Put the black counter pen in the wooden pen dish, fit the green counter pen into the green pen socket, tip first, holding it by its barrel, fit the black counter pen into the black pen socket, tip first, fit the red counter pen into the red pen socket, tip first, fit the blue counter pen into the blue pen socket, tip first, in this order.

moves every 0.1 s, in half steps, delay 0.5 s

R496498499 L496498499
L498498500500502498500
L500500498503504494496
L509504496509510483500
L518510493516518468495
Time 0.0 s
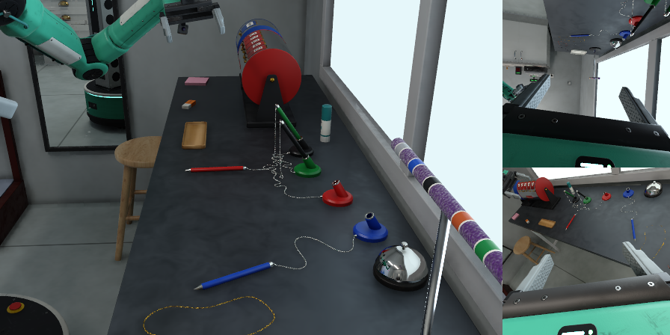C524 R422544406558550565563523426110e315573364 L469554549525542412597488522110e383583621

L526516489520526457500
L531520485523532449496
L533522486526536444500
L533522486528540444495
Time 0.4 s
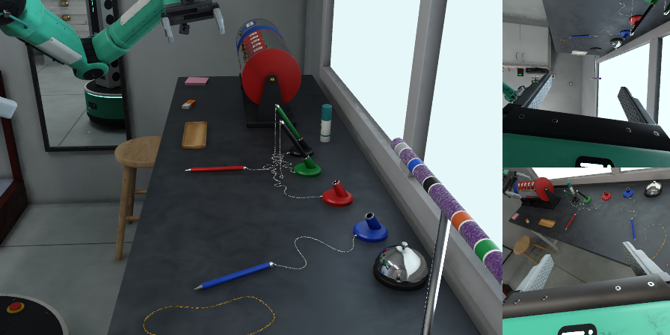C524 R421544406558550565563523426110e315573364 L470555549524543413597482517106e384583621

L535520486526542444500
L535522486526542446496
L535522486524544445500
L535520486524546445496e541470497
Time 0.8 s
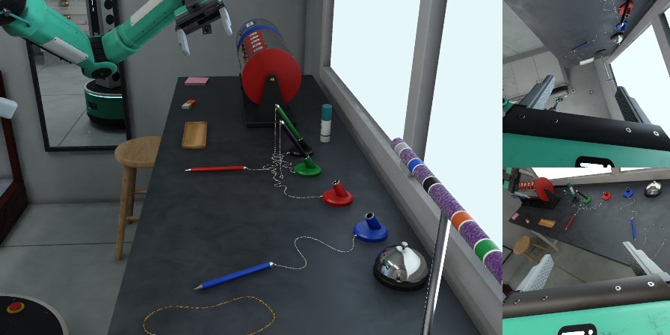C524 R422544406558550564563523426110e315573364 L477559546521550416584447490097e392582619

L533522486523546449500
L533522486521548449495
L535520488521550449500
L535520488521552451496
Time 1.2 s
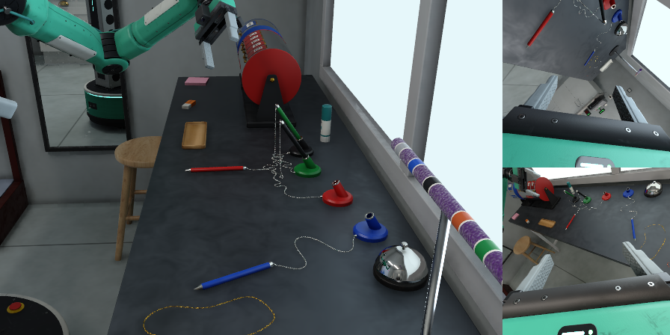C524 R422544406558550564563523426110e315573364 L486565543517558420548425455088e402578618

L535522486519552453500
L535522486519554453495
L533520486518556455500
L533520486516556454496e542446491
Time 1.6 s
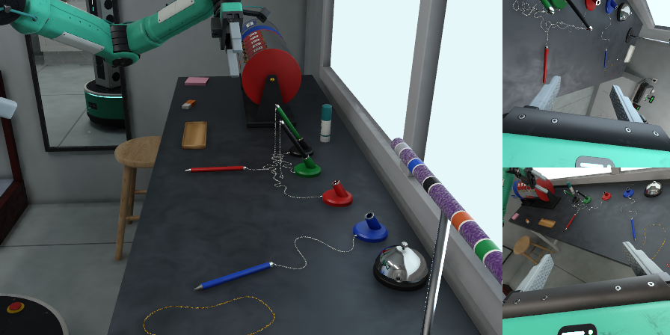C524 R422544406558550564563523426110e315573364 L494570540512566426497425434079e410571617

L535520488516556456500e543442489
L535520488516558458496e543440485
L531518487513554462500e539440485
L526516491510548467500
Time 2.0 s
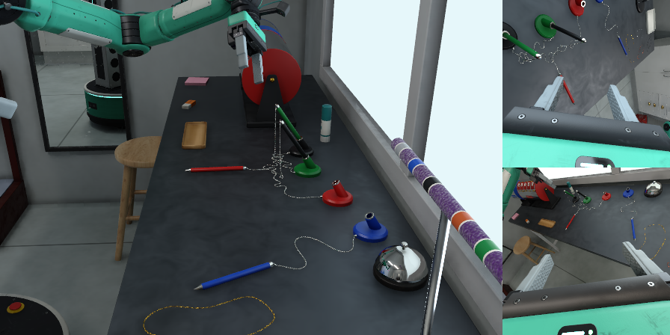C524 R422544406558550564563523426110e315573364 L502575536507573431446445436070e419563614

L522512492507542473495
L521512496507540475500e527494474
L521512498507540475500e527538462
L519514493506540477500e526552456
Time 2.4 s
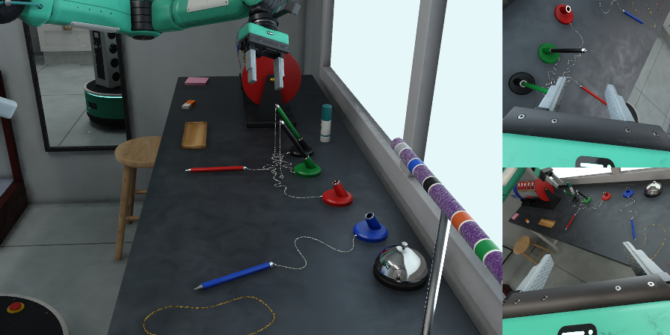C524 R422544406558550564563523426110e315573364 L510580533502578438411473463062e428551612

L522516490509546475496
L529516487510556469500
R498498500 L533518486508562467495
L533520486506564469500
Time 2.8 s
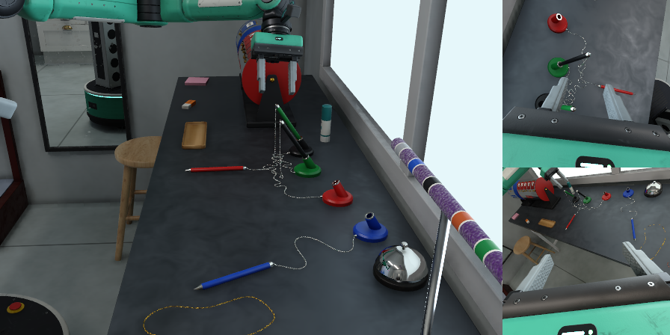C524 R421544406558550564563523426110e315573364 L516584532499581442401493492057e434549607

L531520487505562472496
R496498501 L528516489505554474500
L520512491504540480500
L509506496502524490500
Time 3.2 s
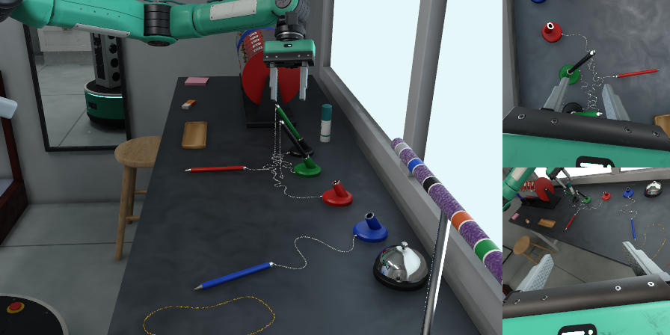C524 R422544406558550564563523426110e315573364 L522588529494585448406513532048e441557595

L502500500501510496500
hold
L496498499502500498500
hold
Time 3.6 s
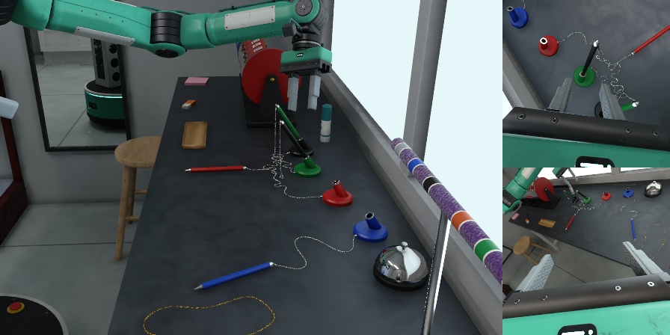C524 R422544406558550565563523426110e315573364 L529592527490588454430527566044e447559583

hold
hold
hold
L494494501
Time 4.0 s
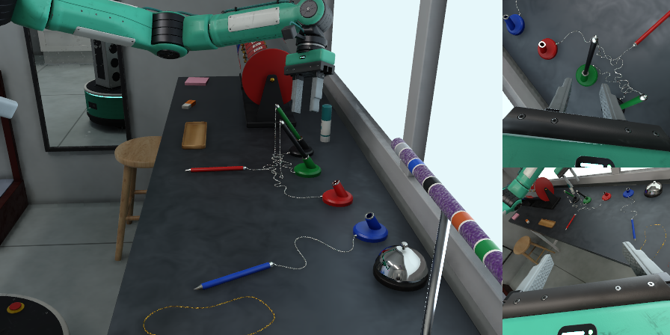C524 R422544407558550564563523426110e315573364 L529593527490589455434528570044e448559582

R496498499
hold
hold
hold
L494504497498500500494
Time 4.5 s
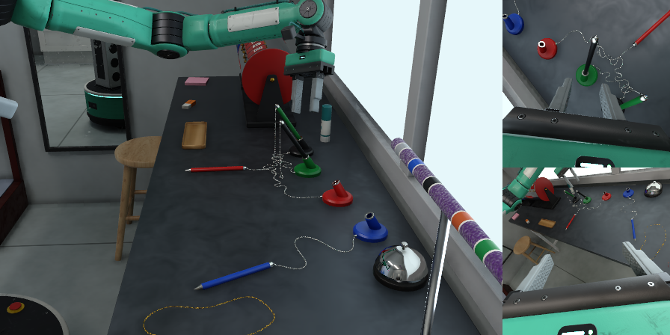C524 R422544407558550565563523426110e315573364 L529592526490589456434527570044e448559582

L493512493498500500488
L491528484500500498500
L488540475500500498494
L489546474
L490546476500500498500
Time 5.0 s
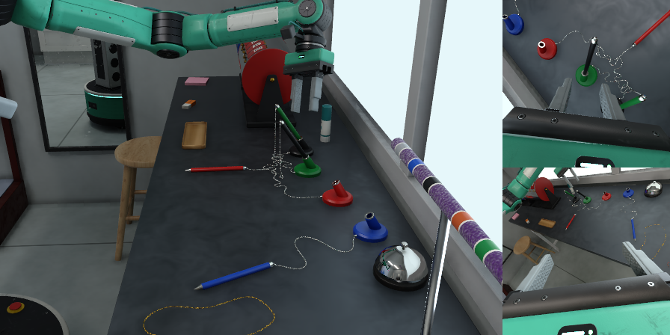C524 R422544406558550565563523426110e315573364 L529592526490589455434527570044e447560582

L492542478
L493536481
L494522487
L495510493
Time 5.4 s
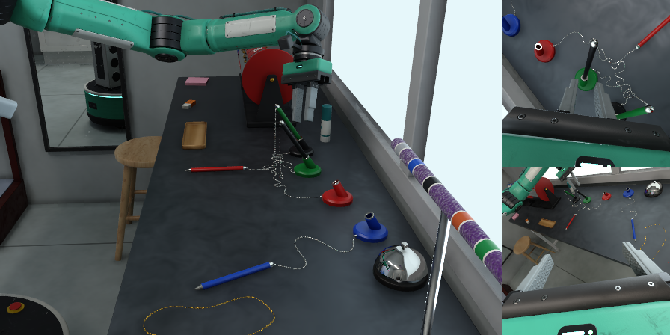C524 R422544406558550565563523426110e315573364 L528600522490589455434528570026e446564581

L496502497
hold
hold
L496498499500500500474
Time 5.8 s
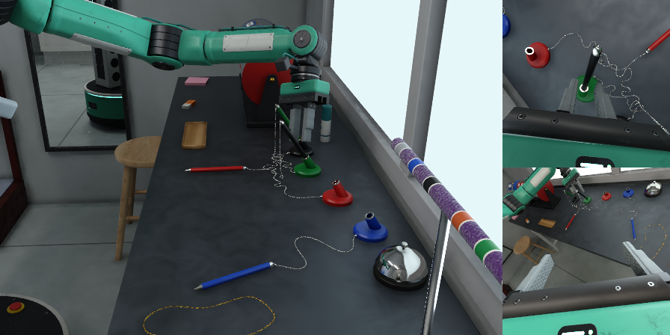C524 R422544406558550565563523426110e315573364 L527609518491589455434528570026e446567580

hold
hold
hold
hold
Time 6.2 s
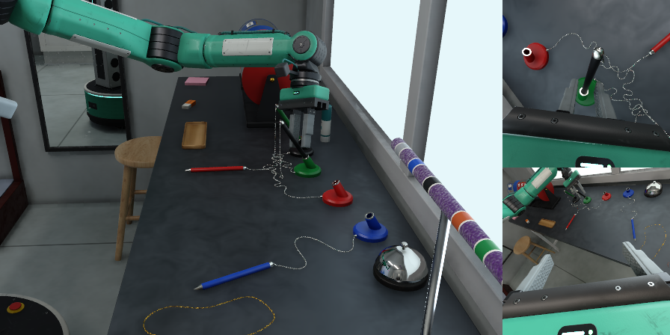C524 R422544406558550565563523426110e315573364 L526610517491589455434528570026e446568579

hold
L492490499
L486482498
L477464494
L467450492
L462452499504498501500
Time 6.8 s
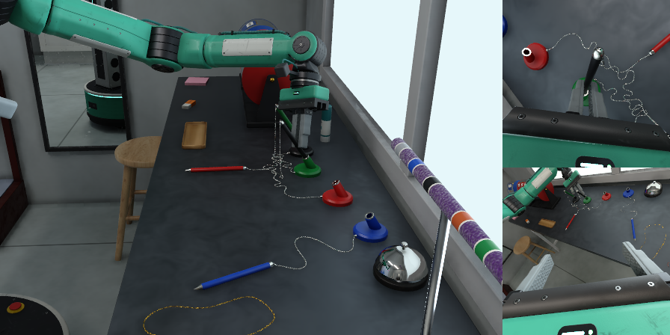C524 R422544406558550565563523426110e315573364 L526610517491589455434528570009e446568579

L457466511508496503500e492478533
L449486535521486506500
L436506564535476508500
L419516587545468508500
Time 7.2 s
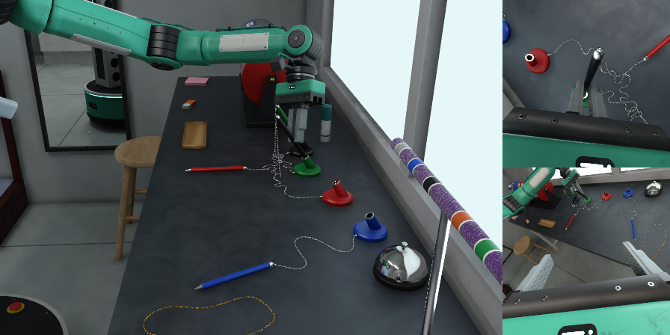C524 R422544406558550565563523426110e315573364 L522604516491589456434528570009e444566583

L409520599552462505500
L406520603555460502500
L406518605555460500500
L405518607554458494500
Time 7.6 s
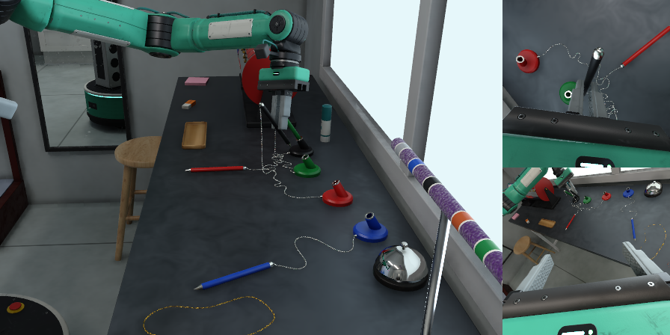C524 R422544406558550565563523426110e315573364 L512601523492595469426515566009e440559595

L405516607555458490500
L406514605553460487500
L408514601554462483500
L418514593548466482500
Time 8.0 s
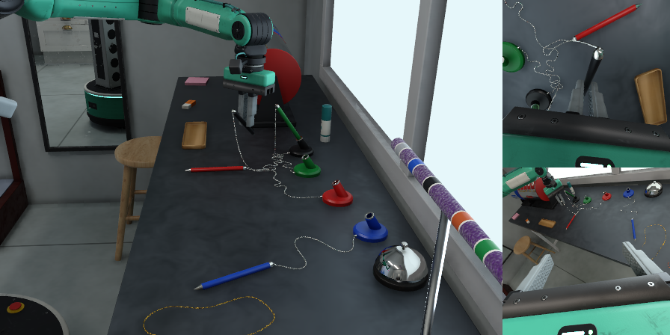C524 R421544407558550565563523426110e315573364 L492606545494600506410492543009e433536610

L431516577540474483500
L454520551526484489500
L475524526514492492500
L490518510507496497500
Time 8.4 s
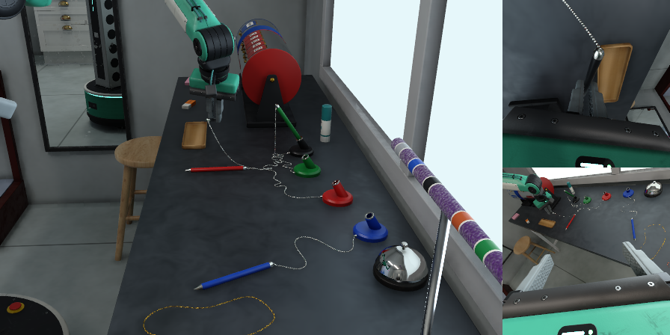C524 R421544406558550565563523426110e315573364 L472610567496590543401491510009e430512611

L495510503
L498502500
L498500500
hold
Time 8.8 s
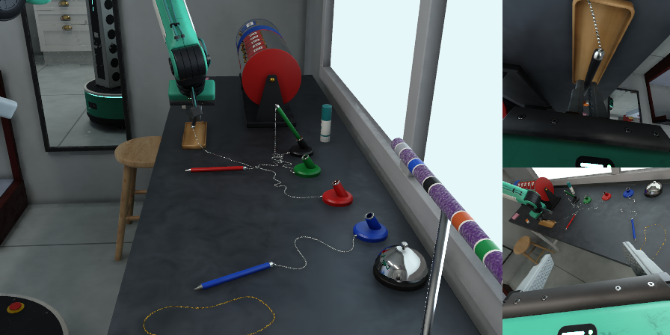C524 R422544406558550565563523426110e315573364 L462615579497580561400500495009e431511610

hold
L498504500
L498512500500498500500
L500520500
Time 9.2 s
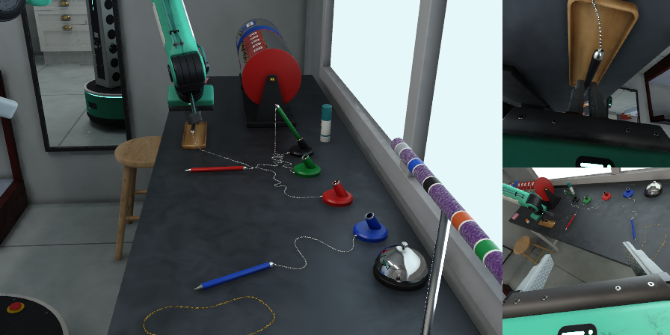C524 R422544406558550565563523426110e315573364 L462616579497579561400500495009e431513610

L500522500
L498520500
L498514500
L498508500
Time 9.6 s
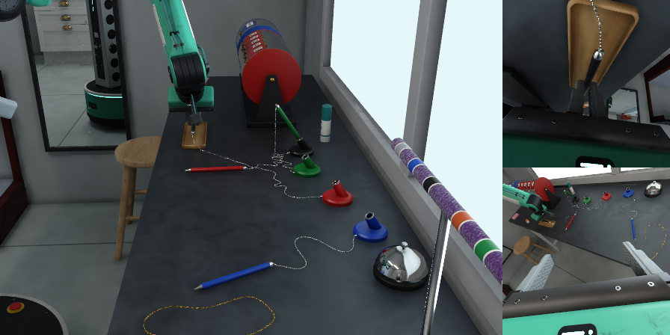C524 R421544406558550565563523426110e315573364 L462618579496579561400500494009e432515610

L498504500
hold
L498498500
hold
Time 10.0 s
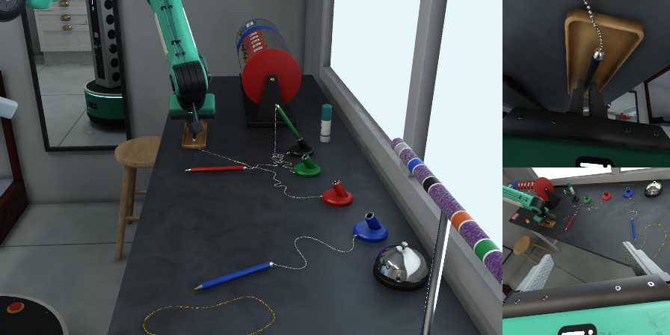C524 R422544406558550565563523426110e315573364 L462623579496579561400500494009e432521611

hold
L498498500498500500512
hold
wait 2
L498494498
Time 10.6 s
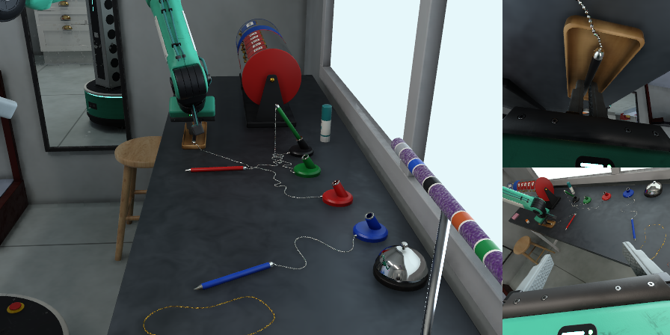C524 R422544406558550565563523426110e315573364 L462623579496579561400500494009e432522611

L499488496
L498472487
L498452475
L506436467498500498500
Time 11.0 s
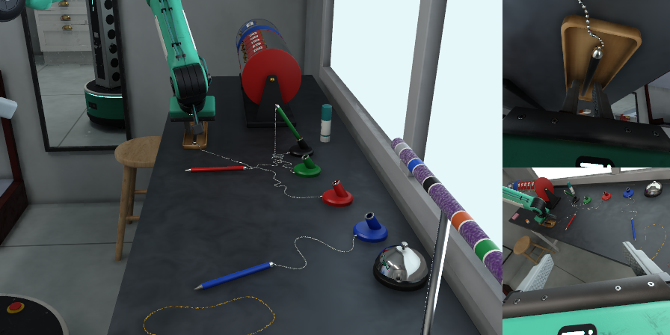C524 R422544406558550565563523426110e315573364 L462623579496579561400500494021e432521611

L519428463493504495500
L544426461484508489508
L571432454471516482500
L594438450462520477510
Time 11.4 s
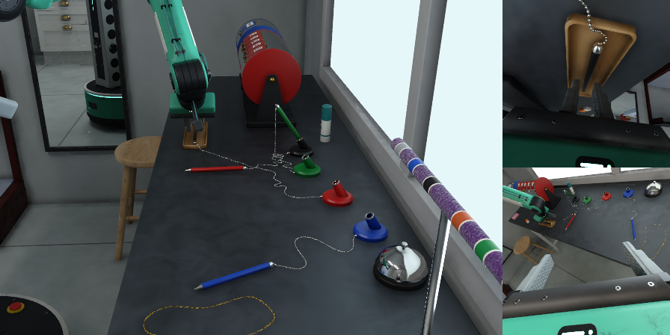C524 R422544407558550565563523426110e315573364 L463618576496579561400500494021e432519611

L607444446458524472500
L614450443457526468508
L616458442457526466500
L608466444461526467500
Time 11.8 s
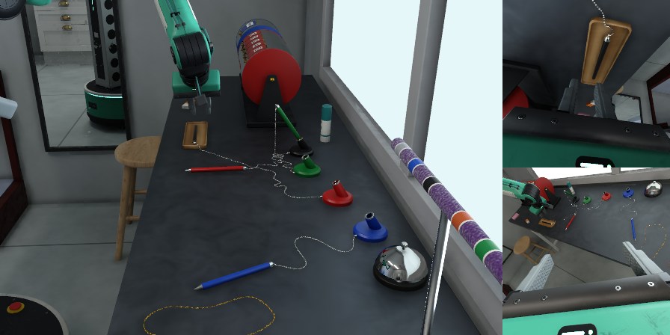C524 R422544406558550565563523426110e315573364 L473603567507586550400508500029e430509611

L594478450467522468500
L572490462476516475500
L540502479484510485500
L516506491494506491500
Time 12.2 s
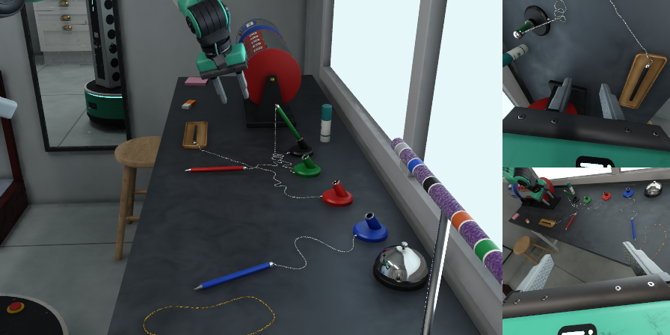C524 R421544406558550565563523426110e315573364 L497592555533592518406532512044e426504613

L503502496
hold
L498498500498500500500
hold
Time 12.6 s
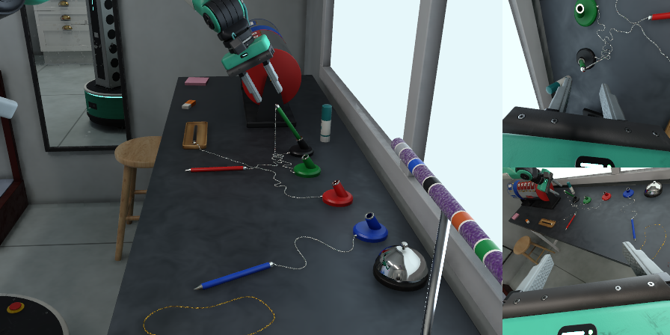C524 R422544406558550565563523426110e315573364 L513590547550587497414550515044e426509614

hold
L500504500500500500494
L506514499500500500488
L514528499502498500500
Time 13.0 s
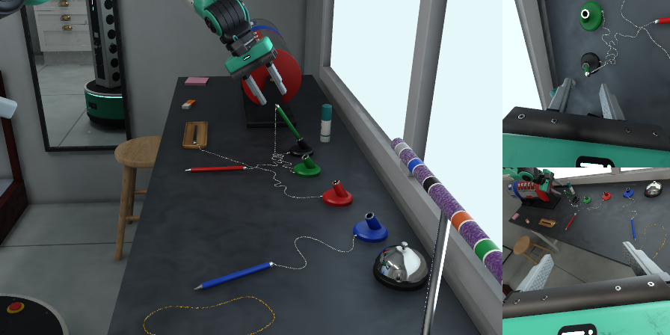C524 R422544406558550565563523426110e315573364 L514590547551586496416551516044e426510614

L523540498502498500494
L525546498
L525544498
L523540498
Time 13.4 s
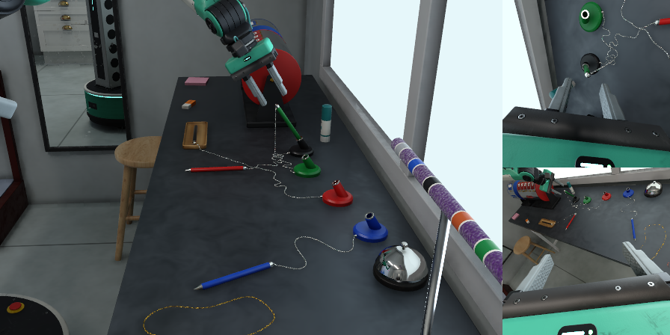C524 R421544406558550565563523426110e315573364 L515592546551586495416551515032e427512613

L519534497
L512520500
L506508501
L500500500
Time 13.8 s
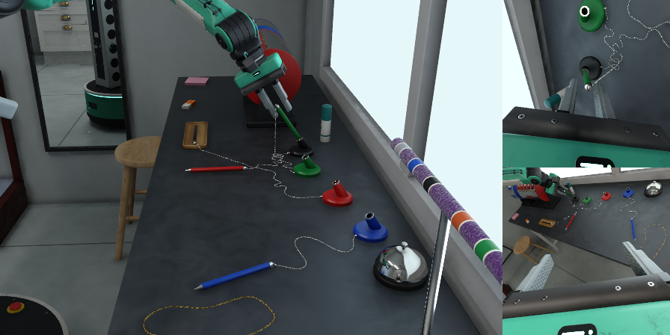C524 R422544407558550565563523426110e315573364 L521602546551586496415551515026e431524612

hold
hold
L498498500500500500474
hold
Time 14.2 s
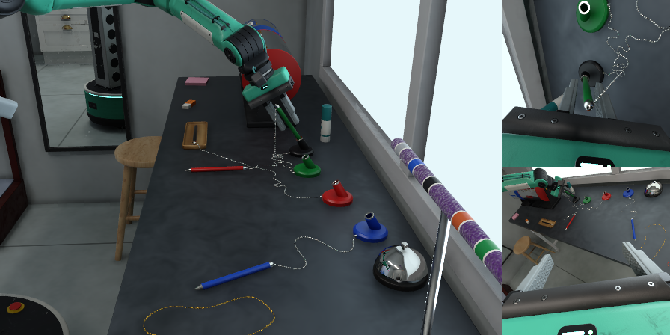C524 R422544406558550565563523426110e315573364 L524608546551586496415551515026e432532611

hold
hold
hold
hold
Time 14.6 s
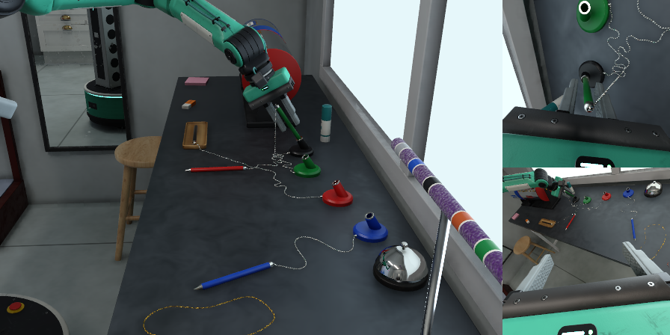C524 R422544406558550565563523426110e315573364 L524608546551586496415551515018e432532611

L492490499
L486482498
L476464496
L467452490
L467450480498496500500
L475458467494490499500
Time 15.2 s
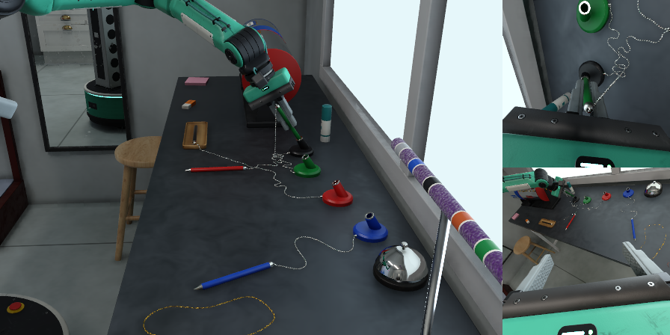C524 R422544406558550565563523426110e315573364 L524607546551586496415551515009e432532611

L487470437486480499500
L496482408480470498500
L502488397478464498500e537646440
L504490401478466498500e536626427
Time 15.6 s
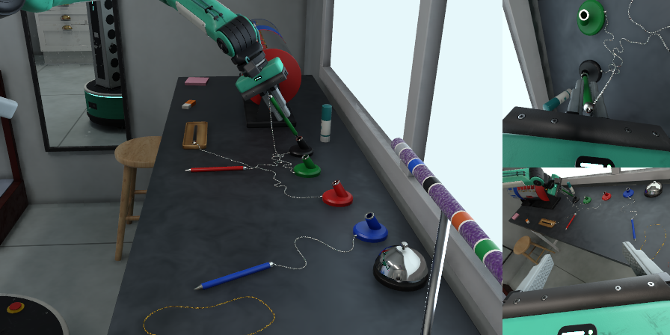C524 R421544406558550565563523426110e315573364 L518599543551586497415551514009e431524612

L507500430484476499500
L508510467492486499500
L506510491
L502508500
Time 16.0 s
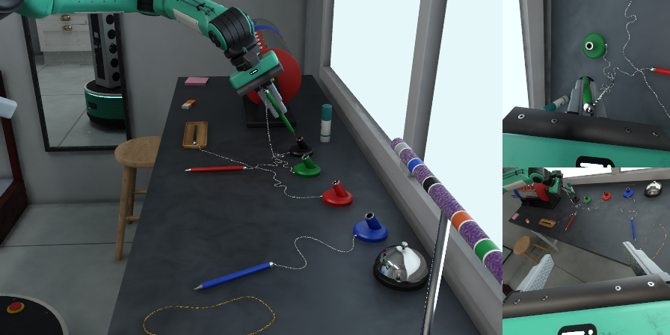C524 R422544407558550565563523426110e315573364 L517595526552585496415551490009e436545605

R498498502
L498498500498500500500
hold
hold
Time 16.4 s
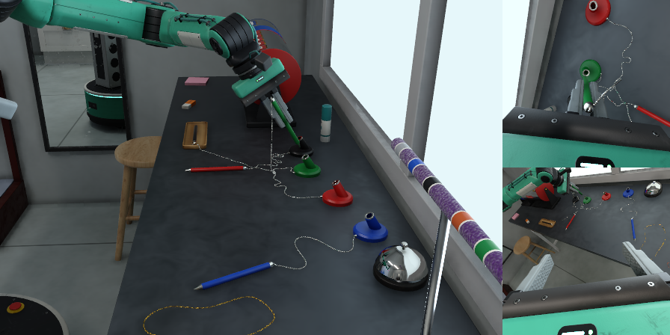C524 R422544406558550565563523426110e315573364 L519596516553585496417550475009e439557597

hold
hold
L498500500
R496498499 L500504500
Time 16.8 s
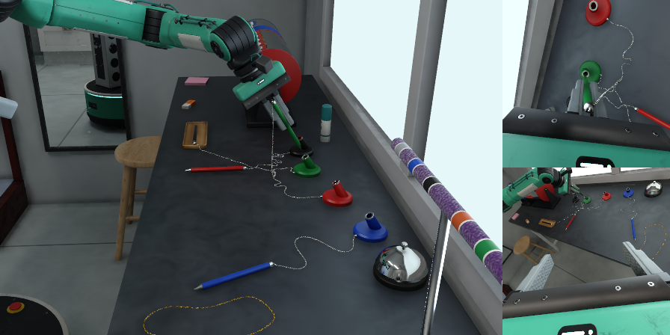C524 R422544406558550565563523426110e315573364 L520597516553585495417550475009e439557597

L502510500502500500500
L504512501
L508514501
L509518504
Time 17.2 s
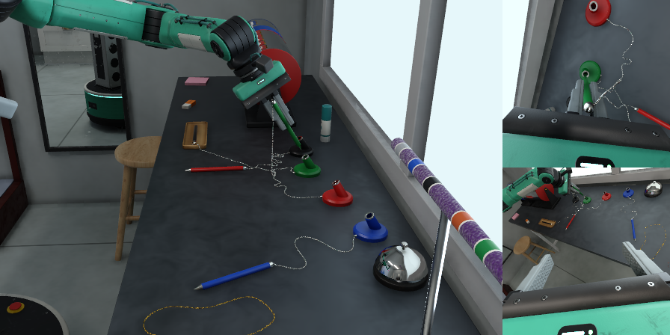C524 R422544407558550565563523426110e315573364 L520597516553585495417550475009e439557597

L509520504
L509520504
L508518503
L508516503
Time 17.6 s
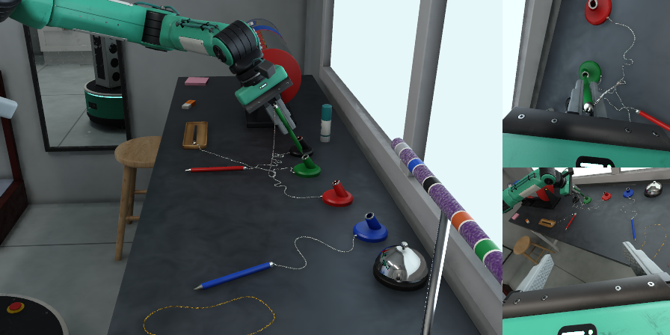C524 R422544406558550565563523426110e315573364 L521600516553585496417550475009e439559596

L506512503
L504506503
hold
hold
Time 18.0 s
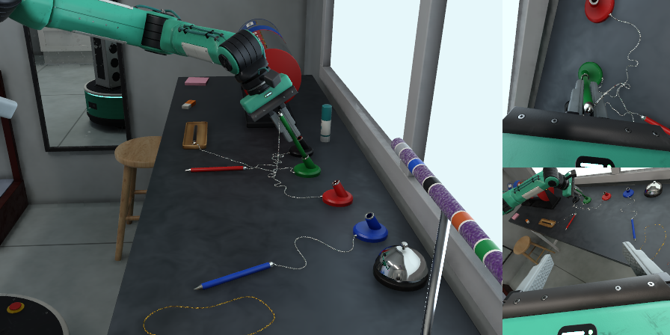C524 R422544406558550565563523426110e315573364 L524605517553585496417550475009e439561595

hold
hold
hold
hold
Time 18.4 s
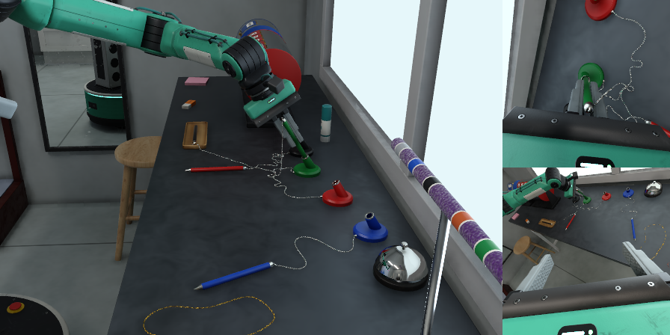C524 R422544406558550565563523426110e315573364 L525607517553585496417550475009e439562594

hold
L498498500500500500521
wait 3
L496496499
L494490501
L489482502
L475462502
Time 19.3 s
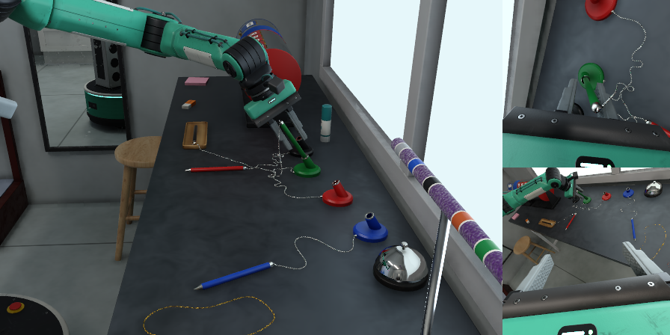C524 R422544406558550565563523426110e315573364 L525608517553585496417550475030e439562594

L461440503
L455428504
L454430506500500500504
L459454511504500503500
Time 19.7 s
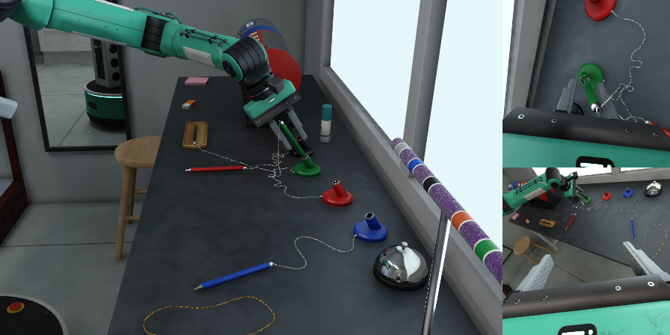C524 R422544406558550565563523426110e315573364 L525606517553585496417550475030e439561595

L462484520511500508508
L450508538520500516500
L432522559531498522505
L415530574537498529500
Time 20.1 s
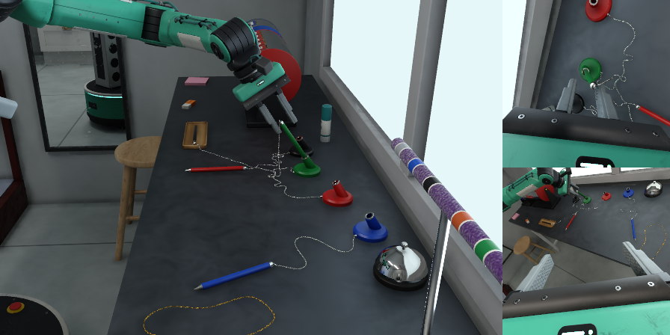C524 R421544406558550565563523426110e315573364 L517594518553585496417550475030e438553600

L406534583543498532500
L403536586545498535500
L403534586545496535500
L403532586545496535500
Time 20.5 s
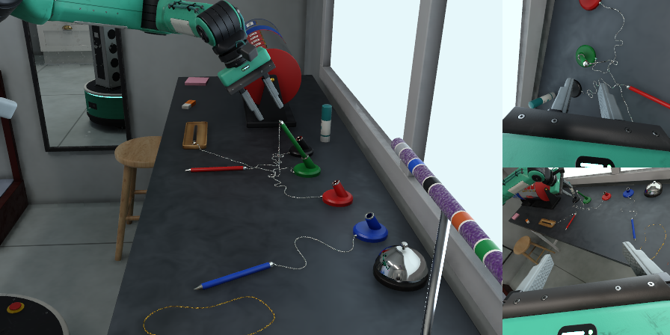C524 R422544406558550565563523426110e315573364 L507592524546589505413546481044e437546604

L403530584542498536500
L411526575539498533500
L423522563533496528500
L447514545523496518500
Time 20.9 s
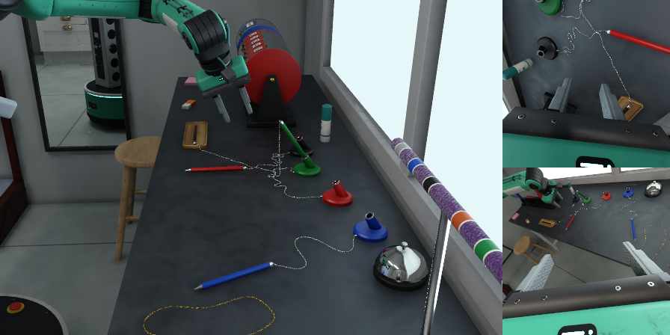C524 R421544406558550565563523426110e315573364 L488600542524591534405529491044e435540608

L471506525512498510500
L486502510505500505500
L493500503
hold
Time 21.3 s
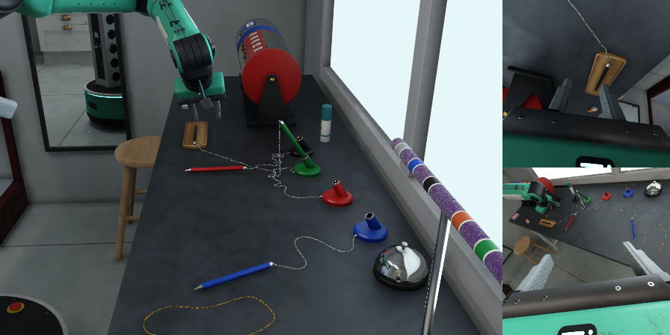C524 R421544406558550565563523426110e315573364 L469606558503580559400507495044e433538609

hold
L497502504502500500493
L496510511502500500486
L496524522
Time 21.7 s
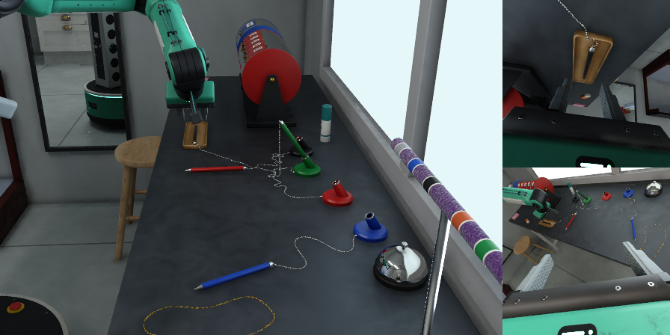C524 R422544406558550565563523426110e315573364 L463608563496575566400500494044e433537610

L496532532500498498493
L496538536
L496536534
L494534531
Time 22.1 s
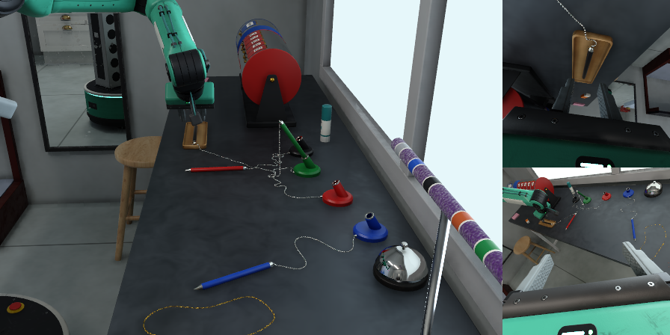C524 R422544406558550565563523426110e315573364 L463610564496574567400499494030e433537610

L495530528
L496518520
L498508510
L497502504
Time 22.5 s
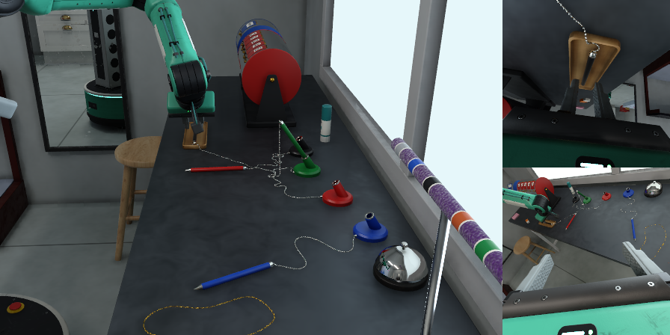C524 R421544406558550565563523426110e315573364 L463618571496574567400500493023e432534611

hold
hold
L498496500500500500477
hold
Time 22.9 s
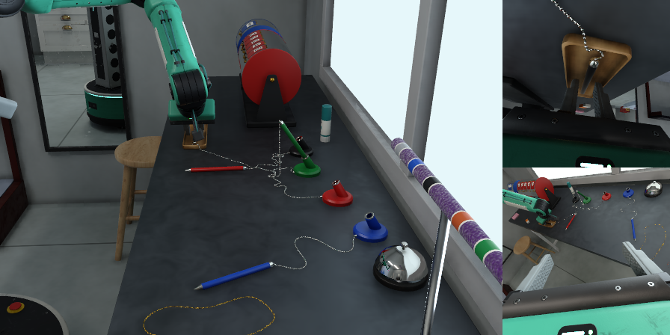C524 R422544406558550565563523426110e315573364 L463623576496574567400500493023e432532611

hold
hold
hold
hold
L498494502
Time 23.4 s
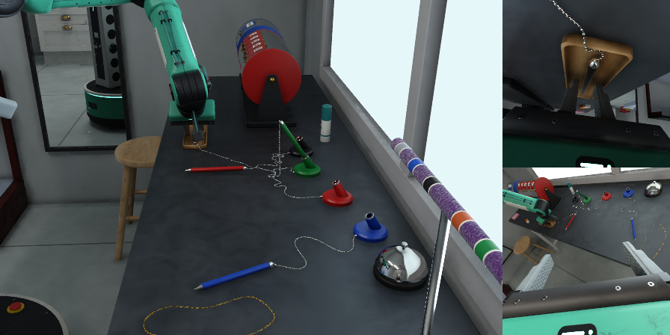C524 R422544406558550565563523426110e315573364 L463623576496574567400500493009e432532611

L498486502
L498468500498500498500
L501452496497500495500
L512446490490498488500
L527450485482498476500
L543462475470496462500
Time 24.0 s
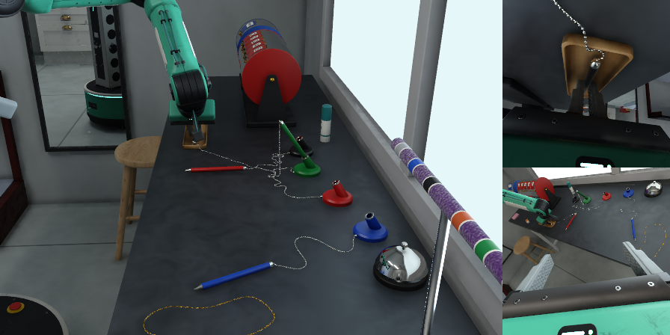C524 R422544406558550565563523426110e315573364 L463622576496574567400500493008e432531611

L555474467460494452500
L562480460452492449500
L564482459450492448500
L566482459448492450500
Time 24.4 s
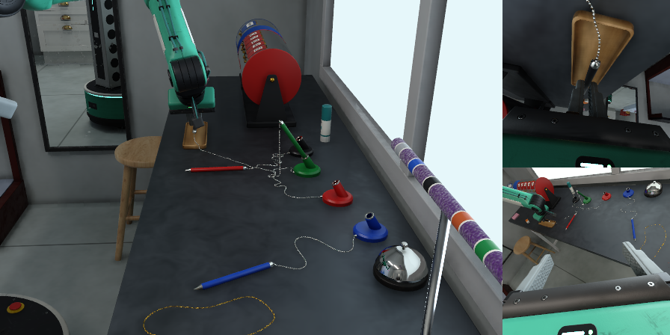C524 R421544406558550565563523426110e315573364 L465613574501578563401507493008e430519612

L564480459446494452500
L564478461446494452500
L564476461443492453500
L564474461441494455500
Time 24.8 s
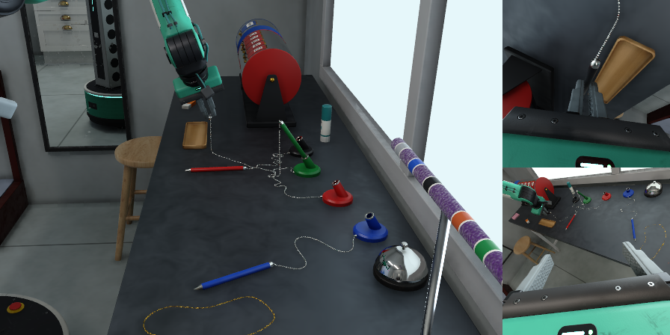C524 R421544406558550565563523426110e315573364 L478608567528588538409537481009e424505614

L562472460441496457500
L562472460440498459500
L559474464442498461500
L550480468451500467500
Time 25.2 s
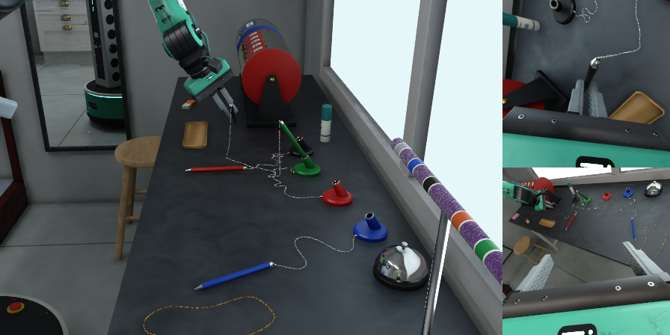C524 R421544406558550565563523426110e315573364 L492604559558581507428555457009e419502617

L539488475460502472500
L527500485475502483500
L517508495489502492500
L508510499496500497500
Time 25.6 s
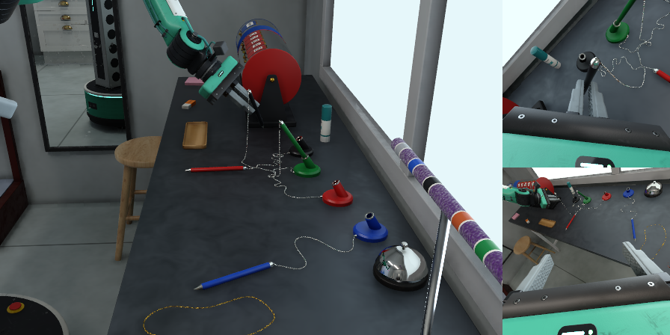C524 R421544407558550565563523426110e315573364 L506598551580556479447550432009e416512622

L504506501
hold
hold
hold
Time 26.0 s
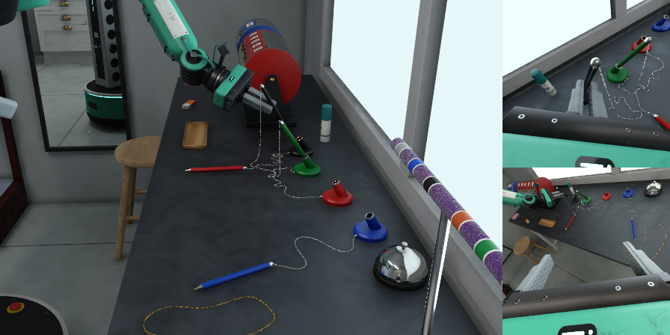C524 R422544406558550565563523426110e315573364 L515597546587535466453539421009e419520621

hold
hold
L505498497
L511498494
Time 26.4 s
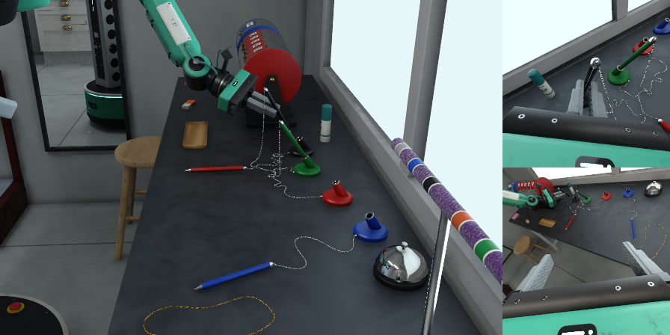C524 R422544406558550565563523426110e315573364 L516599546587535466454539420009e420521621

L516500493500500502500
L518504493
L515510497
L512514502502500500500
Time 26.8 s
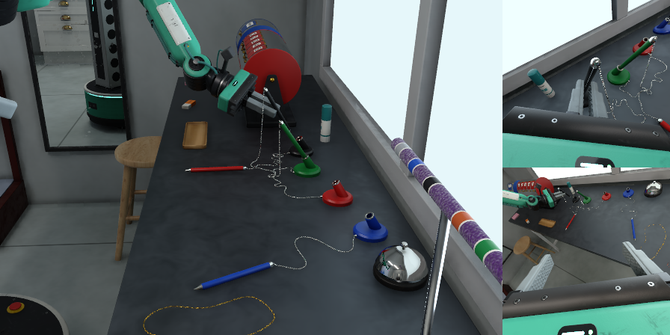C524 R421544406558550565563523426110e315573364 L516599546587535466454539420009e420521621

L509518504
L509520504
L509518504
L508516503
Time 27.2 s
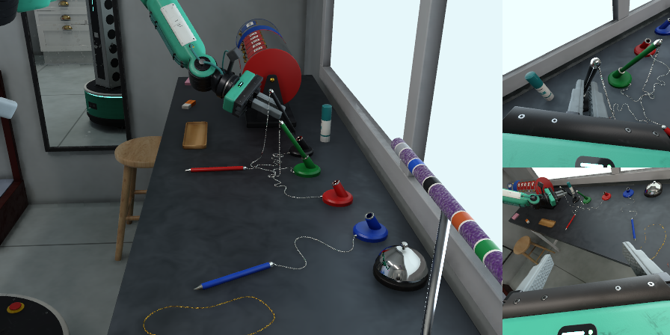C524 R422544406558550565563523426110e315573364 L520600545587535466453538420009e423523619

L506512503
L502506502
L500502502
hold
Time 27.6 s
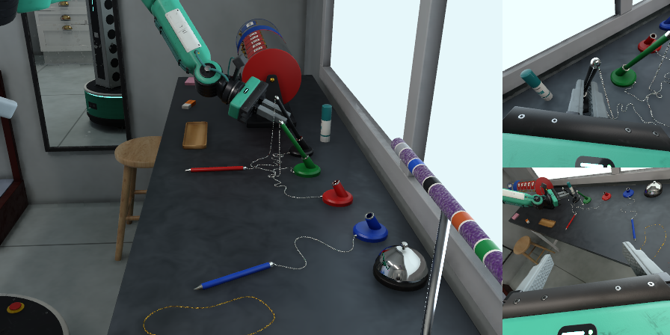C524 R422544406558550565563523426110e315573364 L523604545587536466453539421009e425526617

hold
hold
hold
L498498500500500500521
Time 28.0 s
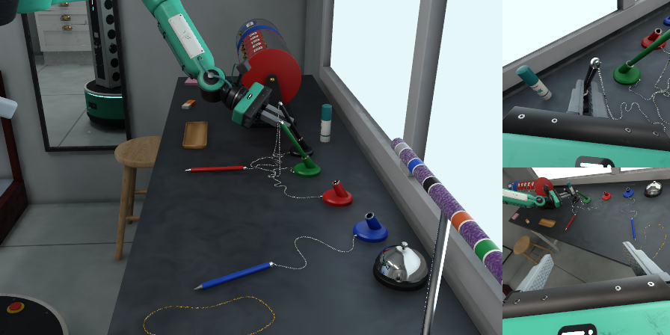C524 R422544406558550565563523426110e315573364 L524607546587536466453539421009e426527616

hold
hold
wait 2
L491492503
L485488505
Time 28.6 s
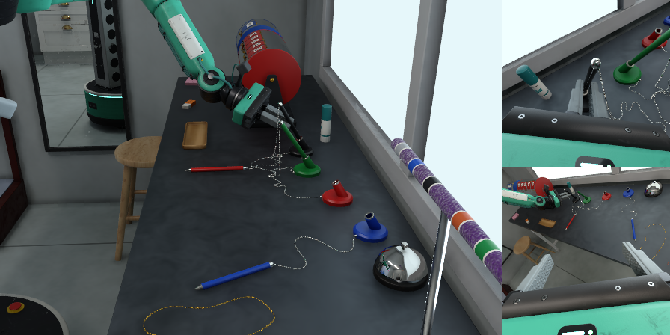C524 R422544406558550565563523426110e315573364 L524607546587536466453539421030e426527616

L470476511
L454464516
L448462515499498506500
L450472505497498516505
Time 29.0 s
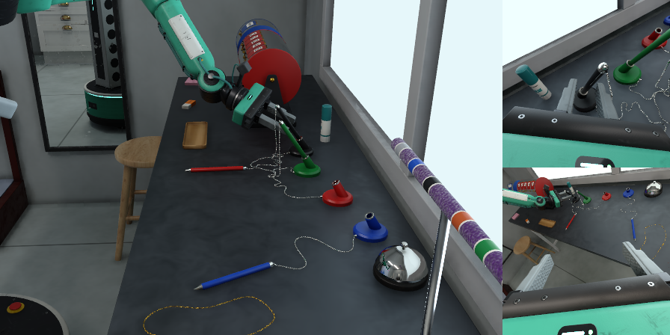C524 R422544406558550565563523426110e315573364 L524607546587536466453539421030e426527617

L457486490495494530500
L463500477493490541500e503464492
L467508470492490545505
L469508468494488546500
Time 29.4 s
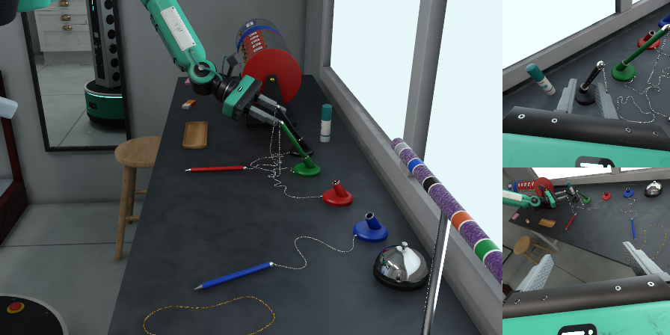C524 R421544407558550565563523426110e315573364 L516601549587537467453538420030e420520621

L469506470494486546500
L467508472496484546504
L463508469497482550500
L459508466498478555500
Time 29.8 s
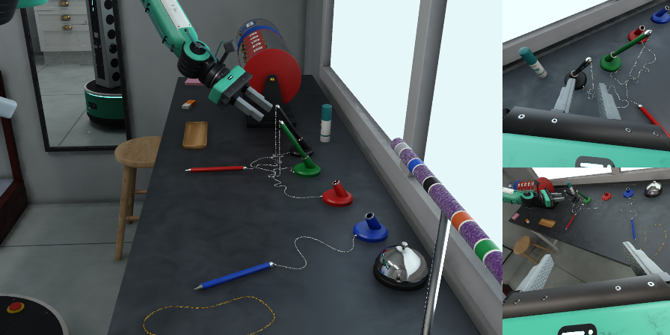C524 R422544406558550565563523426110e315573364 L508601545575558469450520416040e419513620

R498498500 L456508464500474557500
L451510459503470562500
L445508455508466569500
L443504455512464569500
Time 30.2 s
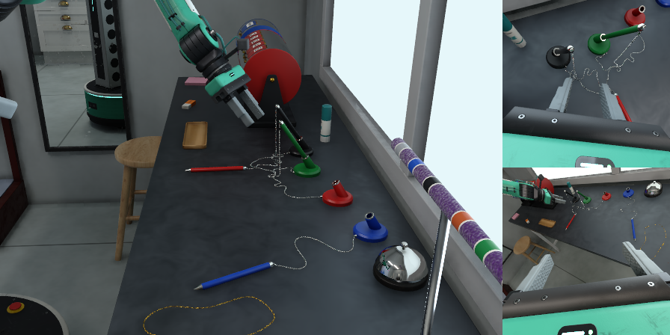C524 R421544406558550565563523426110e315573364 L501603539554580475457501410044e424508616

L445502457515466564500
L452502463518468556500e543622431
L463500471518474544500
L475498479511484526500
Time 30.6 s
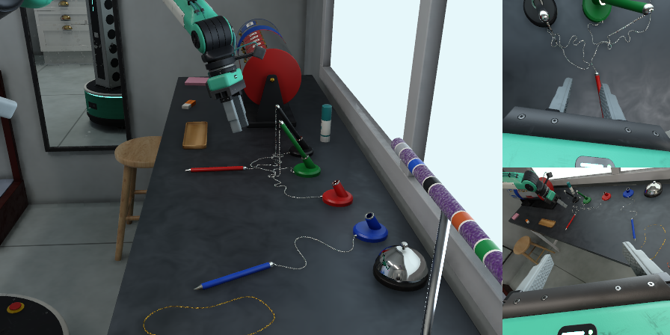C524 R422544406558550564563523426110e315573364 L491605530517597484481488403044e431525612

L486498489506492513500
hold
hold
hold
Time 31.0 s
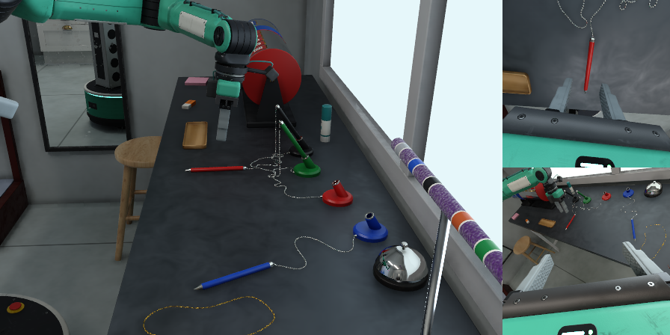C524 R422544406558550565563523426110e315573364 L482605522477597495507496400044e439550600

hold
hold
L496502501500500502500
L494508501501500504493
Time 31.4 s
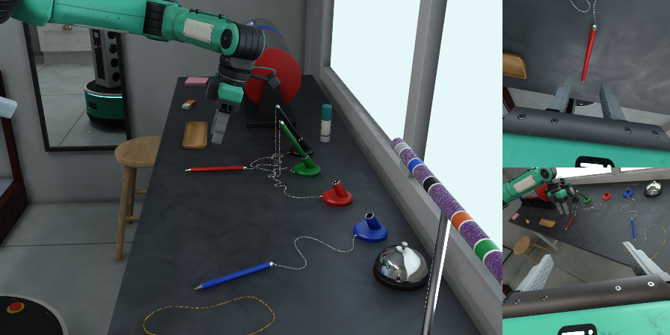C524 R422544406558550564563523426110e315573364 L480606520472596496510499401044e440552598

L490522500500502510500
L486534499499502516492
L482544501498500520500
L482548501498500524493
L482548501498500522500
L484542499498500520500
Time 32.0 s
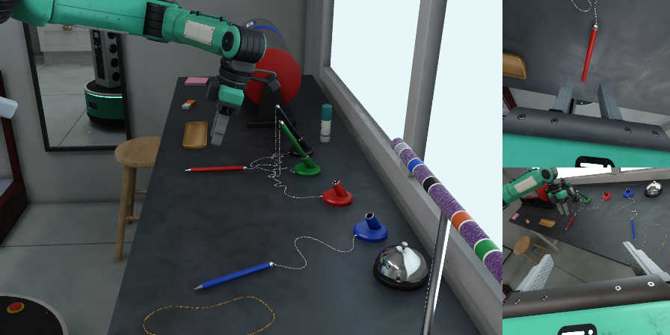C524 R422544406558550565563523426110e315573364 L479608520468595497510500400037e440554597

L486530499499500516500
L490520498498502510500
L494510499499500504500
L496504501500500502500
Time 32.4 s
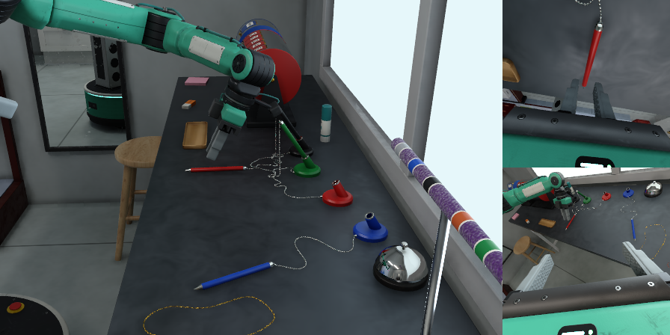C524 R422544406558550565563523426110e315573364 L476619520452588495510500400023e441561593

hold
hold
L496498499502500500477
hold
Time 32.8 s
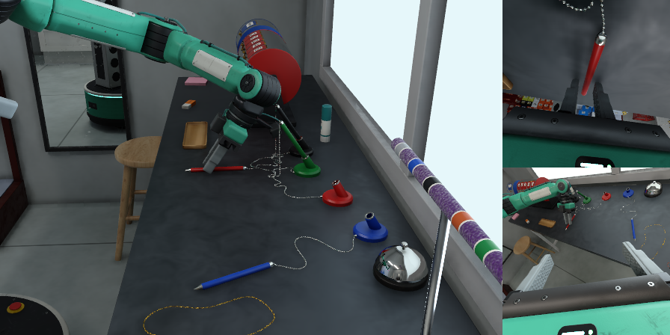C524 R422544406558550565563523426110e315573364 L474624520445583495509500400023e441565591

hold
hold
hold
hold
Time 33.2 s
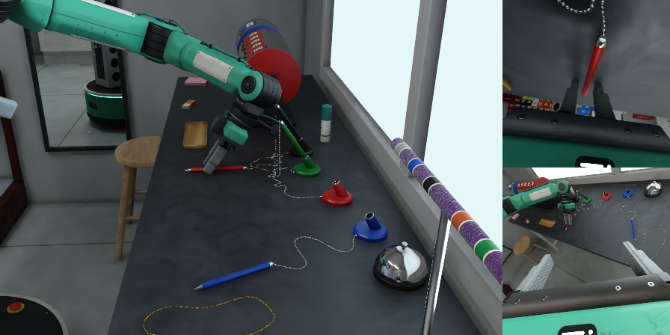C524 R422544406558550565563523426110e315573364 L474624520444583495509500400009e441565590

L498492502
L498484502
L496466499500498498500
L493450495503498496500
L498446487514492490500
L508452481526484482500
L520466469538476472500e525492464
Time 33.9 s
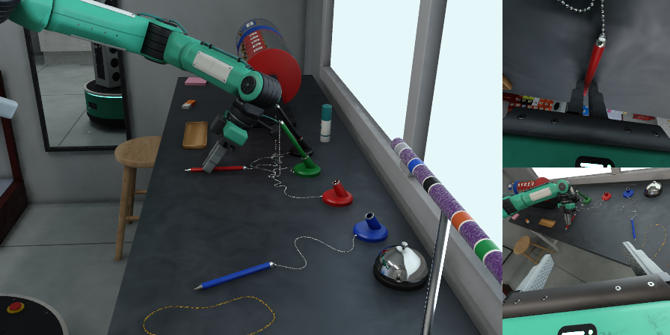C524 R422544406558550565563523426110e315573364 L474623520444583495509501400009e441564590

L531480463545468463500e536482450
L538486460546464458500e539478442
L540486460545464455500e538478436
L544484459541464451500e539470428
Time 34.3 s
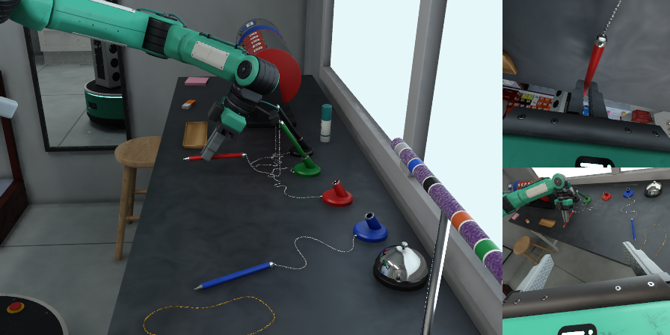C524 R422544407558550565563523426110e315573364 L474614519449586499514507401009e442561590

L548484460538464448500e538462426
L554484461534464445500e535466421
L560482460533464443500e532466412
L564480459529466442500e527466409
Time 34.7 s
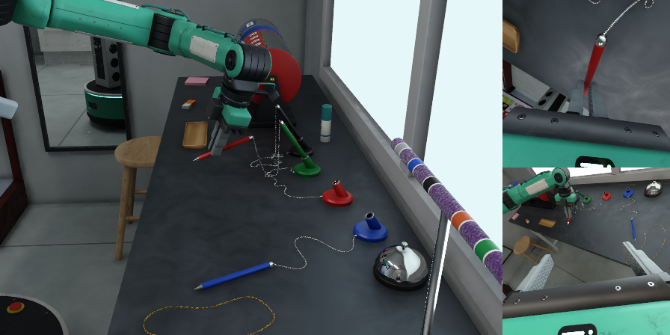C524 R422544406558550565563523426110e315573364 L482610511472594520542531415009e450557579

L570478460525468440500e519480408
L576480461524470435500e511496404
L578480461522474435500e506504399
L581478458518476432500e500504396
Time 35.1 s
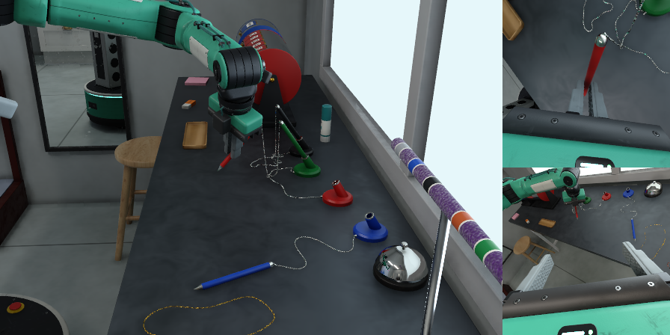C524 R422544406558550564563523426110e315573364 L493607502499590543575529440009e458549562

L580478460516478434500e493508395
L575484465513484441500e488514400
L566494471509490451500
L550504483506496469500
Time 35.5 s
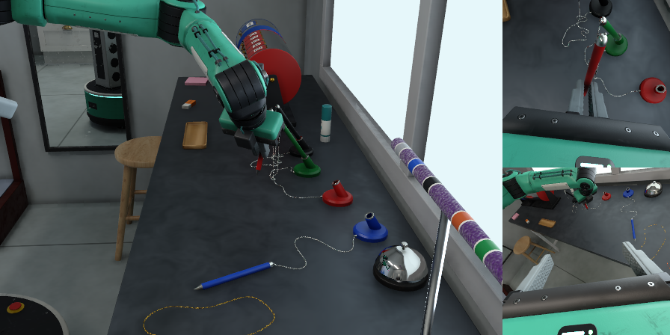C524 R422544406558550564563523426110e315573364 L510602493525574562594498465009e461546542

L532514492502498486500
L514516499501500496500
L504512503
L499506504
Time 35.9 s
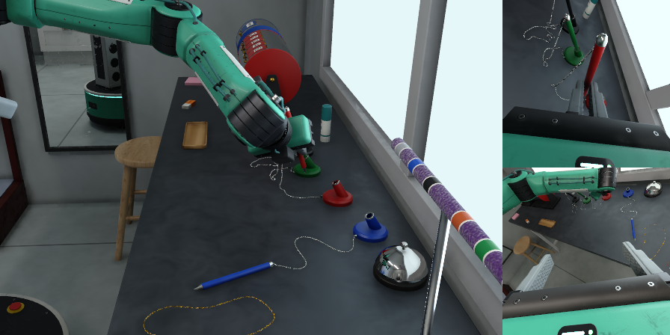C524 R422544406558550565563523426110e315573364 L527598485543551575588459477009e459548522

hold
hold
hold
hold
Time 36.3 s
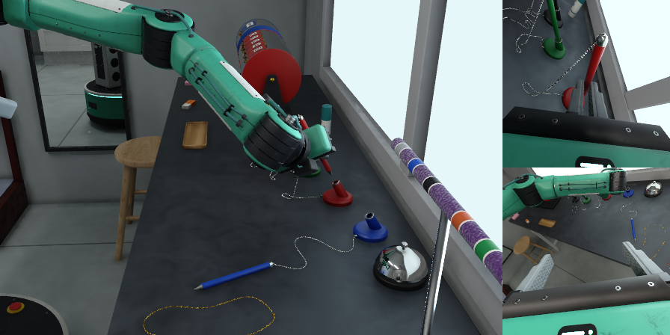C524 R422544406558550565563523426110e315573364 L534600483547544577584450477009e457550516

L499500508500504500500
L502504513500508500500
L503510517500510500500
L505512515500510500500
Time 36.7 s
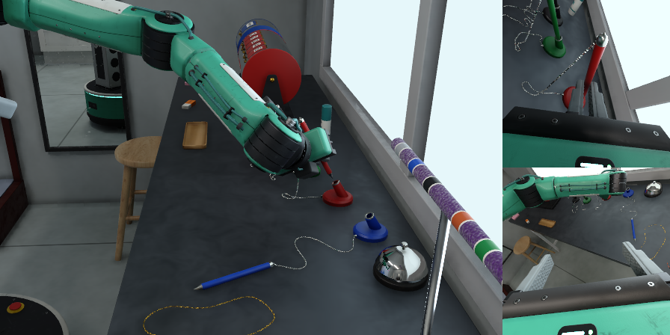C524 R422544406558550565563523426110e315573364 L534601483547544576584450477009e457550516

L506514509500508500500
L508516503
L508520499
L509520497
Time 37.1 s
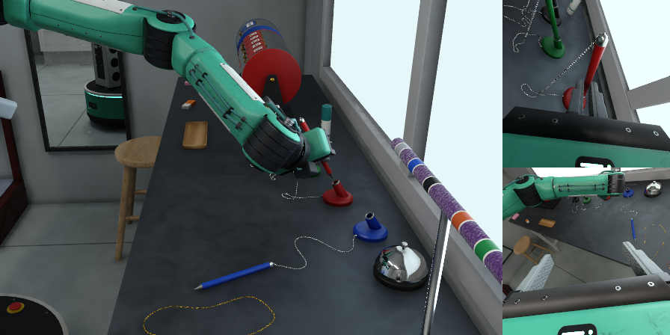C524 R422544406558550565563523426110e315573364 L535602485550544575583450474009e458550520

L509518496
L509516497
L506512499
L502506500
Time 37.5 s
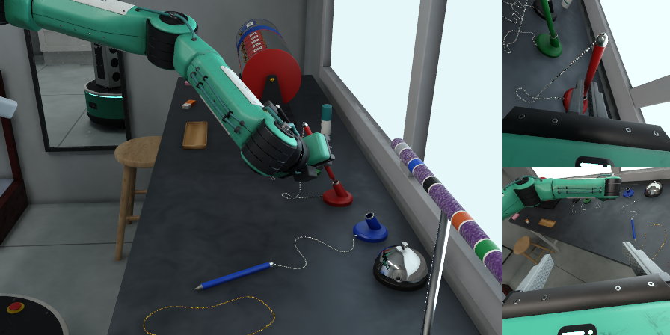C524 R422544406558550565563523426110e315573364 L537606487553544572582451470009e458553520

hold
hold
hold
hold
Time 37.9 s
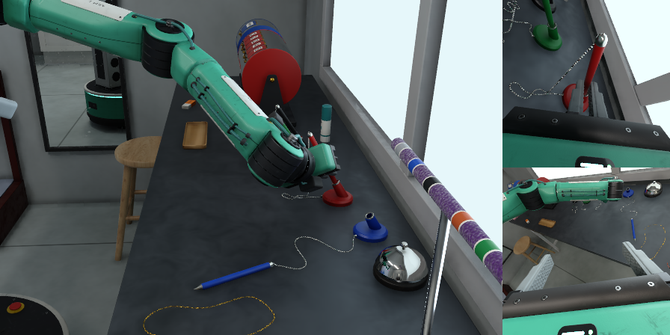C524 R422544406558550565563523426110e315573364 L539611486553544572582451470009e456555516

hold
hold
L498500500498500500521
hold
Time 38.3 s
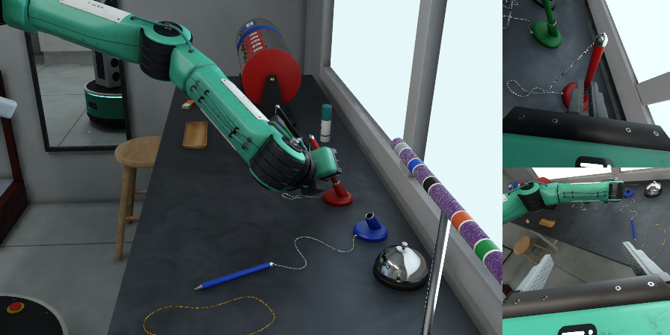C524 R421544406558550565563523426110e315573364 L540611486553544572582450470009e456555516

hold
hold
hold
L494492499
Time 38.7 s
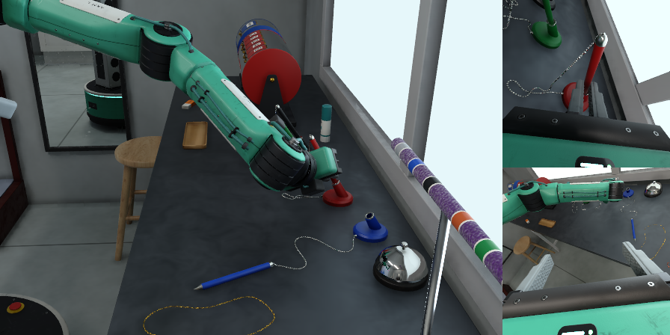C524 R421544406558550565563523426110e315573364 L540611486553544572582450470009e456555516

L491486492
L481474480
L472462466
L465460457499502506500
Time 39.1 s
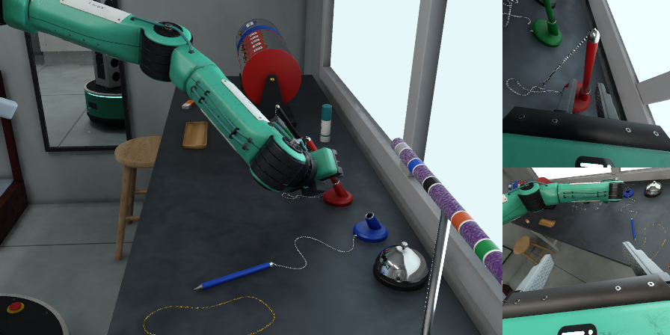C524 R422544406558550565563523426110e315573364 L540612486553545572582450471030e456556516

L462466452498504514505
L455480443491510529500
L449496432486516544509e495484481
L443502425482522556500e496484477
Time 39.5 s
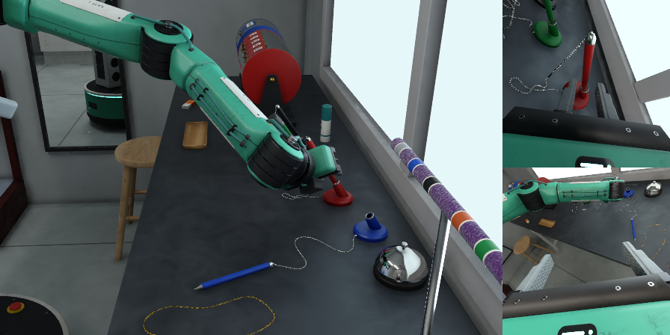C524 R422544406558550565563523426110e315573364 L537608482553545572582450471030e456553516

L436504415477528561504e496486475
L434504413473532560500
L435504411469536559500
L433504411465538557500
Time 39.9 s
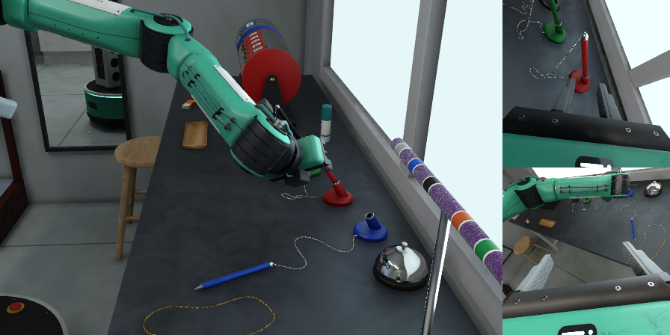C524 R422544406558550565563523426110e315573364 L529603471549556566587462468040e456550513

L433504411464540552500
L433502411461542548500
L433498411457544545500
L438496418459540537500e490512476
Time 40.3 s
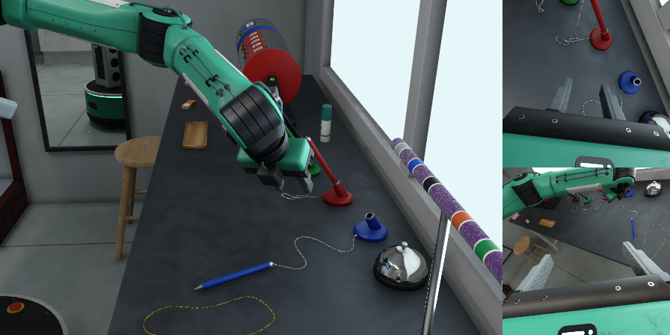C524 R421544406558550565563523426110e315573364 L516604452530584545587494451044e456548510

L448498430464534530500e488508477
L464498453474522520500e489510482
L480498476484512509500
L491498492
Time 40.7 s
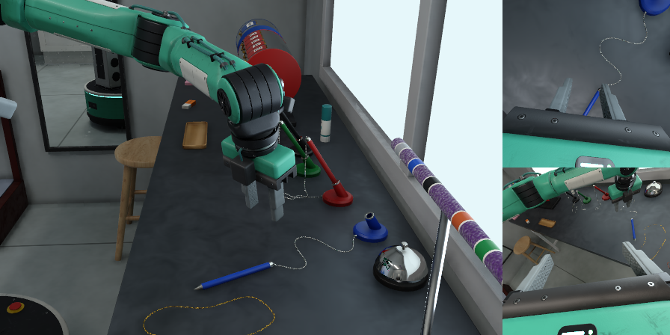C524 R422544406558550565563523426110e315573364 L502605432504599514567508426044e454551507

L496498499498502502500
L498498502
hold
hold
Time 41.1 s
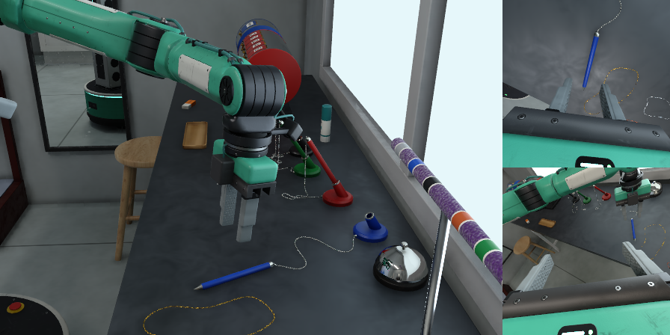C524 R421544406558550565563523426110e315573364 L492604419485599492548500412044e453553505

hold
hold
hold
hold
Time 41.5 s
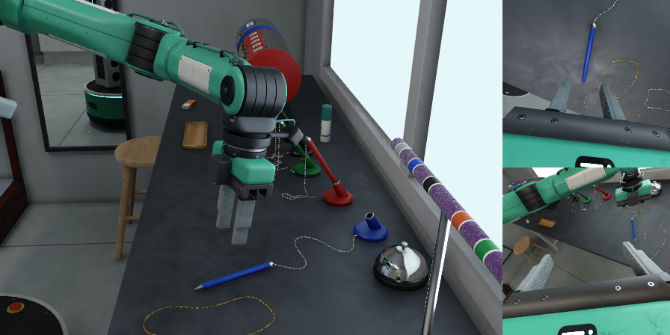C524 R421544406558550565563523426110e315573364 L492604418484598490547499412044e453553505

L498504502500500502500
L496510501497498504493
L492522501494498509500
L492536501493498515489
L488546498491500519500
L487552496488500520493
L489548496491500519500
L490542498491500517500
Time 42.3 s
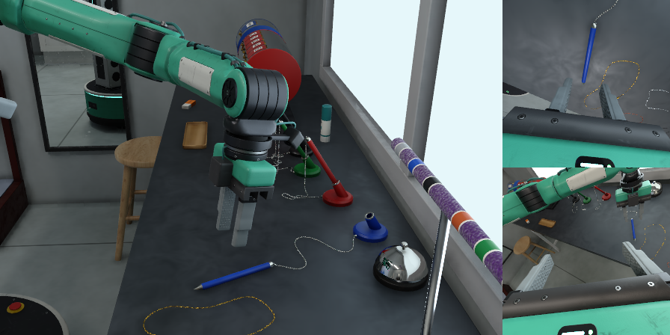C524 R421544406558550565563523426110e315573364 L491606418482598489547499412037e452555505

L490530498492500513500
L494522501494500509500
L494510501497500506500
L496502501
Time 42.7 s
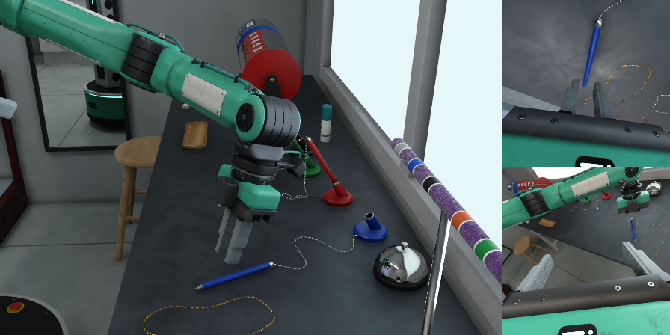C524 R422544406558550565563523426110e315573364 L490617417468593482548499412023e449560501

L496498501
hold
L495498503500500500477
hold
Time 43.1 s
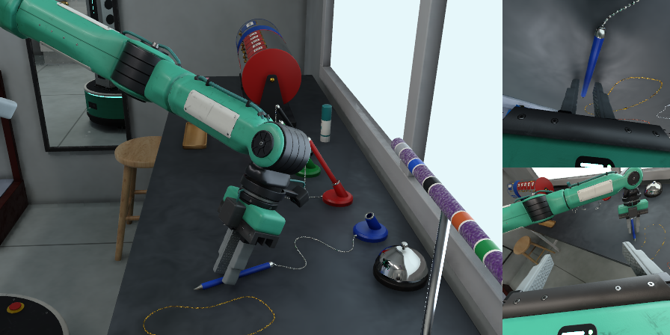C524 R422544406558550565563523426110e315573364 L489624417459589477548499412023e447561496

hold
hold
hold
hold
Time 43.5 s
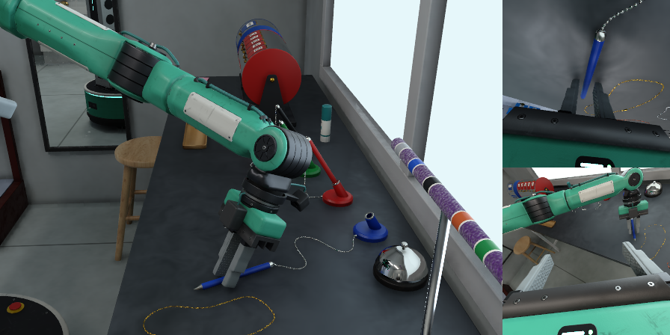C524 R421544406558550565563523426110e315573364 L489624416459588477548499412021e446561496

L496492501
L498482502
L501460504498500500500
L509440508494504497500
L526432515488516490500
L541436520479530482500
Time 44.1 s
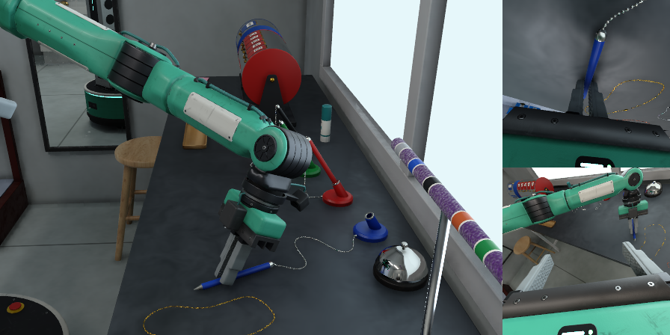C524 R421544406558550565563523426110e315573364 L488624416459588477548500412009e446561496

L558450527470542474500
L568460531463550469500e516474523
L571468535462554465500e515478527
L570470537465554459500e515484527
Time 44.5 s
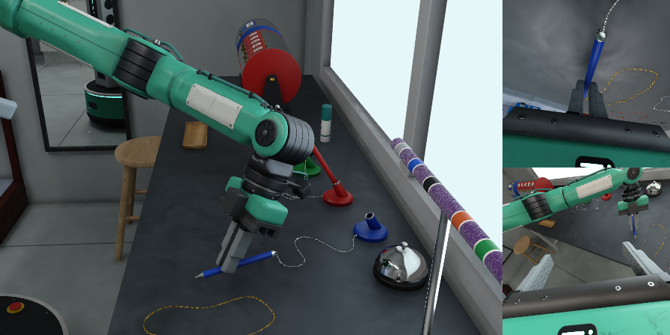C524 R421544406558550565563523426110e315573364 L491615417460589476545496411009e450558501

L567470534467554457500e512484525
L565472534467556455500
L561476533470554454500
L555480532472554450500
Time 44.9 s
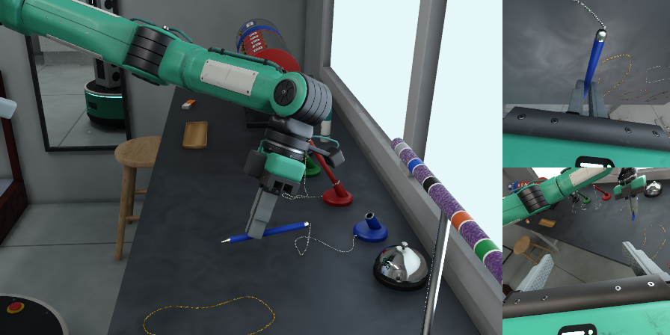C524 R422544406558550565563523426110e315573364 L504605423469589466511468406009e454553508

L551482534475554449500
L547486535477552449500
L541488532477550447500
L537492531480550443500
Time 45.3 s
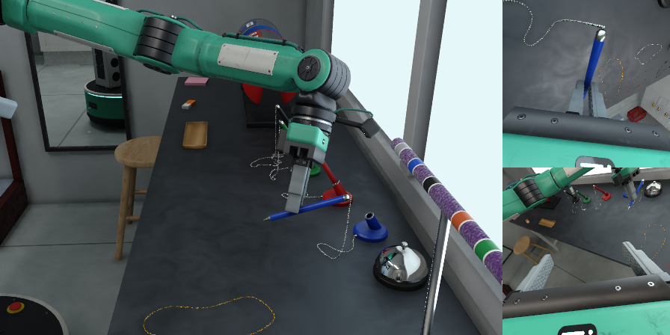C524 R422544406558550565563523426110e315573364 L519599430481587454460451422009e457551515

L535494533482548442500
L529496532484546442500
L527496531486546441500
L527498531489544439500
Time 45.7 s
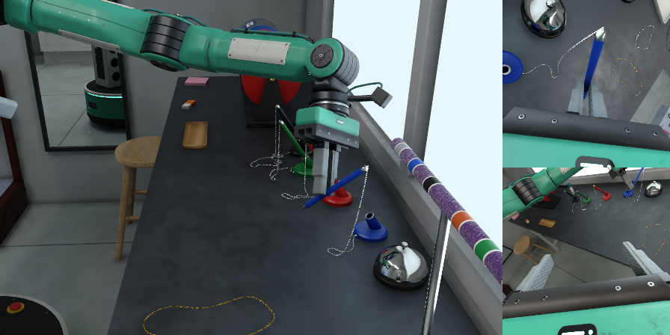C524 R422544406558550565563523426110e315573364 L531596437493582443419463455009e458554524

L523502529490538443500
L516508523492530454500
L511516518496520469500e497510508
L506518511499510484500
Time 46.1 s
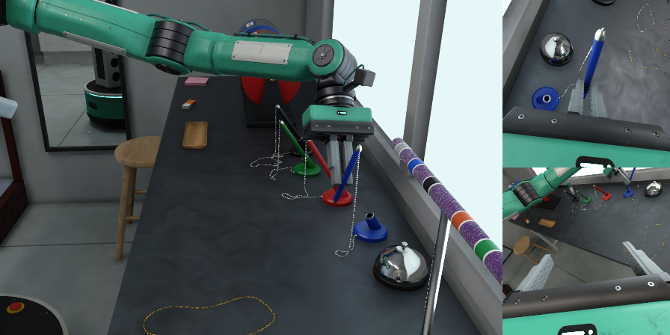C524 R422544406558550565563523426110e315573364 L539596444505574433400500492009e458558534

L501514506
L498510502
L498502502500500500500
hold
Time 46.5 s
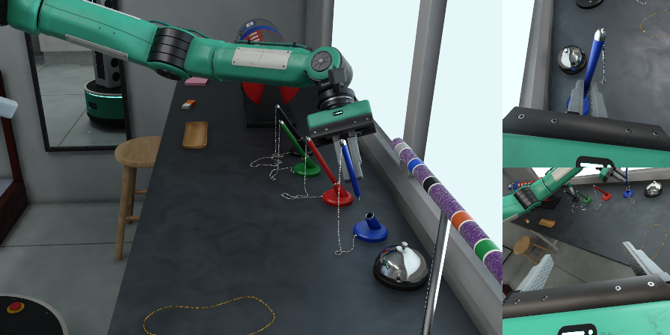C524 R422544406558550565563523426110e315573364 L544598450514566426408537516009e456563541

hold
hold
hold
hold
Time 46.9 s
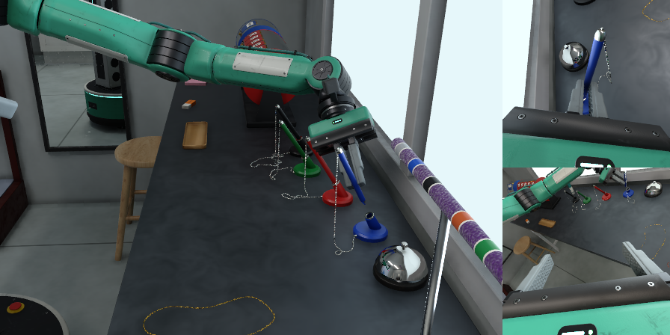C524 R422544406558550565563523426110e315573364 L545601451515565426411541518009e456563540

L496496497
hold
hold
L496496501
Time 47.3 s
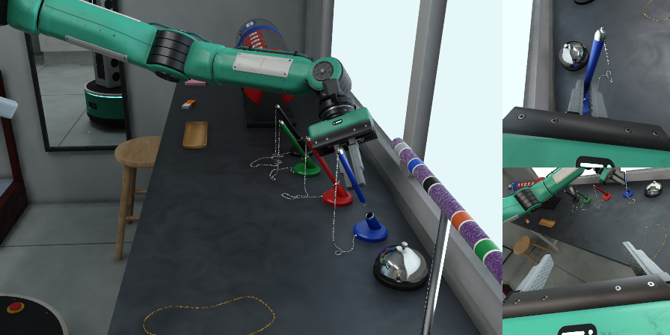C524 R422544406558550565563523426110e315573364 L545601451515565426411541518009e456563540

hold
hold
L497500493
L498506489
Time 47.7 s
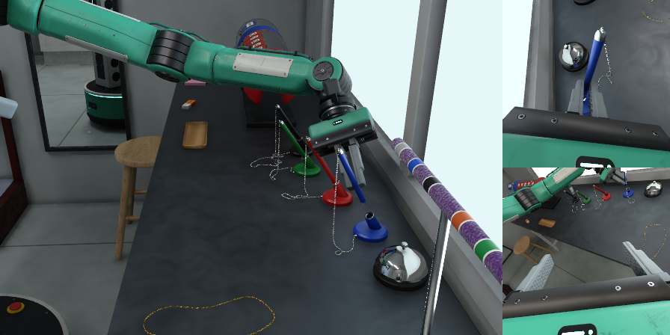C524 R422544406558550565563523426110e315573364 L545601451515565426411541518009e456563540

L500510488498498498500
L504512491
L505514495
L506516501
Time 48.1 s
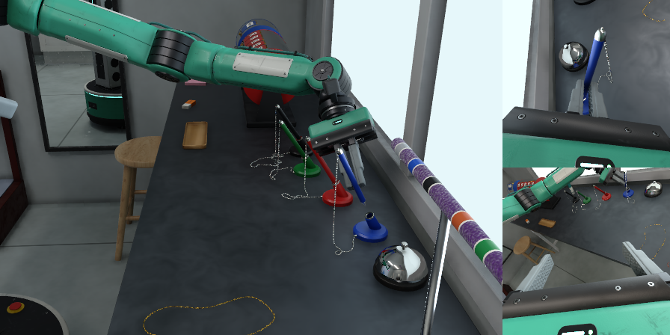C524 R422544406558550565563523426110e315573364 L545601451515565426411541518009e456563539

L507518505
L507518505
L507518505
L508516503
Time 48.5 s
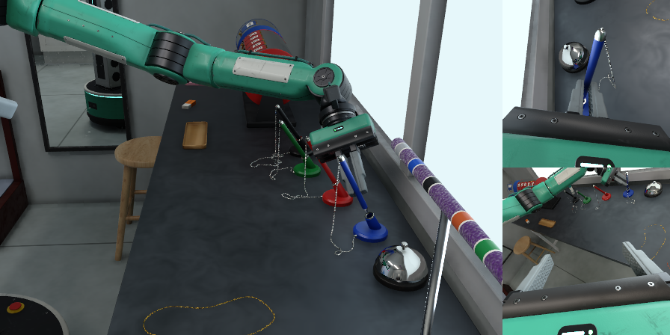C524 R422544406558550565563523426110e315573364 L546604448516565425411542517009e456564536

L504510503
L499506504
hold
hold
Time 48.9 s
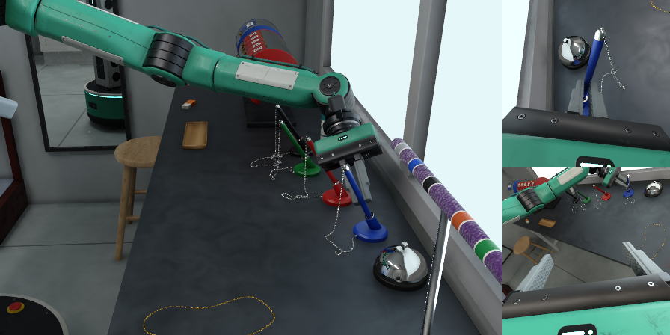C524 R422544406558550565563523426110e315573364 L548609449516565425411542518009e456563531

hold
hold
hold
hold
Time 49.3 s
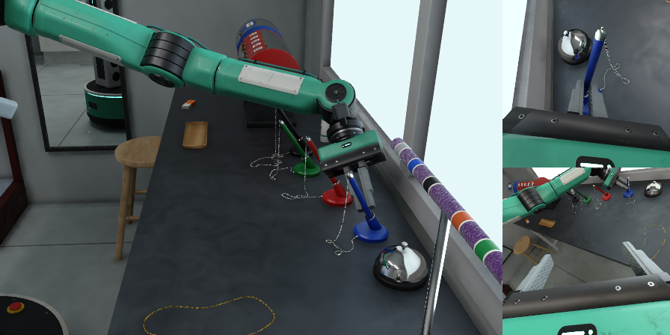C524 R422544406558550565563523426110e315573364 L550611450516564425411542517009e456562527

hold
hold
hold
hold
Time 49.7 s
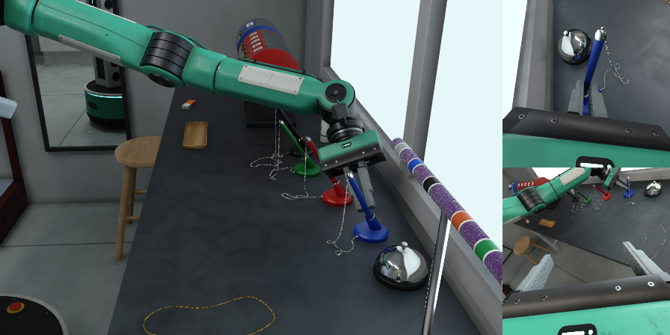C524 R421544406558550565563523426110e315573364 L550611450516564425411542517009e456562527

hold
L496500501502500500521
hold
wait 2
L495490503
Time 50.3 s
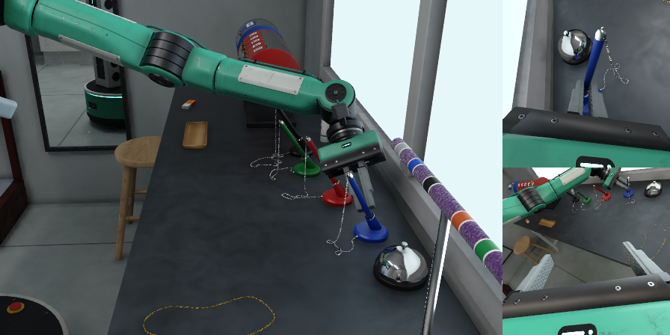C524 R422544406558550565563523426110e315573364 L550611450516564425411542517009e456562527

L494480509
L491460517
L488424534
L486396546
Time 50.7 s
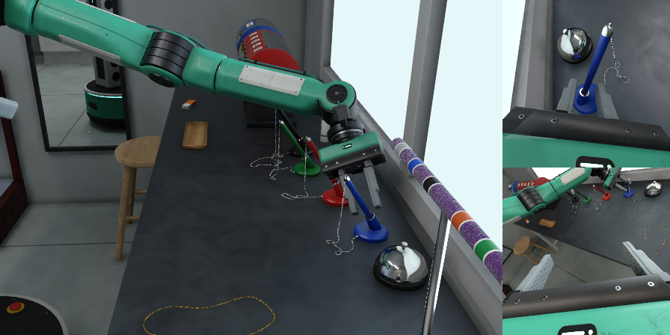C524 R422544406558550565563523426110e315573364 L550612450515565426411542518030e456562527

L484398546e508474570
L481418535502498498520
L469454523516494491500
L450482517530492483532
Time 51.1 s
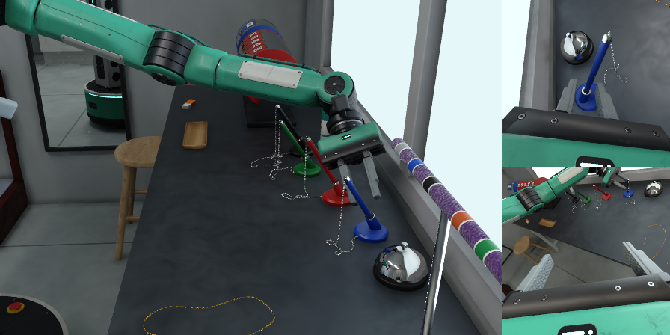C524 R422544406558550565563523426110e315573364 L549603453516565426411542518030e456562536

L426494517543486477500
L411494520550482470520
L411492520550484468500
L419492520548484472520
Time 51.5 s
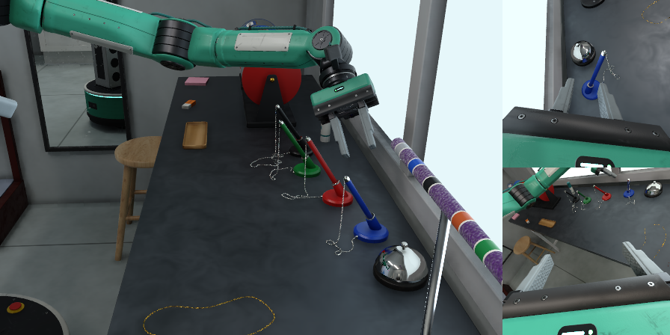C524 R422544406558550565563523426110e315573364 L545587461520568430412544518050e457558553

L445492514534488480500
L470494507518492489500
L489496504509496496500
hold
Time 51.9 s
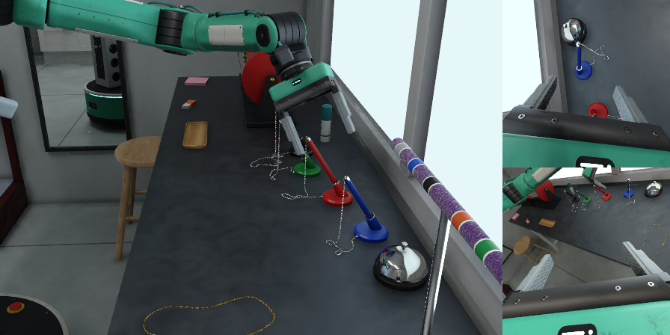C524 R421544407558550565563523426110e315573364 L528586466542581460419554525089e455553567

L496498499
L496498499
hold
hold
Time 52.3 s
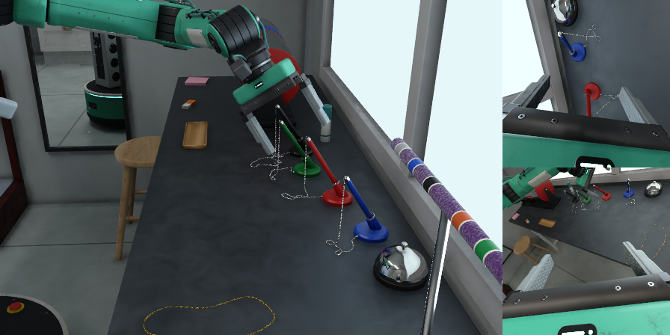C524 R422544406558550565563523426110e315573364 L521585468553582477423558529109e456552567

hold
L498498500
hold
hold
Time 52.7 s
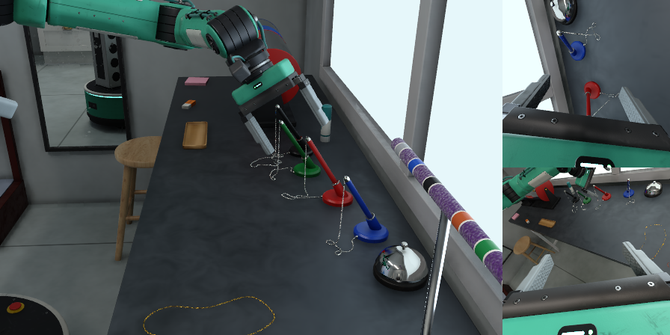C524 R422544406558550565563523426110e315573364 L521585468553582477423557529109e456552567

hold
hold
hold
hold
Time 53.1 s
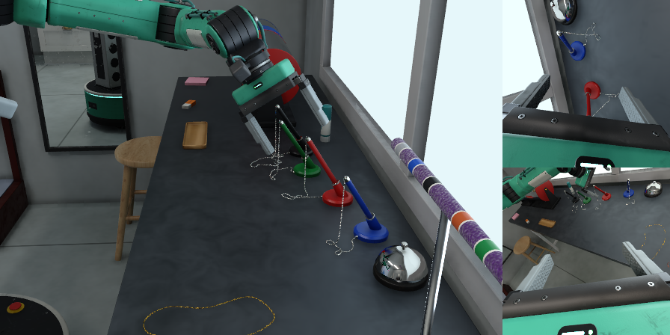C524 R422544406558550565563523426110e315573364 L521585468553582477423557529109e456552566

done
